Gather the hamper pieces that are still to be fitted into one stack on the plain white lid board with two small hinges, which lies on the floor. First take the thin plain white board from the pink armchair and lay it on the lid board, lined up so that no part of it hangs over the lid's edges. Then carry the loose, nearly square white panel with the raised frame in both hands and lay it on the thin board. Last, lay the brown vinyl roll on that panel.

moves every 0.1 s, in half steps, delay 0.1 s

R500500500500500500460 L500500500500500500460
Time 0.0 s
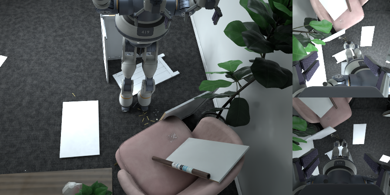C557 R524680459500600500400500490120e466644484 L578674465500600500400500490120e615649511

R502508487497496498460 L489512502496500499460
R506522462492488497460 L472530501491502496460
R509538434486480495500 L450552500486504495500
R514548413480472493500 L436568500482506494460e500500500
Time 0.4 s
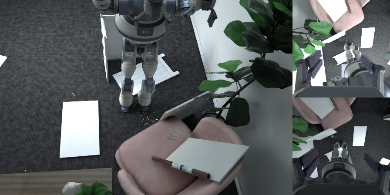C557 R525683453502600496401501483110e465646482 L573679466503600495400502491082e615649512

R518554401477470491460 L430582498479508495467e500508483
R519554400476470489477 L429586495482508494500e497516460
R523554398474470488500 L432590492484508495500e488516452
R525552399472470487500 L436590490485510497500e481508459
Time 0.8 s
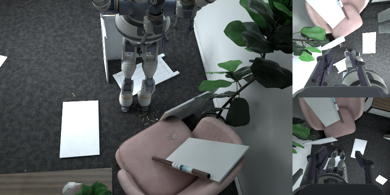C557 R530694433511598483407504463080e465652474 L559696464508598482400507496050e614650506

R527552399472472484500 L441594486487510498500e468502462
R529550400472474484500 L445594484490510497500e460500460
R531554397472474484500 L448602479492510497500e458506452
R534548396470476483500 L452600474494512498500e455510450
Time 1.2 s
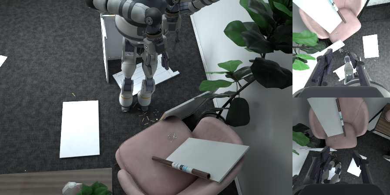C557 R535705413524592470416504446065e465661466 L548715461510596474401511502050e606650497

R537546398470476483500 L457602474496512499500e453518446
R541546401471478481500 L461602472497512500500e452520447
R542546399473480480500 L467604468500510500500
R545538399469482477500 L470602463500512500500
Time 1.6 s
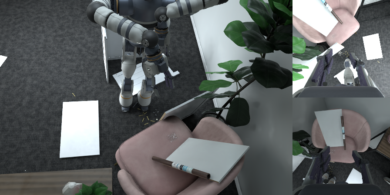C557 R544714394540582460426503433065e467673458 L540735455510595472401513509050e595654486

R542536409471484479500 L474604464503512500500
R537530426476488482500 L478606466504512501500e459556445
R530522443481492486500 L477606468506510499500e459564445
R524514458486496489500 L476606472506510499500e458568449
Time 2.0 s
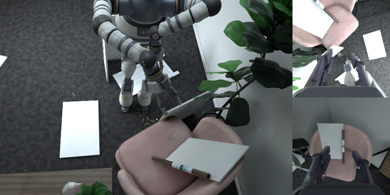C557 R550720380552571453432501426065e472682455 L536753449509596474402513515050e588661478

R513516475493498492500 L475612479508510499500e458574452
R506504485 L476612482507512500500e459576458
R504496495497500498500 L476610485507510500500e459578465
R502502501 L476612492508510499500e461586469
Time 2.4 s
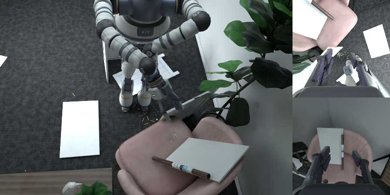C557 R553722375556567451434500425065e476687454 L531778445509598480404514524050e578679466

L475610497511508498500e461590476
R498500499 L476610502513508499500e461590482
L477612508514508498500e465598487
L475612514514508498500e470606493
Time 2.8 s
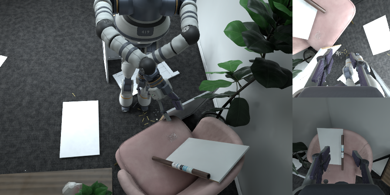C557 R553722375556567450433500425065e475687454 L526800445510599489406513530050e570698462

L478598516511506498500e473594503
L483582517510504500500e475576507
L487562515508502499500e480556507
L491546513506502499500e485542507
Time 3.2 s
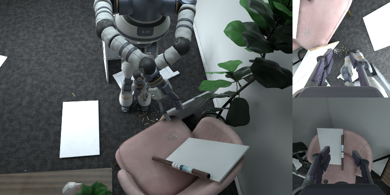C557 R553722375556567450433500425065e475687454 L523817448511599497407511534050e565714463

L494528508503502500500
hold
hold
hold
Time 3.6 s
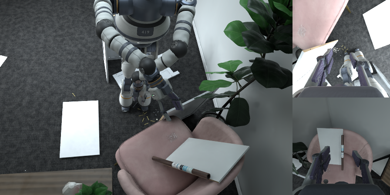C557 R553722375556566450433500425065e475687454 L522820449511599499407511535050e563718464

hold
hold
Le484484501
Le470470503
Le461464506
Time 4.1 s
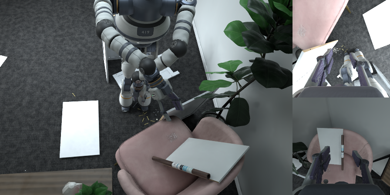C557 R553722375556566450433500425065e475687454 L522820449511599498407511535050e561715464

Le468472506
hold
hold
hold
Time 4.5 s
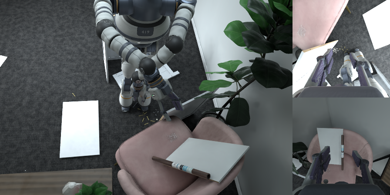C557 R553722375556566450433500425065e475687454 L522820449511599498407511535050e557711464

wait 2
R500508500 L500506503
R501518498502500501500e494506491 L499514504503500500500e506516489
R500530497e489506484 L500524507e513528479
R501538496503500500500e484508478 L500532507503500500500e516536472
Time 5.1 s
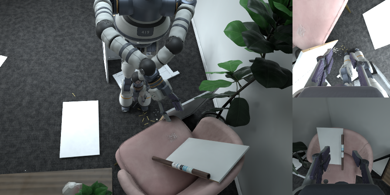C557 R553726375555568451433501425065e475689452 L522823450511599500407510535050e558715463

R501530498e483504480 L500532500500500500500e514536471
R500538500e483510480 L499538502502500501500e513544469
R500544500e484516481 L500544500e513552469
R500548500502500501500e489520484 L500550497e509554472
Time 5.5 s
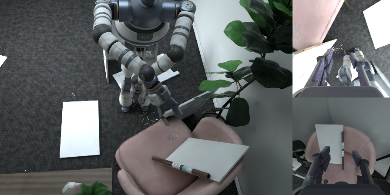C557 R553734375556567451433501426065e472690449 L522830451510599501407509535050e560721459

R499550502e492524487 L500554497e502556477
R500550503e494526491 L500552497e500552480
R500542500e495526494 L500546497498500499500e500546483
R500538500e496528495 L500540497e502542484
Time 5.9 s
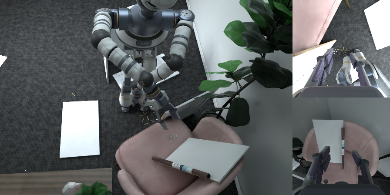C557 R553745375555568452433501426065e470696446 L522842450510599501407509535050e561735453

R500538500e496530495 L501540498e501542486
R502542501e498532496 L501542498e501544488
R500538500498500499500e497530498 L500542500e500542490
R500540500e498530499 L498542499e502544491
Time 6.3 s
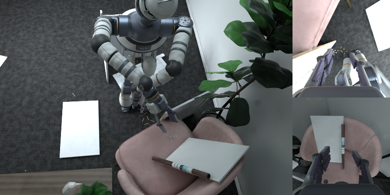C557 R553753375556567451433501426065e470702445 L522850450511599501407510535050e561743450

R500538500e498530499 L500540497e502542491
R502538501e501530498 L501540498498500499500e500540493
R500538500e501530498 L501540498e500540493
R500540500e500530500 L500540500e500540493
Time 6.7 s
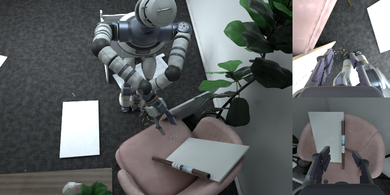C557 R553759375556567451433501426065e470706445 L522857450511599500407510535050e562749449

R500540500e501532498 L498540499e500542493
R500542500e501532498 L500540497e500540493
R500540500e501532498 L500542500e500542493
R500542500e503532500 L500544500499500502500e500542493
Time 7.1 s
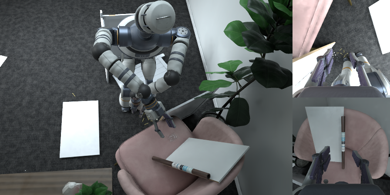C557 R553768375556567451433501426065e470714445 L522866450511599500407510535050e562760448

R500546500e503534500 L501548498e500546493
R500546500e501534498 L501546498e500546493
R500546500e502534497 L500546500e500546493
R500542500e504532498 L500542500e500544493
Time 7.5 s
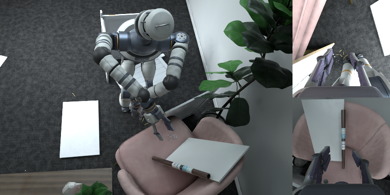C557 R553777375556567451433501426065e470721444 L522875450510599500407510535050e562769446

R500546500e504534498 L500544500e499546492
R501548498e502536497 L500546500e499548492
R501546498e502534497 L500546500e499548492
R500544500e502532497 L500544500e499546492
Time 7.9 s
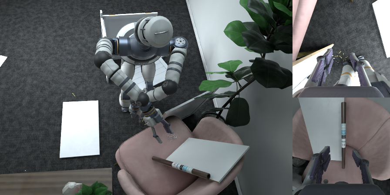C557 R553786375556567451433501426065e471727444 L522884450510599500407510535050e562778445

R500544500e499536494 L500544500e500546490
R500544500e493544490 L500542500e503548490
R500542500e487548488 L500540500e505550486
R500544500e483554483 L500546500e508556486
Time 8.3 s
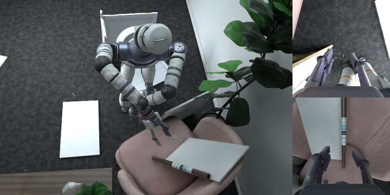C557 R553795375556567451433501426065e470735442 L522892450510599499407510535050e563787442

R500548500e483560480 L500548500e508560486
R501544498e480560480 L501546498e508558486
R500542500e480562480 L500542497e506554485
R500546500e479566477 L500546497e503556485
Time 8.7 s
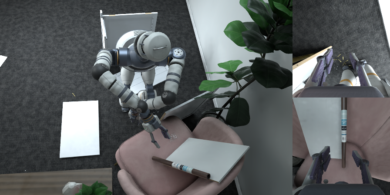C557 R553804375556567451433501426065e466747438 L522901449510599499407510535050e564798439

R500546500e479566477 L498546499e501554486
R500546500e481564479 L500546500e501552486
R500540500e483562480 L500544500e501550486
R500540500497498500500e484560481 L501542498498500499500e498548486
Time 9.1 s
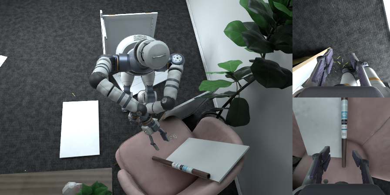C557 R553812375556567451433501426065e463760434 L522910449510599499407510535050e565808437

R500540500e486558482 L501542498e498546486
R500538500e489554484 L500538500e499544487
R502528501e489546487 L498530499e501538486
R502522501e493536490 L500524497e500530490
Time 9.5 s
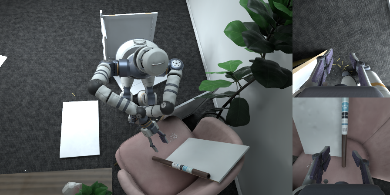C557 R553819375556567450434500425065e461768432 L522917449511599499407511535050e565815435

R500518500e495524494 L500520500e499520494
R500510500e498514496 L500512500e500512497
hold
L500502500
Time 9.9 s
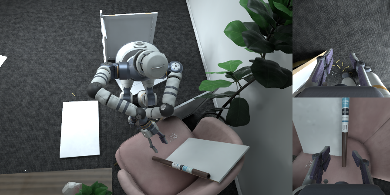C557 R553822375556567451434500425065e460773430 L522920449511599499407511535050e565820433

hold
R500502500
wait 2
R509504487e509512492
R523506469498500499500e520532480
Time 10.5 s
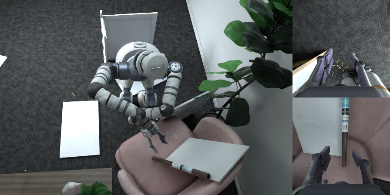C557 R553822375556567451434500425065e460774430 L522920449511599499407511535050e565820433

R538512448e535558469
R547514436497500498500e555562469
R553524428e571562475
R557530430498500496500
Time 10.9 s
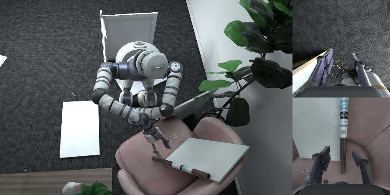C557 R561824365556566451434500425065e471785424 L522920449511599499407511535050e565820433

R549536444
R537532460
R526526475
R520520483
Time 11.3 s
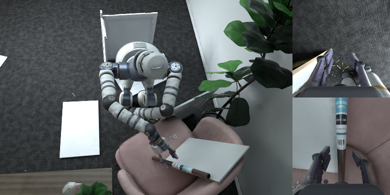C557 R570830355557566451434501425065e483794423 L522920449511599499407511535050e565820433

R510512490
R504504495
hold
hold
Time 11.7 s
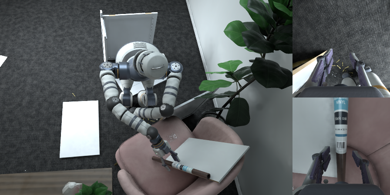C557 R572833353557565450434501425065e485795423 L522920449511599499407511535050e565820433

hold
R500500500497500500460
R500500500500500500460
R500500500500500500460
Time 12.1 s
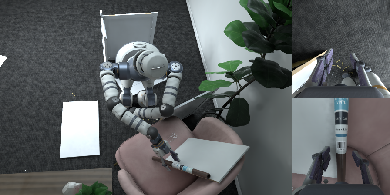C557 R572833353557565450434500425065e485795423 L522920449511599499407511535050e565820433

hold
R500502500500500500460
R500500500500500500460
hold
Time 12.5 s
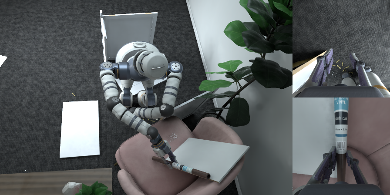C557 R572833353557565450434500425027e485795423 L522920449511599499407511535050e565820433

hold
hold
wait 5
R499496502
R491484508499498502500
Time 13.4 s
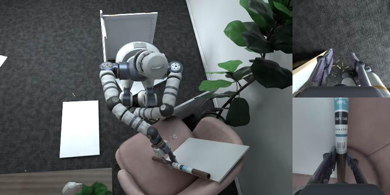C557 R572833353557565450434500425027e485795423 L522920449511599499407511535050e565820433

R480472517499496504500
R467468528500488510500
R461478536503480517500
R456490540502474521500
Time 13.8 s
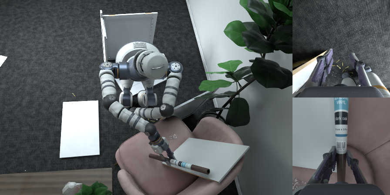C557 R566828358556568454440495420027e478790423 L522920449511599499407511535050e565820433

R456502540502472524500
R457512538504470525500
R461520536503470527500e481506496
R464524536503470527500
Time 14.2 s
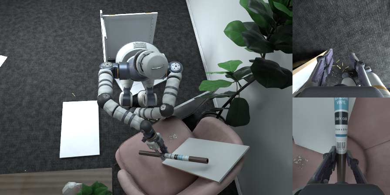C557 R558830366552578465459487410027e472789423 L522920449511599499407511535050e565820433

R462524534503470527500
R462526534504470525500
R463526533502470524500
R465526531502470524500
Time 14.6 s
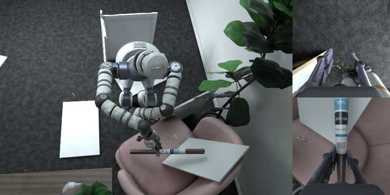C557 R551835373543587476481483403027e469789423 L522920449511599499407511535050e565820433

R466526532504468525500
R467526531504468525500
R469526529504468525500
R470526530504468525500
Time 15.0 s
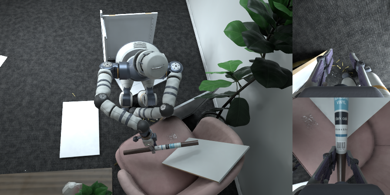C557 R544840379532594486506483402027e469789423 L522920449511599499407511535050e565820433

R471526529505468524500
R473528527505468524500
R473528527503468522500
R474532525503468522500e505512496
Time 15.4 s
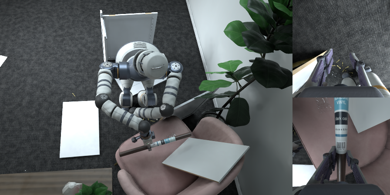C557 R539846384518598494530488405027e470789423 L522920449511599499407511535050e565820433

R474538525505468521500
R474552525506468522500
R477562525505470521500
R483562517504478515500
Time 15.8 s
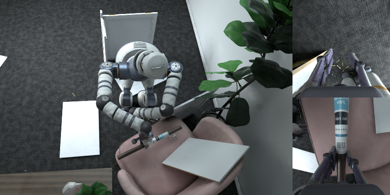C557 R533856389504600499552497414027e472793422 L522920449511599499407511535050e565820433

R490554510501488508500
R495540504500494503500
R498526503
hold
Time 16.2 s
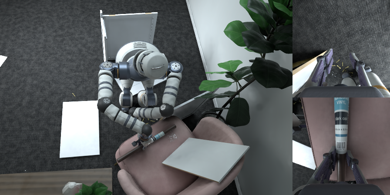C557 R532864390500600499557499418027e473796422 L522920449511599499407511535050e565820433

hold
R500504500500502500540
R500504500500502500540
R500504500500500500540
R500504500500500500540
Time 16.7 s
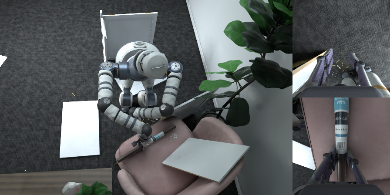C557 R532864390500600499557500418027e473796422 L522920449511599499407511535050e565820433

R500504500500500500540
R499504502500500500540
R500502500500500500540e496508499
R500500500500500500533
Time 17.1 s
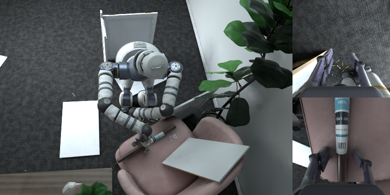C557 R532865390500600499557500418080e473797421 L522920449511599499407511535050e565820433

hold
hold
R500498500
R496484495500502497500
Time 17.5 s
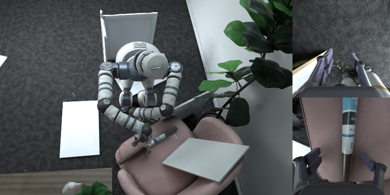C557 R532865390500600500557500418110e473798421 L522920449511599499407511535050e565820433

R493464485498504496500
R484446461494508488500
R471440434490514480500
R459444410487520473500
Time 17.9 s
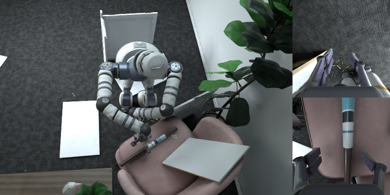C557 R530857385505600497554494416110e468794422 L522920449511599499407511535050e565820433

R456454401484522471500e452506502
R459468400484522471500
R464474404485522469500
R477476416488522466500
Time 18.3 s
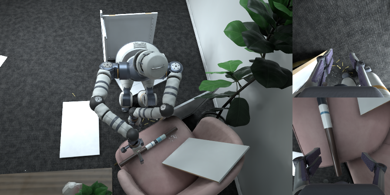C557 R522849366524596486538478410110e460795422 L522920449511599499407511535050e565820433

R492480430492522464500
R509482444497522463500
R522484459500520463500
R533486472503520462500
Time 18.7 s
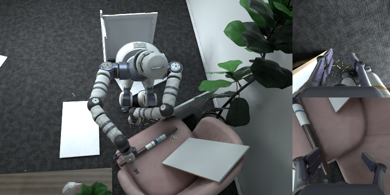C557 R521844353543588478518468407110e459799422 L522920449511599499407511535050e565820433

R540490482506518462500
R549492491508516462500
R552492496511516461500
R558492503511514461500
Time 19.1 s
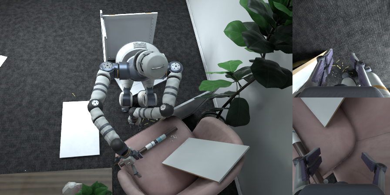C557 R529842350561575476498471404110e459804421 L522920449511599499407511535050e565820433

R560492507513512462500e499538502
R563492512513512462500
R565494516514512461500
R567494517514512461500
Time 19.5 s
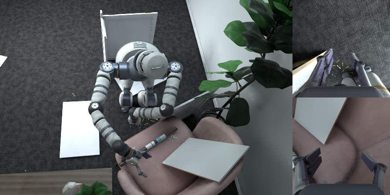C557 R539841351574562476485481403110e459809421 L522920449511599499407511535050e565820433

R567494517514510461500
R570496519516510462500
R573496519516510462500
R579496518516510462500
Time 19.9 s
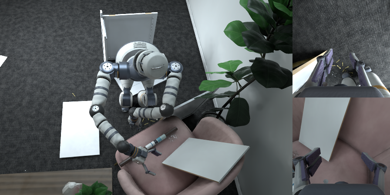C557 R552839354586544475474496403110e460816421 L522920449511599499407511535050e565820433

R581496515514512461500
R589496514514512461500
R596496511516512462500
R595498506514510468500
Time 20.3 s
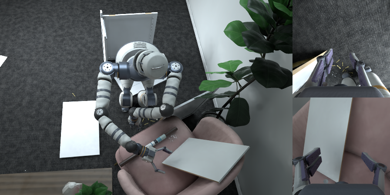C557 R570838357593521471468517407110e471827422 L522920449511599499407511535050e565820433

R586498501509508474500
R567500497505506484500
R554502495503504490500
R539502494502502494500
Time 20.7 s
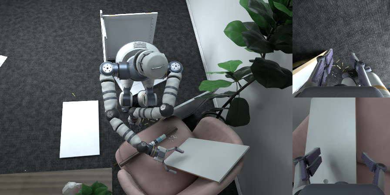C557 R585838358594509468467527410110e484831425 L522920449511599499407511535050e565820433

R528502496
R517502497
hold
R503500500
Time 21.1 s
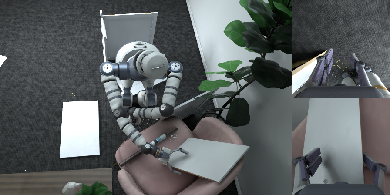C557 R591838357594507468467529410110e494830428 L522920449511599499407511535050e565820433

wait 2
R500500500500500500460
R498500499500500500460
R496500499500500500460
hold
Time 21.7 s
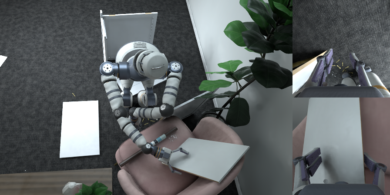C557 R591838356594507468467529410110e494830428 L522920449511599499407511535050e565820433

R496502499500498500460
R497502498500500500460
R502504497499504502460
R508506496496506505490
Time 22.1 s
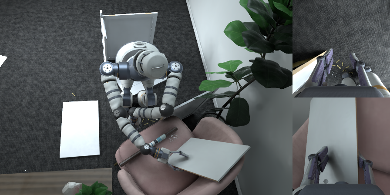C557 R589837357596506471471532410071e493830427 L522920449511599499407511535050e565820433

R510508493494508505490
R510508490492508507490
R510506493494508505490
R506502495494508505490
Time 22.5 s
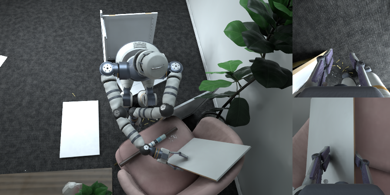C557 R589838357596506471471532410066e493829427 L522920449511599499407511535050e565820433

R506504495495506504490
R506504495495506504490
R509504494495508504490
R511504496494508505490
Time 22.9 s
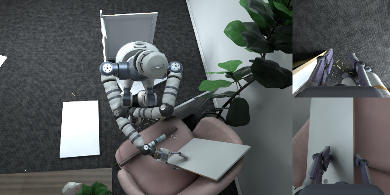C557 R588838357596506472471533410063e493829427 L522920449511599499407511535050e565820433

R511504496494508505490
R512506494492508504490
R510506493492508504490
R510506493494510505490
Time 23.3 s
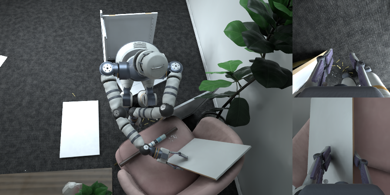C557 R588838357596506472472533410060e493829427 L522920449511599499407511535050e565820433

R510506493494510505500
hold
R508508493
R499508492495508504500
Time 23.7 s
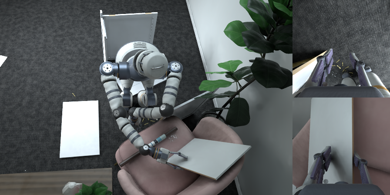C557 R588838357596506473472533410059e493829427 L522920449511599499407511535050e565820433

R493508492498504503500
R490510493502500501490
R491508498503498500490
R492506504504496498490
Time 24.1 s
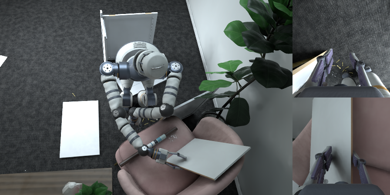C557 R586838357597505475475536410052e492829427 L522920449511599499407511535050e565820433

R490504510508492496460
R491502508505492496490
R501502498499502502490
R509504492496508505490
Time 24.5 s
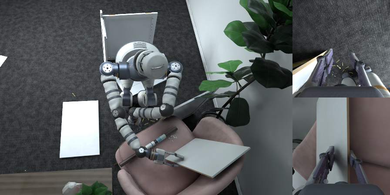C557 R583838359599502483484542411038e492829427 L522920449511599499407511535050e565820433

R510502493496508505490
R508500496496504502490
R508502493496506502490
R508502493495506504490
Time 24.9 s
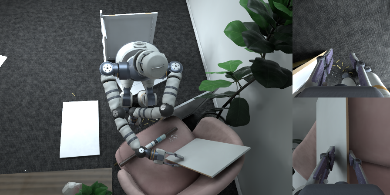C557 R584838359598503482482541411037e492829427 L522920449511599499407511535050e565820433

R506504495496506502490
R507504498498504503500
hold
R507508498498502503490
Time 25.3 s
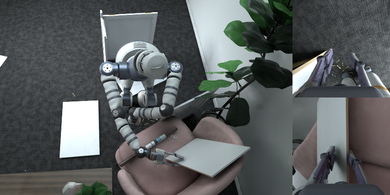C557 R583837359598503483483542411036e492829427 L522920449511599499407511535050e565820433

R503506502500500500490
R500506507503498500490
R495500514506496499490
R489496519507492498490
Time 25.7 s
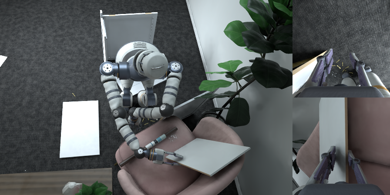C557 R583837361599501487488545411031e491829426 L522920449511599499407511535050e565820433

R484490528509490494490
R482486539508490493490
R482482544508492493490
R484478548506492495490
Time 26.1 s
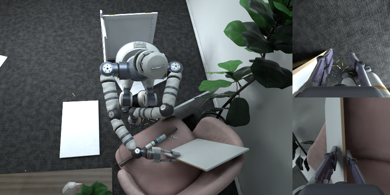C557 R578835367600497494496551414020e480834425 L522920449511599499407511535050e565820433

R487474545505496496490
R489468542504500495492
R492460534503504492493
R495450524504506488493
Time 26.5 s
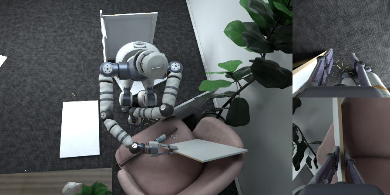C557 R575830375600494497501553415013e470837426 L522920449511599499407511535050e565820433

R499442512503508485494
R503440502502512484494
R506438499502514484495
R505440496505516484495
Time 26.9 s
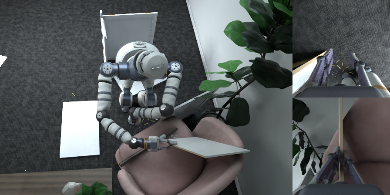C557 R574820378599484494503553415009e467838426 L522920449511599499407511535050e565820433

R504438495505516484495
R502438497503514482495
R503438500500514483500
R503438502500512480500
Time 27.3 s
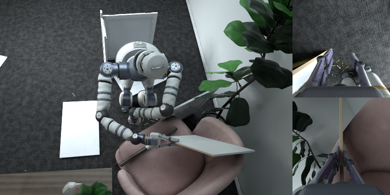C557 R575809378596476485501555416008e467838426 L522920449511599499407511535050e565820433

R503444502499510482500
R502454501500508483500
R502464501499506487500
R500466503498504486500
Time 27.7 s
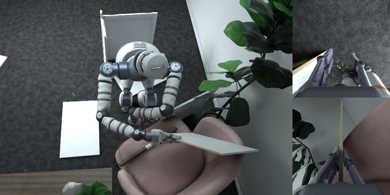C557 R575801377592469478499555416009e467837426 L522920449511599499407511535050e565820433

R501478506498500489500
R502484504498498489500
R500490503498500486500
hold
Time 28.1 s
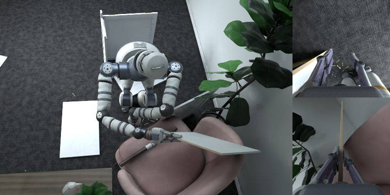C557 R575798378591466478500554416009e469838426 L522920449511599499407511535050e565820433

hold
hold
R500492503497498490500
R500492503
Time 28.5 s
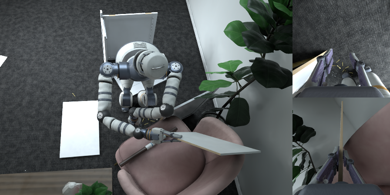C557 R575798378591465477500554416009e469839426 L522920449511599499407511535050e565820433

R490486503498504489500
R475474504499508492500
R455460507496508489500
R442450507493508490500
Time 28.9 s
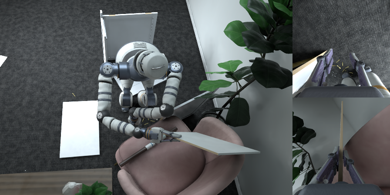C557 R573796377589463474498555416009e467839426 L522920449511599499407511535050e565820433

R427438508489512487500
R412430508491518488500
R406424510489518487500
R403424510488518489500
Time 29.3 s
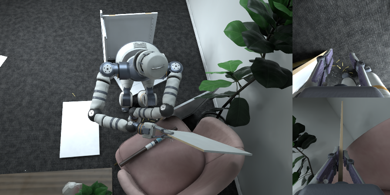C557 R556785378584460463488553416009e448830426 L522920449511599499407511535050e565820433

R403424510488518489500e419446520
R401426509489522487500e417440526
R405422512487520488500e430458531
R403428510489520492500e440474535
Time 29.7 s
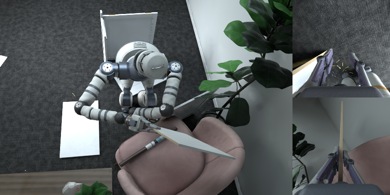C557 R536772380576456453477550417009e430816432 L522920449511599499407511535050e565820433

R400426508487522491500e444482539
R401428509487524488500e452488539
R400430508488526486500e452492542
R397432509488526489500e454488546
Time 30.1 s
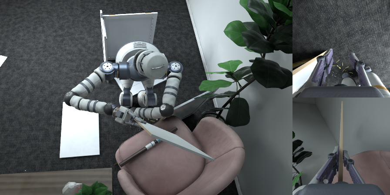C557 R516760381567453442464549420009e417808441 L522920449511599499407511535050e565820433

R394434509488526489500e457490548
R394436509488528489500e462490549
R392440508488530489500e463494550
R392442508487530491500e468498551 Le500502500
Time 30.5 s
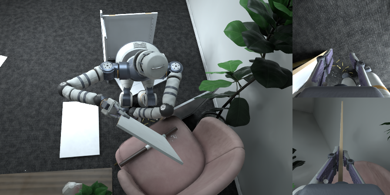C557 R495750382553451431451549427009e408803454 L522920449511599499407511535050e565820433

R388444507487532491500e470502547
R387448509490532490500e476506549
R387452511490532490500e478506551
R383456511490534490500e479506549
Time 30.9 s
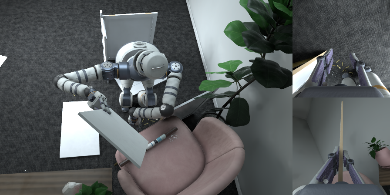C557 R473742384538449423438548438009e402802465 L522920449511599499407511535050e565820433

R382462508492536491500e482508544
R384468509494534491500e484510543
R381474514493536492500e485514544
R376482513493540492500
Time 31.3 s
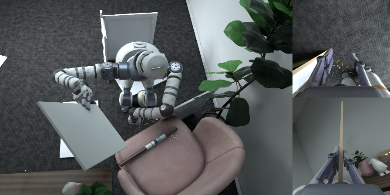C557 R453737385521449416428550452009e399802472 L522920449511599499407511535050e565820433

R382496512499536494500
R383504513499536494500
R382514515498540493500
R388528514502540494500
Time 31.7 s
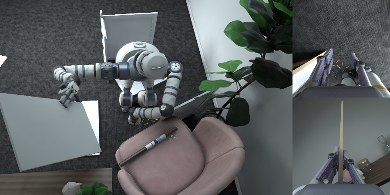C557 R429737387496452412420554474009e397805480 L522920449511599499407511535050e565820433

R398544514508534496500
R399552515506536495500e498516550
R405562514506536495500
R416574513512532497500
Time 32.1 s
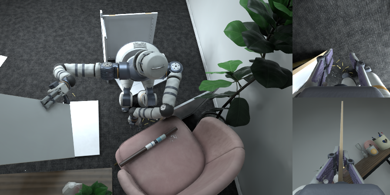C557 R407746390470459414419558501009e396808488 L522920449511599499407511535050e565820433

R422580515512532497500
R423584518511536496500
R431588516515532493500
R433590517515530493500
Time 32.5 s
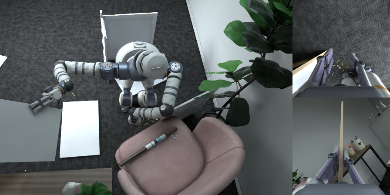C557 R389765393445474420426559532009e396809495 L522920449511599499407511535050e565820433

R433590520509534494500
R436594520510532493500
R443596520512528491500
R445596524510532490500
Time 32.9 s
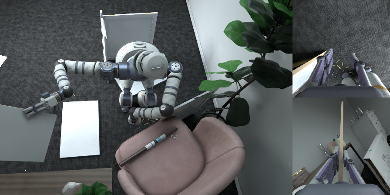C557 R375785397427488433441559554009e396810497 L522920449511599499407511535050e565820433

R454598526510532490500
R459600525509530487500
R467600528507530488500
R471600529506532485500
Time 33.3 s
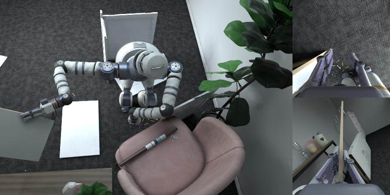C557 R367803401414501450460559570009e396810494 L522920449511599499407511535050e565820433

R480600530505528484500
R486600532502528484500
R494598535501528486500
R502598534502528484500
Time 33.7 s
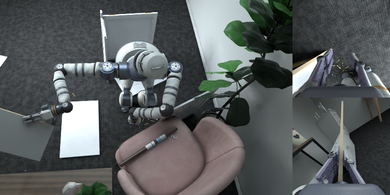C557 R362827408405519474490559580009e396810486 L522920449511599499407511535050e565820433

R510596534500526480500
R514592535499528482500
R520590534497528483500
R526588536497528483500
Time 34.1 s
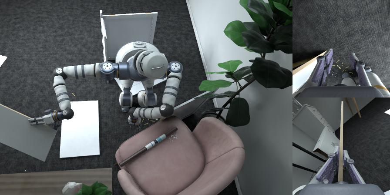C557 R364847415407537495519557580009e397811480 L522920449511599499407511535050e565820433

R531584535496528485500
R536582536498528486500
R538580536498530489500
R543578536498532489500
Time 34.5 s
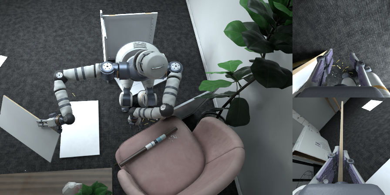C557 R369862421414550511542554573009e398812475 L522920449511599499407511535050e565820433

R547574537500534490500
R552570538500534493500
R554566538501534496500
R558558535501534498500e520532455
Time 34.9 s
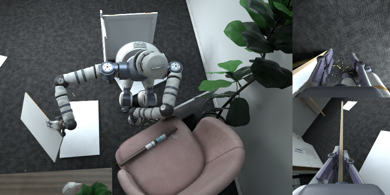C557 R379880430428561534567548556009e401815466 L522920449511599499407511535050e565820433

R564552535503534500500
R568550535502536501500
R570542537503536502500
R571536535506536505500
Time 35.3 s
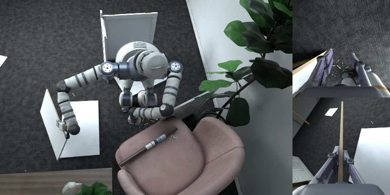C557 R392892437442563552582545536009e405821460 L522920449511599499407511535050e565820433

R567526530507532508500
R561520525506526509500e525516459
R549512518505520506500e522508464
R537506514505516506500e520504465
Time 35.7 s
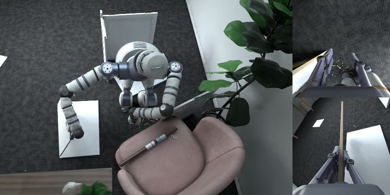C557 R404898443455560566587546518009e409823454 L522920449511599499407511535050e565820433

R523500509
R508496503504502505500
hold
R500496500507502508500
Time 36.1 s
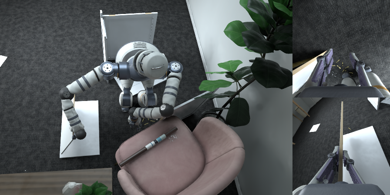C557 R408899444458560568587547513009e409823453 L522920449511599499407511535050e565820433

R500496500507500510500
hold
R500496500505498506500
R502496501505500506500
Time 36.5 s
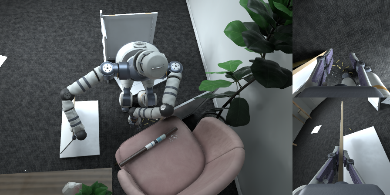C557 R408899444457557570586549513009e410824452 L522920449511599499407511535050e565820433

hold
hold
hold
R499512502505500506500
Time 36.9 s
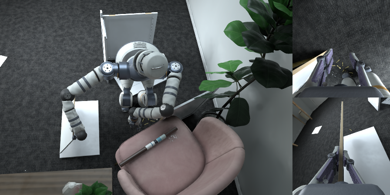C557 R408899445456556570585550513009e411824452 L522920449511599499407511535050e565820433

R499532504506502509500e520510480
R498552506e526520475
R499558504504498508500e529528477
R500552503e527532483
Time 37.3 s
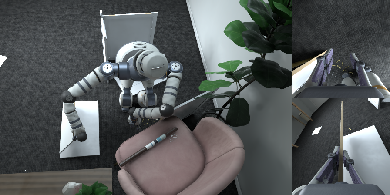C557 R408905445456555571585552512009e413826449 L522920449511599499407511535050e565820433

R502540501e524526488
R500524500e518516493
R501514498502500504500e512508497
R502508501501498506500e506502499
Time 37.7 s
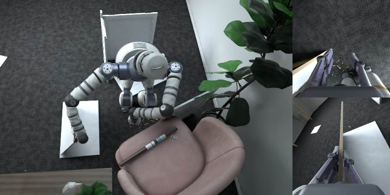C557 R408914446455555570584553513009e418832446 L522920449511599499407511535050e565820433

R503506500496496505500e499496502
R506504499489492502500e487486511
R506502499480488500500
R506504502471484499490
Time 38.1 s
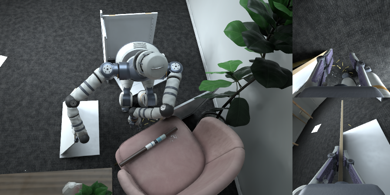C557 R408916446452556568583554514008e417832446 L522920449511599499407511535050e565820433

R509502502467480498500
R510502503467480498500
R510502503468478499500
R511502506467478501500
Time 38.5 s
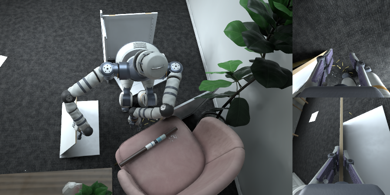C557 R410917447445570546582556512009e410826454 L522920449511599499407511535050e565820433

R511504506469478502500
R515508506470478503500
R522514507471480509500
R537524507477482515500
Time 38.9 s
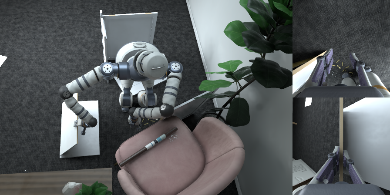C557 R412918448439576524579560512009e407825458 L522920449511599499407511535050e565820433

R544536508482486524500
R552548506487492531500
R555554506492496534500
R554562508495498534500
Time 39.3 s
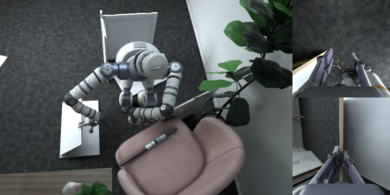C557 R422926449425565508566575510009e422842447 L522920449511599499407511535050e565820433

R551562508496498532500
R542556506497498528500
R534544505498498523500
R523532502498498516500
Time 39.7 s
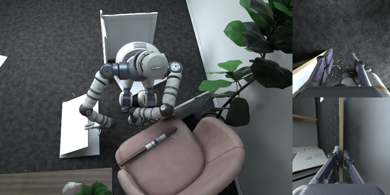C557 R430937450413548506549587507009e439856445 L522920449511599499407511535050e565820433

R517522500499498512500
R510512500
hold
hold
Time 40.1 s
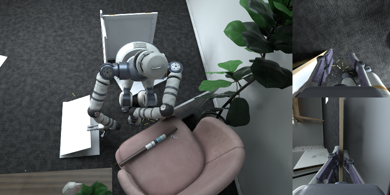C557 R433943451408540505540591506009e449863447 L522920449511599499407511535050e565820433

hold
R500496500500500500500
R503492500501502498500
R504492501
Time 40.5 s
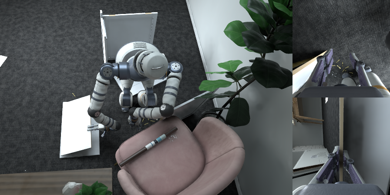C557 R433942451409541505541591506009e448863447 L522920449511599499407511535050e565820433

R506494502500504500500
R504498501500504500500
R504500501
hold
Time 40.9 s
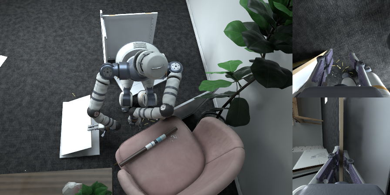C557 R434942451409542506542591506009e448862447 L522920449511599499407511535050e565820433

hold
hold
R500498500500502500536
hold
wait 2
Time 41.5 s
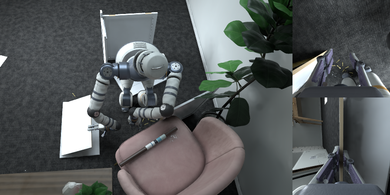C557 R434942451409542506542590506009e448862447 L522920449511599499407511535050e565820433

hold
hold
R500502500
R504514501500498500500
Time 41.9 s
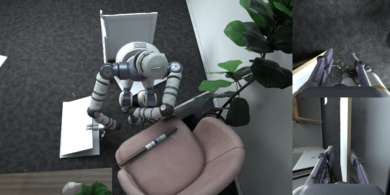C557 R434942451409542507542591506045e448862447 L522920449511599499407511535050e565820433

R509530502501498498500
R515552503
R519566504
R519564504
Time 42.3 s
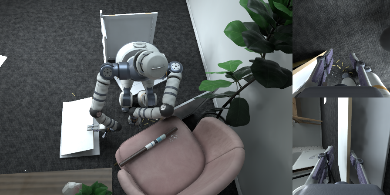C557 R436950451409542507542590507045e457868451 L522920449511599499407511535050e565820433

R513552502
R509540502
R507528500
R514516501
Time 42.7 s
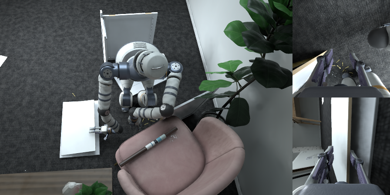C557 R438959452409541507542591507045e465873457 L522920449511599499407511535050e565820433

R520506503
R526500502
R528498503
R528500503
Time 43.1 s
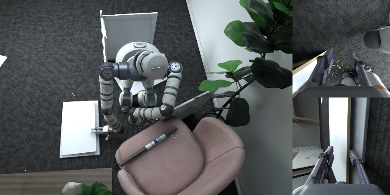C557 R442961453410542506542590507045e470875459 L522920449511599499407511535050e565820433

R526496505
R525480503
R522460501
R500436497
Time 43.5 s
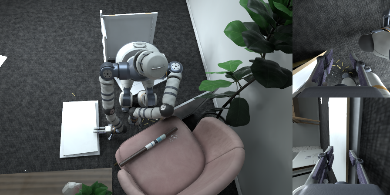C557 R447959453410543506543590507045e469873457 L522920449511599499407511535050e565820433

R478420496
R455424494
R445440494
R458466496
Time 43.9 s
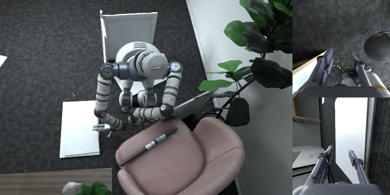C557 R444946453410544505544590507045e457866449 L522920449511599499407511535050e565820433

hold
hold
hold
R513510489500498500500
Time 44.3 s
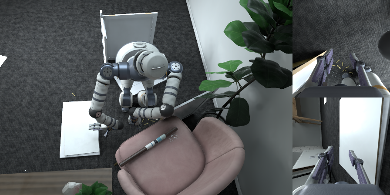C557 R439942452410543506543590507045e451863447 L522920449511599499407511535050e565820433

R529522477500496497500
R549534464499494494500
R556542457499492492500
R556552454497492490500
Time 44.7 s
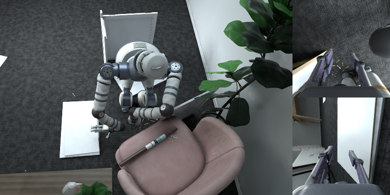C557 R446947447410544504544589508045e461866448 L522920449511599499407511535050e565820433

R545556459497492490500
R526552472
R505544486
R494532495
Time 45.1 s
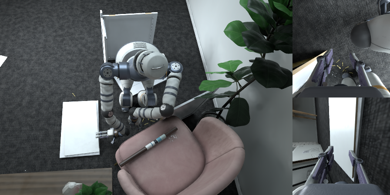C557 R453957440412548501547588509045e474871454 L522920449511599499407511535050e565820433

R491522496
R488512496
R484506495
R479502495
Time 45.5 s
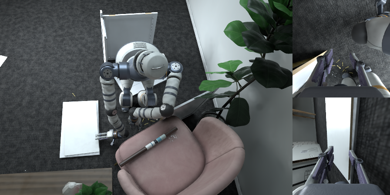C557 R451961440412548500548587509045e475873456 L522920449511599499407511535050e565820433

R478500493
R476500495
R476500495
hold
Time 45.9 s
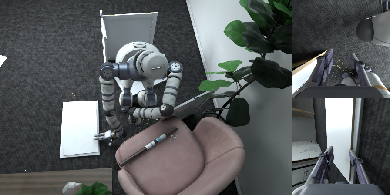C557 R447961439413549499548587509045e473872455 L522920449511599499407511535050e565820433

hold
R504494501
R513484502
R522458504
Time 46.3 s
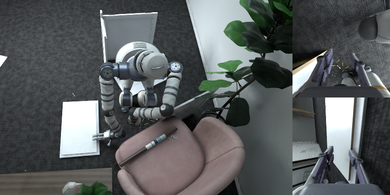C557 R446960438413549499548587509045e470871454 L522920449511599499407511535050e565820433

R526434505500500500500
R528416503
R523416502
R513444502
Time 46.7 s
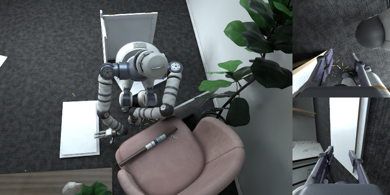C557 R452947439413550498550586509045e461863444 L522920449511599499407511535050e565820433

hold
hold
hold
hold
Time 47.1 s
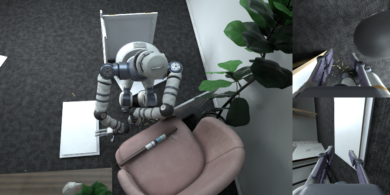C557 R453942439413549499549587509045e460862443 L522920449511599499407511535050e565820433

R500496500 L500498500
R500488500e503488502 L500490500e500488503
R501478498e505474504 L500478500e500474507
R501466498e506460505 L500464500e500462510
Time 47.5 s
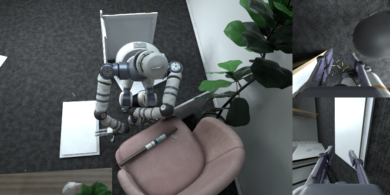C557 R453941439413549499548587509045e461860443 L522919449511599499407511535050e565818433

R500454500e505452504 L500454500e500452510
R501442498498500499500e500442503 L501442498e502442511
R501440498e502438504 L500440497498500499500e501438513
R500444497e504440508 L500444497e501440513
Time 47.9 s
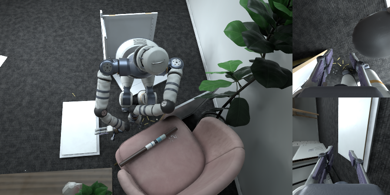C557 R453931439413549499549587508045e461849443 L522909449511599499407511535050e565807436

R500450497e509446512 L500450500e499446514
R500452500e511448513 L502452501e502446514
R500452500e511448513 L500454500e502448514
R500454500e512450514 L501456498e499450514
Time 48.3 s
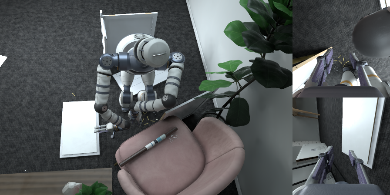C557 R453921439413549499549587508045e462838446 L522899448511599498407511535050e565796439

R501456498e512450514 L500456500e499450514
R500456500e511450513 L500454500499500502500e501450513
R500454500e509450512 L498454499e501450513
R500456500e508452513 L500456500e501452513
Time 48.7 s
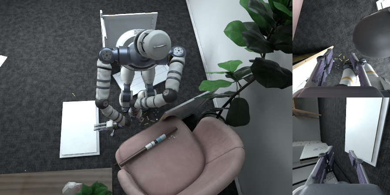C557 R453912439413549499549587508045e464828448 L522890448511599497407511535050e565786441

R500458500e509454514 L500458500e499454512
R500458500e511454513 L500456500e499454512
R502456501e509454512 L500458500e499454512
R500454503e507452510 L500456500e500454510
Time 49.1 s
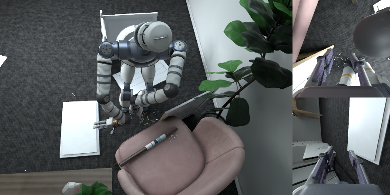C557 R453903439413549499549587508045e466818451 L522881448511599498407511535050e565777444

R500456503e507452510 L500456503502500501500e500454510
R499462502e511456513 L500460503e500458510
R500472503502500501500e514466515 L500470503e498468509
R500482503e510480510 L499482502501500498500e498482506
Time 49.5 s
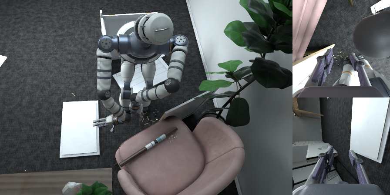C557 R453895439413549499549587508045e468810453 L522873449511599498407511535050e565769446

Re503492502 L499494502e498494503
hold
hold
hold
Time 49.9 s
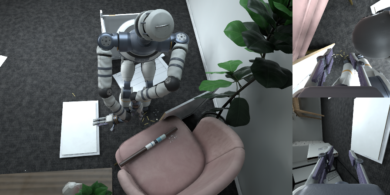C557 R453893439413549499548587509045e469809454 L522872449511599499407511535050e564768446

R500500500
R500500500500500500510 L501498498
R504500495504496495500 L510490490498506499500
R507500488508490489500 L520480480494516495500
R511502478516486482500 L532470467490526490500
R515504473519482477500 L541462458488532489500
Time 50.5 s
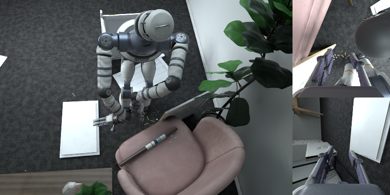C557 R454894438414551498551585512045e468808453 L523870447512599496409513539050e565766446

R520504473522480474500 L548454456489536487500
R520502473522478474500 L549450454488538486500
R521500475520480473500 L549450457489536484500
R522500477520478473500 L549446457490536483500e523444502
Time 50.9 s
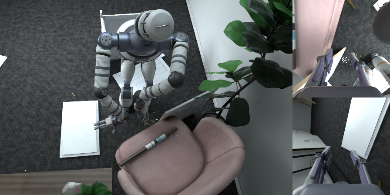C557 R457894433424565495561573531055e463803449 L532861439518597485422523558050e567755445

R524500478520478473500 L552442459493538482500
R525500479519478471500 L553438462495538484500
R526500482519478471500 L556432464499538482500
R529496481519478471500 L558424465503536480500
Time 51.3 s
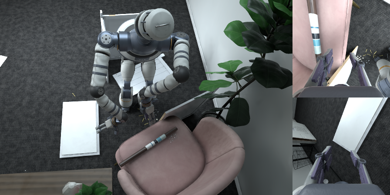C557 R463895429440580495567553552055e456795445 L544848430523594473445535576050e574740447

R531496485517478470500 L561416471507532478500e541430522
R532494487517478470500 L563408479512530477500e546428529
R533494489517478470500 L560402492519524474500e543434532
R534492490514478471500 L555400503526516472500e536440532
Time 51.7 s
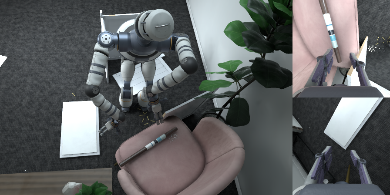C557 R469894426458591498566532568055e450791444 L556831425530591472470536588050e583726452

R535492493513478469500 L548406516530508473500e539468521
R535490496513478469500 L543410522535502473500e547494510
R538490498514478468500 L540420527536496474500e535504503
R540490500513478469500 L537430530536494474500e504492505
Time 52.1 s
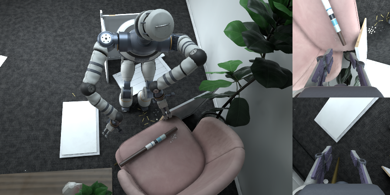C557 R476892425477597502559513580055e445788444 L565812428544589489480522596050e592722456

R542488504511478468500 L533446529536492474500e482488504
R544486508509478467500 L530464530535488476500e478500496
R546484509509478467500 L523502529534482480500
R547484510508476466500 L516540529532478484500
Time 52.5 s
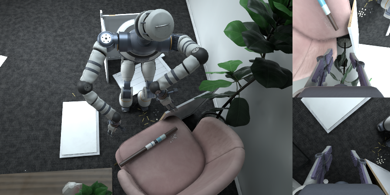C557 R483890426495600507548497588055e442787444 L571803433555583509478504597050e590720456

R548486513507478468500 L507580525524474491500
R548484516505478466500 L499604519515474496500
R550484517504478468500 L497616518510476500500e489588467
R549484518504478468500 L497616518507478500500e493592472
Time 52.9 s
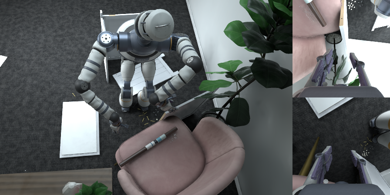C557 R493887428516598512531483594055e439787446 L573816438557575533462489592050e585732449

R552484521502478467500e492508507 L503604520504482501500e499580482
R551484522502478467500e489518514 L506584519502486501500
R552482524500478466500 L510560517500492503500
R551484525500478466500 L512546514500496503500
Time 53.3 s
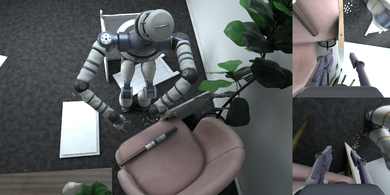C557 R504883433537591519509476597055e436790449 L574838442552573544449485585050e584751445

R553482526499478464500 L512532511499498502500
R551482528499478464500 L510520510
R551482528498478466500 L505510506
R553482529498478466500 L503504502
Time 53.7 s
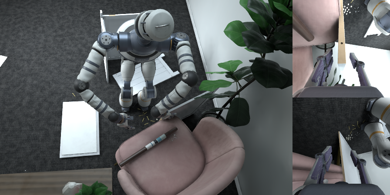C557 R515879438554580525489477597055e436795452 L576844445551573545448485584050e585753445

R555482530498478466500
R553482529496478465500
R552482531496480465500
R553482532496480465500
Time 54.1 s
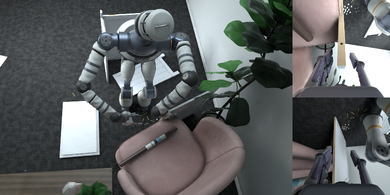C557 R525876444566567533469484594055e439802455 L576844445551574545448485584050e586753445

R555482533496480465500
R555482533495480466500
R547484530494482471500
R538486526495486476500
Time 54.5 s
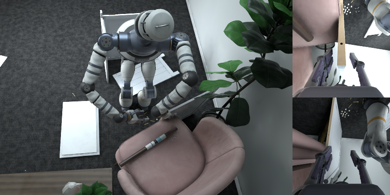C557 R536872450575551542454495589055e445809459 L576844445551574545448485584050e586753445

R529488519497490480500
R521492515498494486500
R511496508499496492500
hold
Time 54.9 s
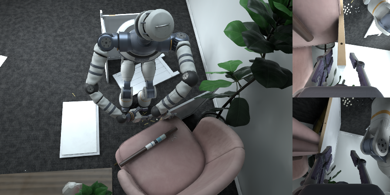C557 R541870454578543546448503585055e448811460 L576844445551574545448485584050e586753445

hold
R500500500
hold
L500500500500500500460
L500500500500500500460
L500500500500500500460
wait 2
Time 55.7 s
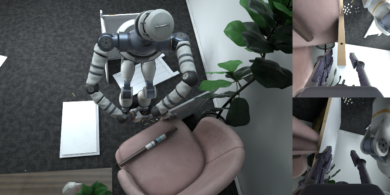C557 R541870454578542546448504585055e448811460 L576844445551574545448485584048e586753445

L500500500500500500460
hold
hold
L498500503
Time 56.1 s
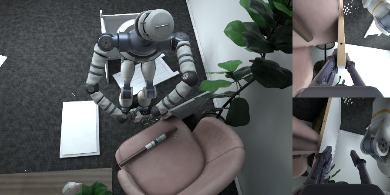C557 R541870454578542546448504585055e448811460 L576844445551574545448485584014e586753445

L492498511498500499500
L484496525495500496500
L474494543492500494500
L467492555488500493500
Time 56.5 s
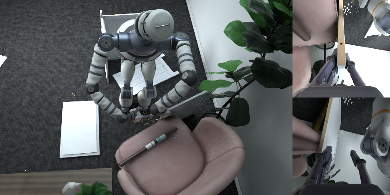C557 R541870454578542546448504585055e448811460 L573844449553574542448489585014e584751445

L462492562488500493500e470484500
R506504502 L463494560489498492500e467490501
R521512505 L466494557490498493500e464492501
R542522514 L471494546492498494500e466494502
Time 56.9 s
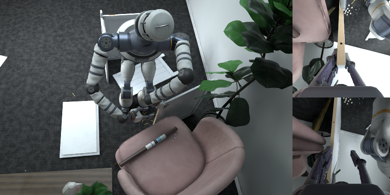C557 R543871455578542546448504585055e450812461 L566843461556575535448500585014e577748445

R565534523 L478492533496500495500
R573536529 L486492519498500496500
R562534531
R544524525
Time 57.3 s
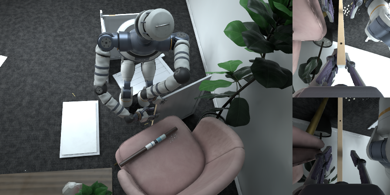C557 R556877460578542547447503585055e463816463 L563843466557575532448503585014e573747445

R530516517
R520510510
R509506504 L497494500
hold
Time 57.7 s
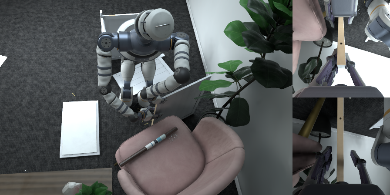C557 R560880463578542546448504585055e467817464 L563843466557575532448503585014e573747445

R500500500
hold
R500500500500500500460 L498494499
R500500500500500500460
R500500500500500500460
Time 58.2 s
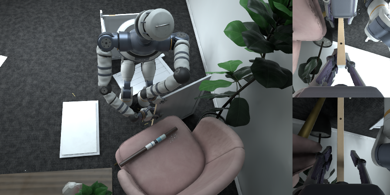C557 R560880463578542546448504585055e467817465 L563843466557575533448503585014e573747445

hold
R500500500500500500460
R500500500500500500482
hold
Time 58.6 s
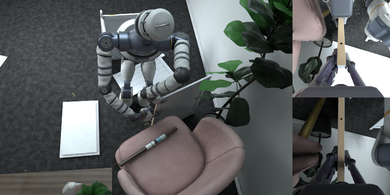C557 R560880463578542546448504585013e468817464 L563843466557575533448503585014e573747445

hold
R499498502 L498494499
R497488500 L498484499
R496476499 L497470498
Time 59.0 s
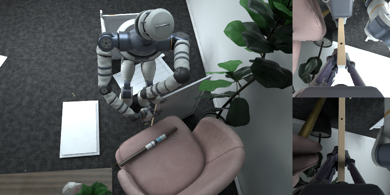C557 R560879463578543546448504585013e467817464 L563842466557575533448502585014e573747445

R492458494499500502500 L492454494498498499500
R486444492500500503500 L487440491499498502500
R476428485499498504500 L477422483496498505500e518448513
R464414478498496506500 L465408477496498509500
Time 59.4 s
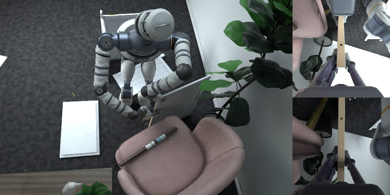C557 R556869460576547545448503585013e457812458 L562833465555577532447503585014e576739447

R454410471496496509500 L457404471493498512500
R448410466492496511500 L453406470491498516500
R443416466492496514500 L450412466490498517500
R440420463492496514500 L449418465490498517500e519456521
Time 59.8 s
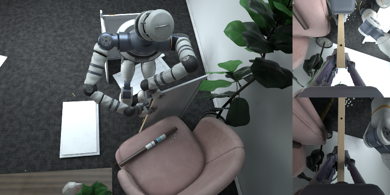C557 R547854453571556543447503584013e447801451 L556818460548583529446502584014e580729450

R437424461491496516500 L447422464489498519500e525476513
R436428458490496517500 L447426464487498521500e528488509
R435430457490496517500 L447430464488498523500e528496506
R430432456489496519500e464426491 L447432464488498523500e525498503
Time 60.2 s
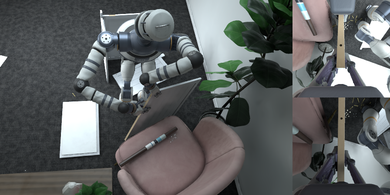C557 R532837443561569539445502583013e435782445 L546803453535591522444501583014e586724454

R427434454489496522500 L446436462487498525500
R426436453488496523500 L448442462485498527500
R424438454488498523500 L447446464485498527500e512496504
R422438455485498524500 L444448464484498528500e511506498
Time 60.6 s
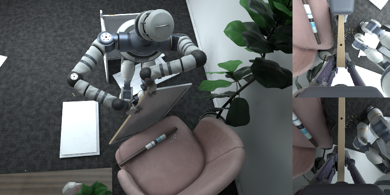C557 R517823433548581534443499582013e430767445 L536793446518597513443499582014e589723455

R417442454484498525500 L443456466484498528500e508506499
R412444455483498530500 L440462466485498531500
R411452459483502533500 L441476469483500533500
R409460465483504533500 L441486472483502533500
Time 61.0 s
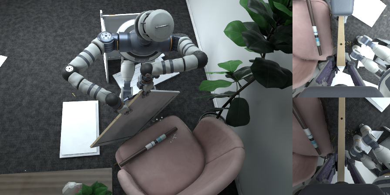C557 R500812424530592524444497583013e426757447 L524787439498600503444497583014e591724454

R411480479485508531500 L447508481485508534500
R418500494486512532500 L453530490486512532500
R421520506487516531500 L455552497487516531500e517544483
R422534512487520531500 L456566500487518528500
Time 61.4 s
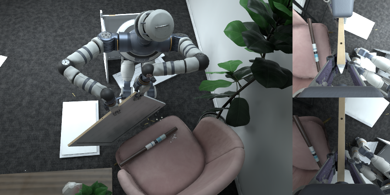C557 R484812422512599513452494588013e420752451 L514793436476597493453494588014e594729452

R416542510486520529500 L448578496487518528500
R412542505486518529500 L442582492487516528500
R408540497487514528500 L433582486487514525500
R408538490485512527500 L430580481486512522500
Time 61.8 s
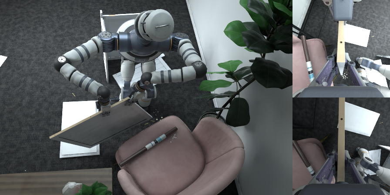C557 R469821423496600503464495593013e415753456 L503808435458590489464495593014e593738449

R411536486485512524500e477518528 L429580478486510522500
R412536488485512524500e477520528 L428580479486510522500
R415532494485510524500 L429582485487510521500
R417536501485508524500 L429584492486508519500
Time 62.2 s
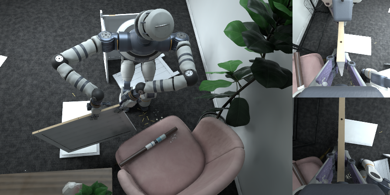C557 R449831420478597494474500597013e409758463 L486825430442580484474500597014e582755445

R422538508485508521500 L430586501486508519500
R427542515486508519500 L432588507485506517500
R433540523487506518500 L439580515488506513500e462616522
R445534527488504516500 L449570519489504512500e470606527
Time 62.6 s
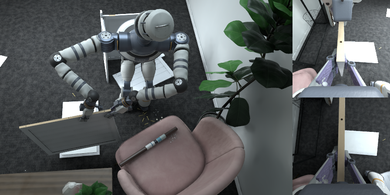C557 R434842423465593487480506598013e405761469 L472841430431570481480507598014e574775446

R459524525489504512500 L462558522491502508500
R471516523491502508500 L471546519495502506500
R484504515 L485530514498502503500
hold
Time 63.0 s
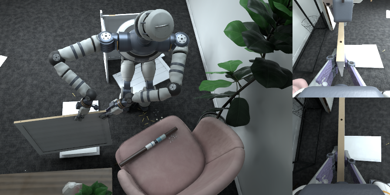C557 R427848427460590483483510598013e403763473 L465850433427565480482510598014e569786450

hold
hold
hold
R503500500498498506500 L503522502499498502500
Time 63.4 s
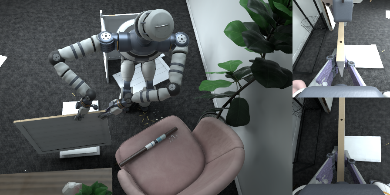C557 R427848427460590483483510598013e403763473 L465850433427565480482510598014e569786450

R503512500497496508500 L503538502498498503500
R503524500497496508500 L503550502496496505500
R504526501497496508500 L503554502496498505500
R504522501495496506500 L503550502498498503500
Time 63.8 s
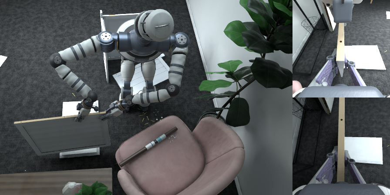C557 R427854427457588481481511598013e405766469 L465857433425562477480512597014e570795455

R504514501 L502540504499498502500
R504504501498496503500 L502528504498496499500
R504498501498496503500 L503522502
R504498501 L502518501500500500500e498520513
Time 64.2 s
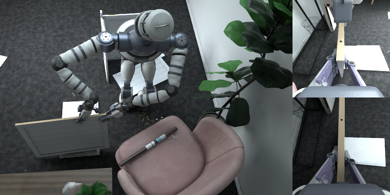C557 R427858427456587480480513597013e407768467 L465862434424560476479512597014e570800458

R502502501499500502500 L503514500
R502502501500498500500 L503508500
R499502502501500498500 L502502501501498498500
hold
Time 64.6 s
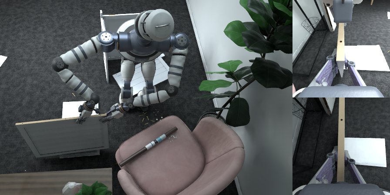C557 R428859427455587480480513597013e407768466 L465863433423560477480512597014e570801459

L500500500
hold
hold
L500504500501498498536
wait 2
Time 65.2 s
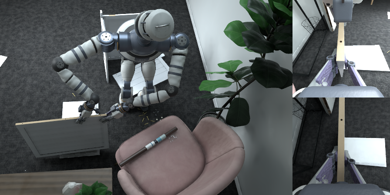C557 R428859427455587480480513597013e407768467 L465863434423560477480512597014e570801459

hold
L499500502500500500500
R497502500501500498500 L499500502
L509496504
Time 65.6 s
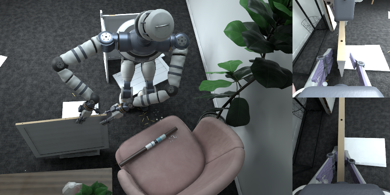C557 R428859427455587480480513597013e407768467 L465864433424560476479512597050e570801459

L527488507501500496500
L554490510501502488500
L578498515504504478500
R498502506498500499500 L594514517505506469500
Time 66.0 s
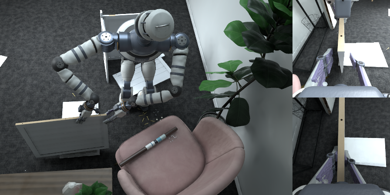C557 R428859427455587480480513597013e407768467 L473862435427564477480513597050e575800458

R495504516497500498500 L593526516506506465500
R492506531492500497500 L587534514506508462500
R490508544490500497500 L579538514507508460500
R487512562485500497500 L577542510507508460500
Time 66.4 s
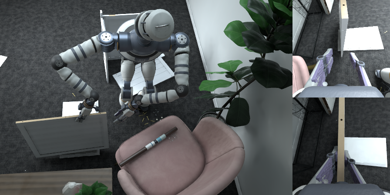C557 R426860433456586475480518596013e404768472 L492868439445582483488513598050e583789451

R483518577481500496500 L573542509507506460500
R481524590476500495500 L573542509505506459500
R481528593476500495500 L570540509505508459500
R482532591476500495500 L572540511504508461500
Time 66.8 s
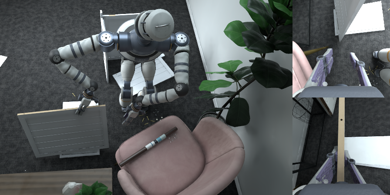C557 R423863449459583462481533592013e399770484 L506876441467594488496511599050e580782448

R482536591476500495500 L573536512504508461500
R482540589476500495500 L574524517501508461500
R482544589476500495500e512550501 L578510522500508460500e488484496
R483548584477500498500e520566493 L563486526497508470500
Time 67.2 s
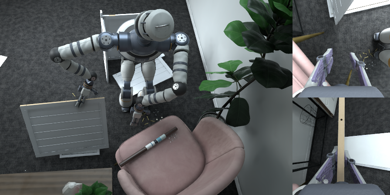C557 R419871467462576447482550585013e399776487 L521881444492599490504510599050e576779447

R484552583478500496500e530582493 L539464524495508484500
R484554583478500496500e537592500 L515454521494506495500
R485558581478500496500e544598515 L501460516494504501500
R486560577477500498500e552602531 L497472510496502502500
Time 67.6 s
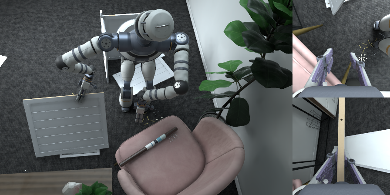C557 R416882483465567435484565575013e406793487 L526873448497599486508514599050e578774446

R487564572477500498500e557598547
R489560566480500497500e557584557
R491554556484500498500e552568558
R494540542488502499500 L500500500
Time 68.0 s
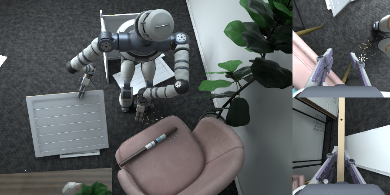C557 R414895496467556424486577563013e418811498 L525872449496599485509515598050e579772446

R495528531493502500500
R496516522494502501500
hold
R500498507500500503500
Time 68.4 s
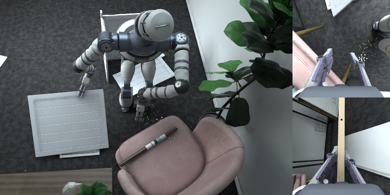C557 R413899500468553422488580559013e422816504 L525872449496599485509515598050e579772446

hold
hold
hold
R500494503 L500502500
L500506500e492496497
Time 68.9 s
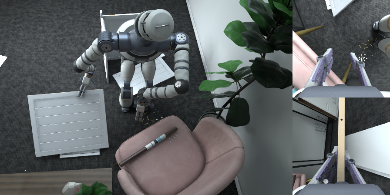C557 R413899500468554422487579560013e422815504 L525872449497599485509515598050e579773446

L500512500e486494495
Re490506493 L500514500e485498494
R500496500e489508492 L500518500e486504495
Re486510492 L500522503502500501500e489510494
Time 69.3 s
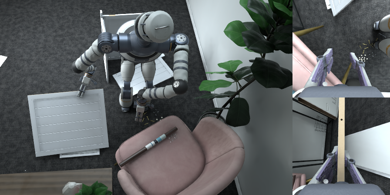C557 R413899500468554422487579560013e420817502 L525875449496599485509515598050e576773445

R500496500e484512491 L502526501e489514494
Re484514491 L502530501e488520493
Re482516487 L500534500e488524493
Re482518487 L500536500e489530492
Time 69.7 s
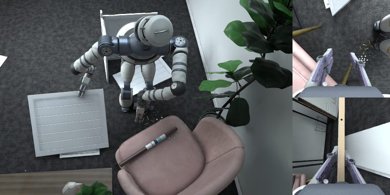C557 R413899500467554422487579560013e417819500 L525881449496599486509514599050e574776443

R500496500e479520487 L500540500e490534490
Re479522487 L500542500e490538490
Re479524487 L500544500e489540487
Re481526489 L500544500e491542488
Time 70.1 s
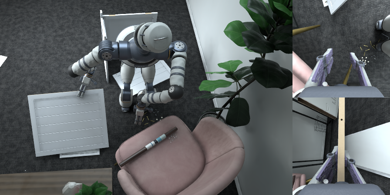C557 R413899500467554423487579560013e413823497 L525889449496599486509514599050e572784441

Re480526490 L500548500e491546488
Re478520496 L500550500e491546488
Re474514505 L500552500e489548487
Re472508511 L500550500e492548487
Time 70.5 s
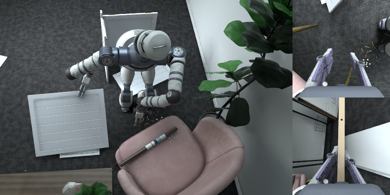C557 R413899500467554423487579560013e408827496 L525899449496599486509514599050e570793439

Re472506514 L500550500e492548487
Re476506512 L500546500e493546485
R499498502e479508512 L500546497e493546485
Re481508509 L501544498e495546486
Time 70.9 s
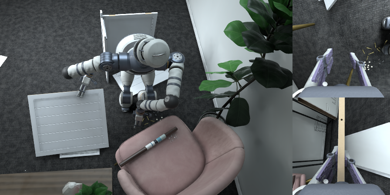C557 R413899500467554423487579560013e403828498 L525909449496599486509514599050e569803436

Re484508508 L500542500e495544486
Re486508505 L500540500e494542488
Re489508504 L500540500e494542488
R500498500e490508503 L501538498e493538490
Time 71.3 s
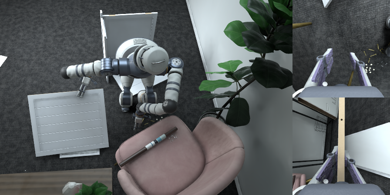C557 R413899500467554422487579560013e401829499 L525916449496599486509515599050e568809434

Re490508503 L500536500e493536490
Re493510500 L498532499e493534490
Re496508499 L500528497e494530491
Re497506500 L500524500e494524495
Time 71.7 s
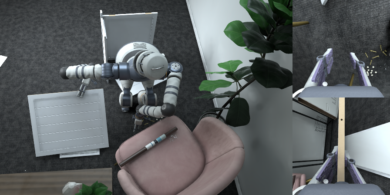C557 R413899500467554422487579560013e399830499 L525923449496599486509515599050e567816432

Re499504502 L500522500e494520498
Re499502502 L500518500e493516500
L500514500e496510499
R500500500 L502510501e494508501
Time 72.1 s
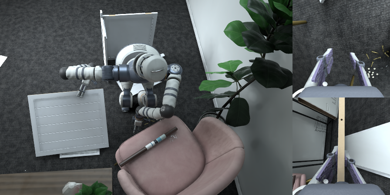C557 R413899500467554422487579560013e398831499 L525927449496599486509515599050e565821431

Le494502501
hold
hold
hold
R497510510494500501500
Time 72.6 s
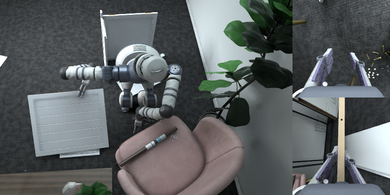C557 R413899500467554422487579560013e398832499 L525928449496599486509515599050e565821431

R496524519490500500500e509520532
R494536528488500499500e517532547
R495540531488500499500e522538548 L500502500
R495538526488502499500e520534540
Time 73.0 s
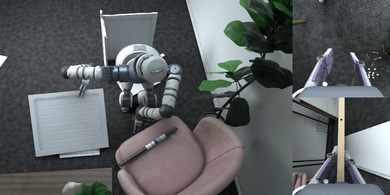C557 R412904504468549419488583554013e401837507 L525928449496599486509515599050e565821431

R497528520493502500500
R497514510
R499504504
hold
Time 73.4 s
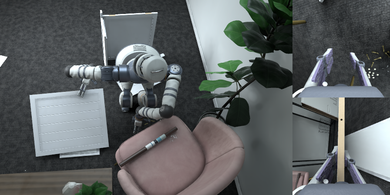C557 R411909508468545416489586550013e403841511 L525928449496599486509515599050e565821431

hold
hold
R500500500499500502540
R500500500499500502540
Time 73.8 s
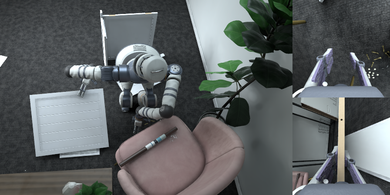C557 R411909508468545417489586550013e403841511 L525928449496599486509515599050e565821431

R500500500500500500540
R500498500500500500540
R498498499500500500534
hold
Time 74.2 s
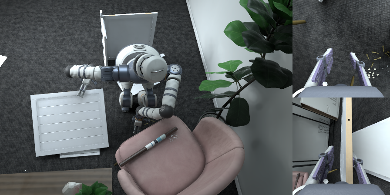C557 R411910508468545417489586550054e403841511 L525928449496599486509515599050e565821431

hold
R501498498
R500506503503500502500
R497518510508500503500
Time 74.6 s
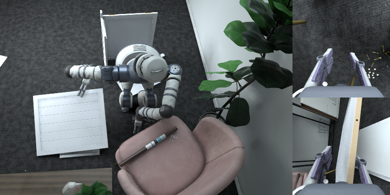C557 R411910508468546417489585551055e403841511 L525928449496599486509515599050e565821431

R496538522513500502500
R493554532516502502500
R494566538518502503500
R493572540519502504500
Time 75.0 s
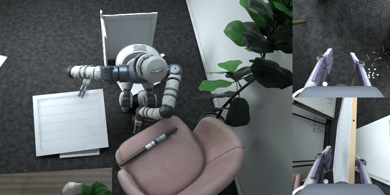C557 R410920513467551421488581558055e406846514 L525928449496599486509515599050e565821431

R494574538520502503500
R495574534522502504500e523528519
R495576531522502504500e524528518
R495576531522502504500e525528516
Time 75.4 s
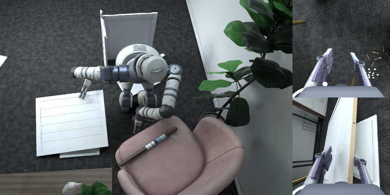C557 R409935520465559427486573567055e412852518 L525928449496599486509515599050e565821431

R495576526520502503500e528530516
R495576524519502504500e532532514
R497572520515502503500e538538513
R497560515
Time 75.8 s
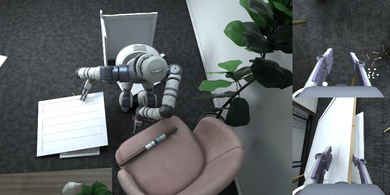C557 R408951524464566434485566574055e419860522 L525928449496599486509515599050e565821431

R499544512
R498532509
R499520512
R495510516
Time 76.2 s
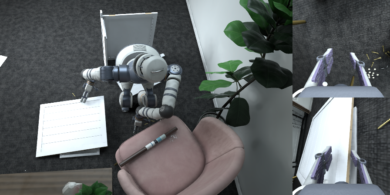C557 R408958526464566435485565575055e426865524 L525928449496599486509515599050e565821431

R493502522
R495500526
R497500528
R497500528
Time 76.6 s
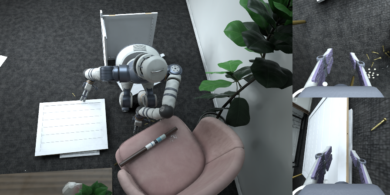C557 R407958531463567435485565575055e430866527 L525928449496599486509515599050e565821431

R497490525
R496472522
R497448518
R496428512
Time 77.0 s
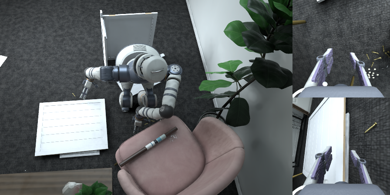C557 R406955535463567436485564575055e430865529 L525928449496599486509515599050e565821431

R498432503
R497460500
hold
hold
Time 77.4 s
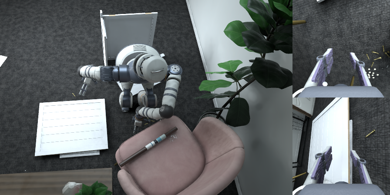C557 R405944536463567436485564576055e420858526 L525928449496599486509515599050e565821431

R501500498
R502496497
R504484488e482482491
R507468473501500498500e461466479
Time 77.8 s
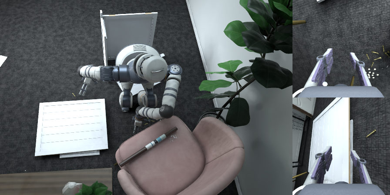C557 R406943535463567436485564575055e419857525 L525928449496599486509515599050e565821431

R517464440502500494500
R525470409503500490500
R531484391501500488500
R533492385501500488500
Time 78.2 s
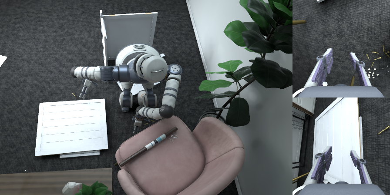C557 R410937520465571438490563577055e408849514 L525928449496599486509515599050e565821431

R534500383502500487500
R533504385502500487500e472468447
R534508386502500487500
R534508386501500488500
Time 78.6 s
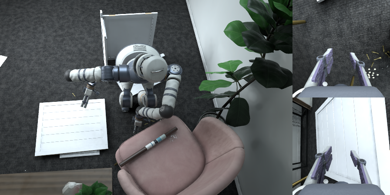C557 R416938500470574440495561579055e403845504 L525928449496599486509515599050e565821431

R534510383502500487500
R534512386502500487500
R534512386504500488500
R533512388504500488500
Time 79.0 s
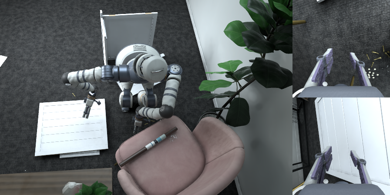C557 R424941475476578442501560580055e401841494 L525928449496599486509515599050e565821431

R533510388504500488500
R535506389502498487500e501500476
R536500387502496487500
R535494389504496488500
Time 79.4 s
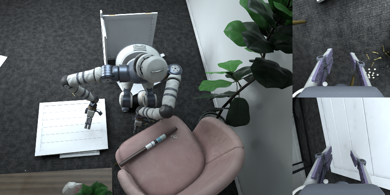C557 R431942453482581444505557582055e401841488 L525928449496599486509515599050e565821431

R535488389504494488500
R536482390504494488500
R537474393501492488500
R538464394501488488500
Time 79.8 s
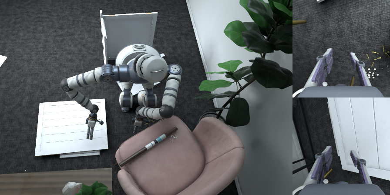C557 R437940434489583446506555583055e402842483 L525928449496599486509515599050e565821431

R536456400501486488500e502492474
R537448403503484490500
R536438407501482488500
R535430412500480490500
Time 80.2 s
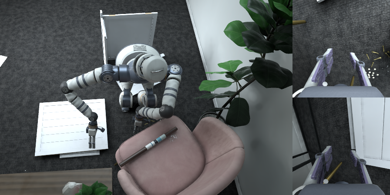C557 R446929412502585447501553585055e402840475 L525928449496599486509515599050e565821431

R532420422499478492500
R532412429499476492500
R531406438499474492500
R530402443498472493500
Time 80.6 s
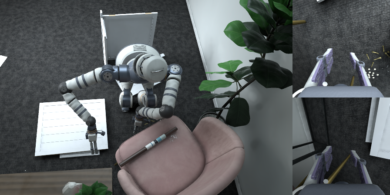C557 R452915399514584448492554584055e402835471 L525928449496599486509515599050e565821431

R527396450496470495500
R526396457496470495500e496478495
R531394461499470494500e500486490
R535398466501472496500e504490481
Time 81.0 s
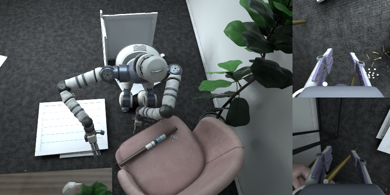C557 R458894389527582450477556580055e401829469 L525928449496599486509515599050e565821431

R542396466500472497500
R548398468501474498500
R556402471504476501500
R562408476506478502500
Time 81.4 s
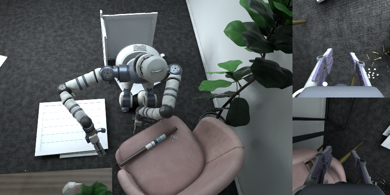C557 R468871382538583458462555574055e405827460 L525928449496599486509515599050e565821431

R573414482508480506500
R582420486508482509500
R592432493512486511500
R599442501515490513500
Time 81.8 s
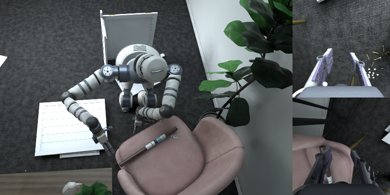C557 R484855380538587468450548572055e416825443 L525928449496599486509514599050e565821431

R606456508515494516500
R609466513516496519500e605470418
R610478519516500522500e616470427
R612486523518502523500e622470438
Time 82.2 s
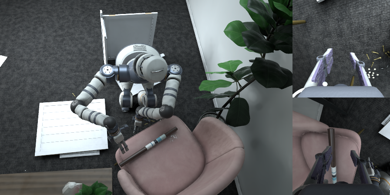C557 R505848382527594480443532575055e437819427 L525928449496599486509514599050e565821431

R613492526516502522500e624460452
R615496525517502520500e630450464
R613502526517502520500e630446479
R608508525517504520500e632450493
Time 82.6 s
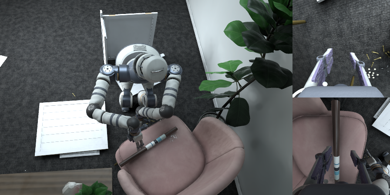C557 R527847388511599492440513579055e463810419 L525928449496599486509515599050e565821431

R592518520513504517500e615474503
R571526515508502513500
R544532508505500506500
R525530503
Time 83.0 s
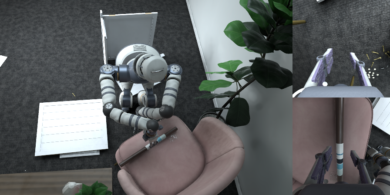C557 R541850391500600500441501581055e480807420 L525928449496599486509514599050e565821431

R508520499500500500500
R503510500
R500502500
hold
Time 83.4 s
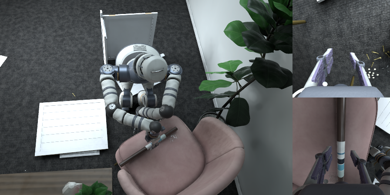C557 R543854391500600500441500580055e484808421 L525928449496599486509515599050e565821431

hold
R500512500
R500526500
R500544500
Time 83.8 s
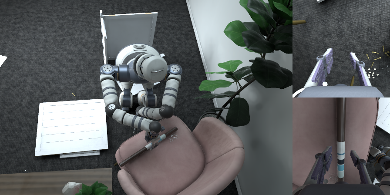C557 R543855392500600500441500580055e484809421 L525928449496599486509515599050e565821431

R500552500
R500546500
R502528501
R500512500
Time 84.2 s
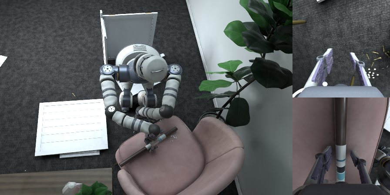C557 R543864392500600500441500581055e483814420 L525928449496599486509515599050e565821431

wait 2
R500500500500500500460
R500500500500500500460
R500500500500500500460
hold
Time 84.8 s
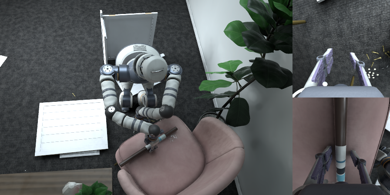C557 R543865392500600500441500581054e483814420 L525928449496599486509515599050e565821431

hold
R500502500498500499462
hold
hold
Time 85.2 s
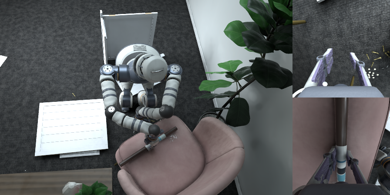C557 R543865392500600500441500581026e482814420 L525928449496599486509515599050e565821431

R497492500
R494476501
R482458504503504500500
R465448511504510498500
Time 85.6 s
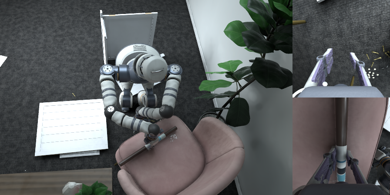C557 R542861392500600500441500581026e481812420 L525928449496599486509515599050e565821431

R439452519508516496500
R413462528511522496500e405480497
R396480533515526496500e386488506
R390492535515528496500
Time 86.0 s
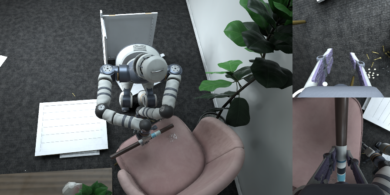C557 R526853397504600505453498588026e463809419 L525928449496599486509515599050e565821431

R388502537515528496500
R388510537515530496500
R390518535515528496500
R390522535515528496500
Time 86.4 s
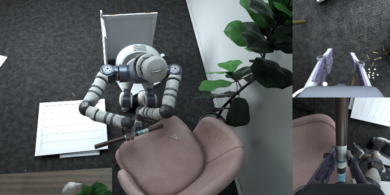C557 R507855403509599511469492595026e445811423 L525928449496599486509515599050e565821431

R390522535515528496500
R391526537516528495500
R392530535514526495500
R394536536512524494500
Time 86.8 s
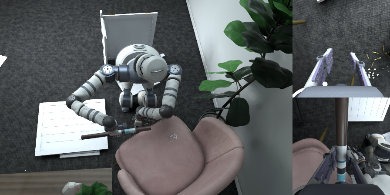C557 R483860410517597518489483598026e420816438 L525928449496599486509515599050e565821431

R396540537510522493500
R400544538509520492500
R404552536506516492500
R408562537504514491500
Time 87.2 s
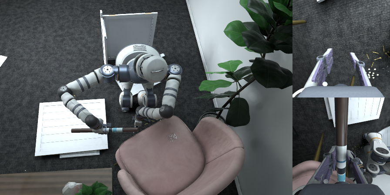C557 R463869417526594521501478598026e405818457 L525928449496599486509515599050e565821431

R418572537500510490500
R428580537497506490500
R436586537494500491500
R439588539492498494500
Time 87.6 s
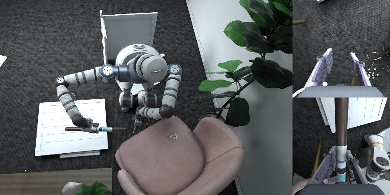C557 R450883423533592519504479598026e400818469 L525928449496599486509515599050e565821431

R438586544491496498500
R437582545492494501500
R434580549491494506500
R434578553491494508500
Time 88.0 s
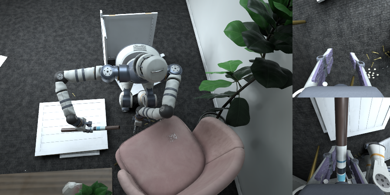C557 R437901432535592515499484599026e397818479 L525928449496599486509515599050e565821431

R431576556491494513500
R430574558492492514500
R430572558493492517500
R430570558491492518500
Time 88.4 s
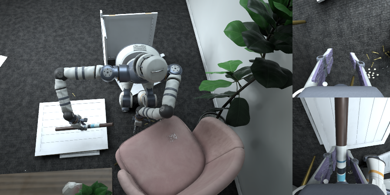C557 R422918444526596511495491599026e396816486 L525928449496599486509515599050e565821431

R431570561491492518500
R431572561491492518500
R432574559493492520500
R434576556493492520500
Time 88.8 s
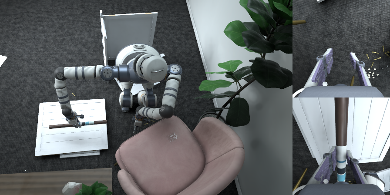C557 R408933456513599506490496599026e396818486 L525928449496599486509515599050e565821431

R439580552493494517500
R442586549493494517500
R452580539495494514500
R464572528497496510500e515556473
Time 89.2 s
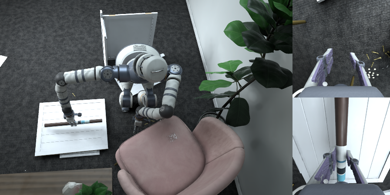C557 R397950465503600501485499599026e398826479 L525928449496599486509515599050e565821431

R477558518497498508500
R486546512
R493532502
R496522502
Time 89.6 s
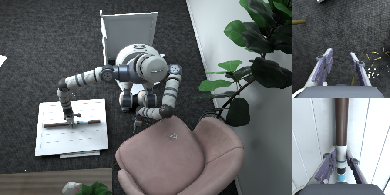C557 R394960468499600500484500599026e401835476 L525928449496599486509515599050e565821431

R497514500
hold
hold
hold
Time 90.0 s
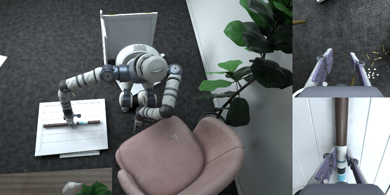C557 R393961468499600500485500599026e401837477 L525928449496599486509515599050e565821431

R503504500500500500519
hold
hold
hold
hold
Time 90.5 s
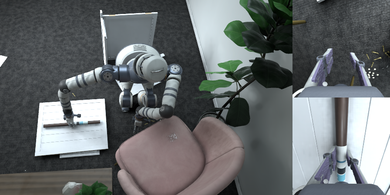C557 R393961468499600499485500599028e401837476 L525928449496599486509515599050e565821431

hold
hold
hold
R501492498
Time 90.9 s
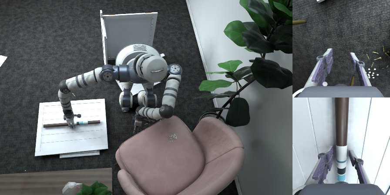C557 R393961468499600500485500599045e401837476 L525928449496599486509515599050e565821431

R501476498
R500452500
R504430501
R512414501
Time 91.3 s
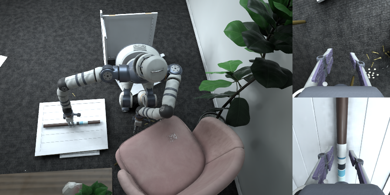C557 R393953468499600500484500599045e398829479 L525928449496599486509515599050e565821431

R524402501
R538400503501500498500
R545398503
R544408505
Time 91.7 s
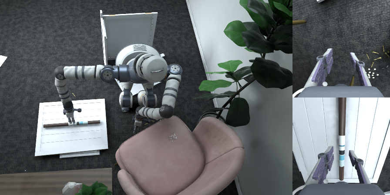C557 R399933468498600500485500599045e396812491 L525928449496599486509515599050e565821431

R536424504e507446558
R529444501
R523458502
R516474502
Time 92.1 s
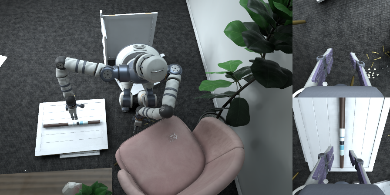C557 R405920469498600500485500599045e397803500 L525928449496599486509515599050e565821431

hold
R503498500
hold
hold
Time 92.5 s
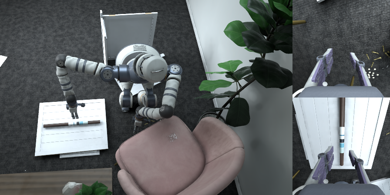C557 R406919469499600500485500599045e398802501 L525928449496599486509515599050e565821431

hold
hold
hold
hold
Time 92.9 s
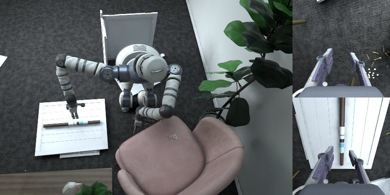C557 R406919469499600500485500599045e398802501 L525928449496599486509515599050e565821431

hold
hold
hold
hold
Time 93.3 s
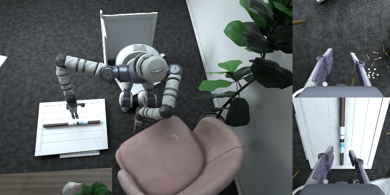C557 R406919469499600500485500599045e398802501 L525928449496599486509515599050e565821431

done
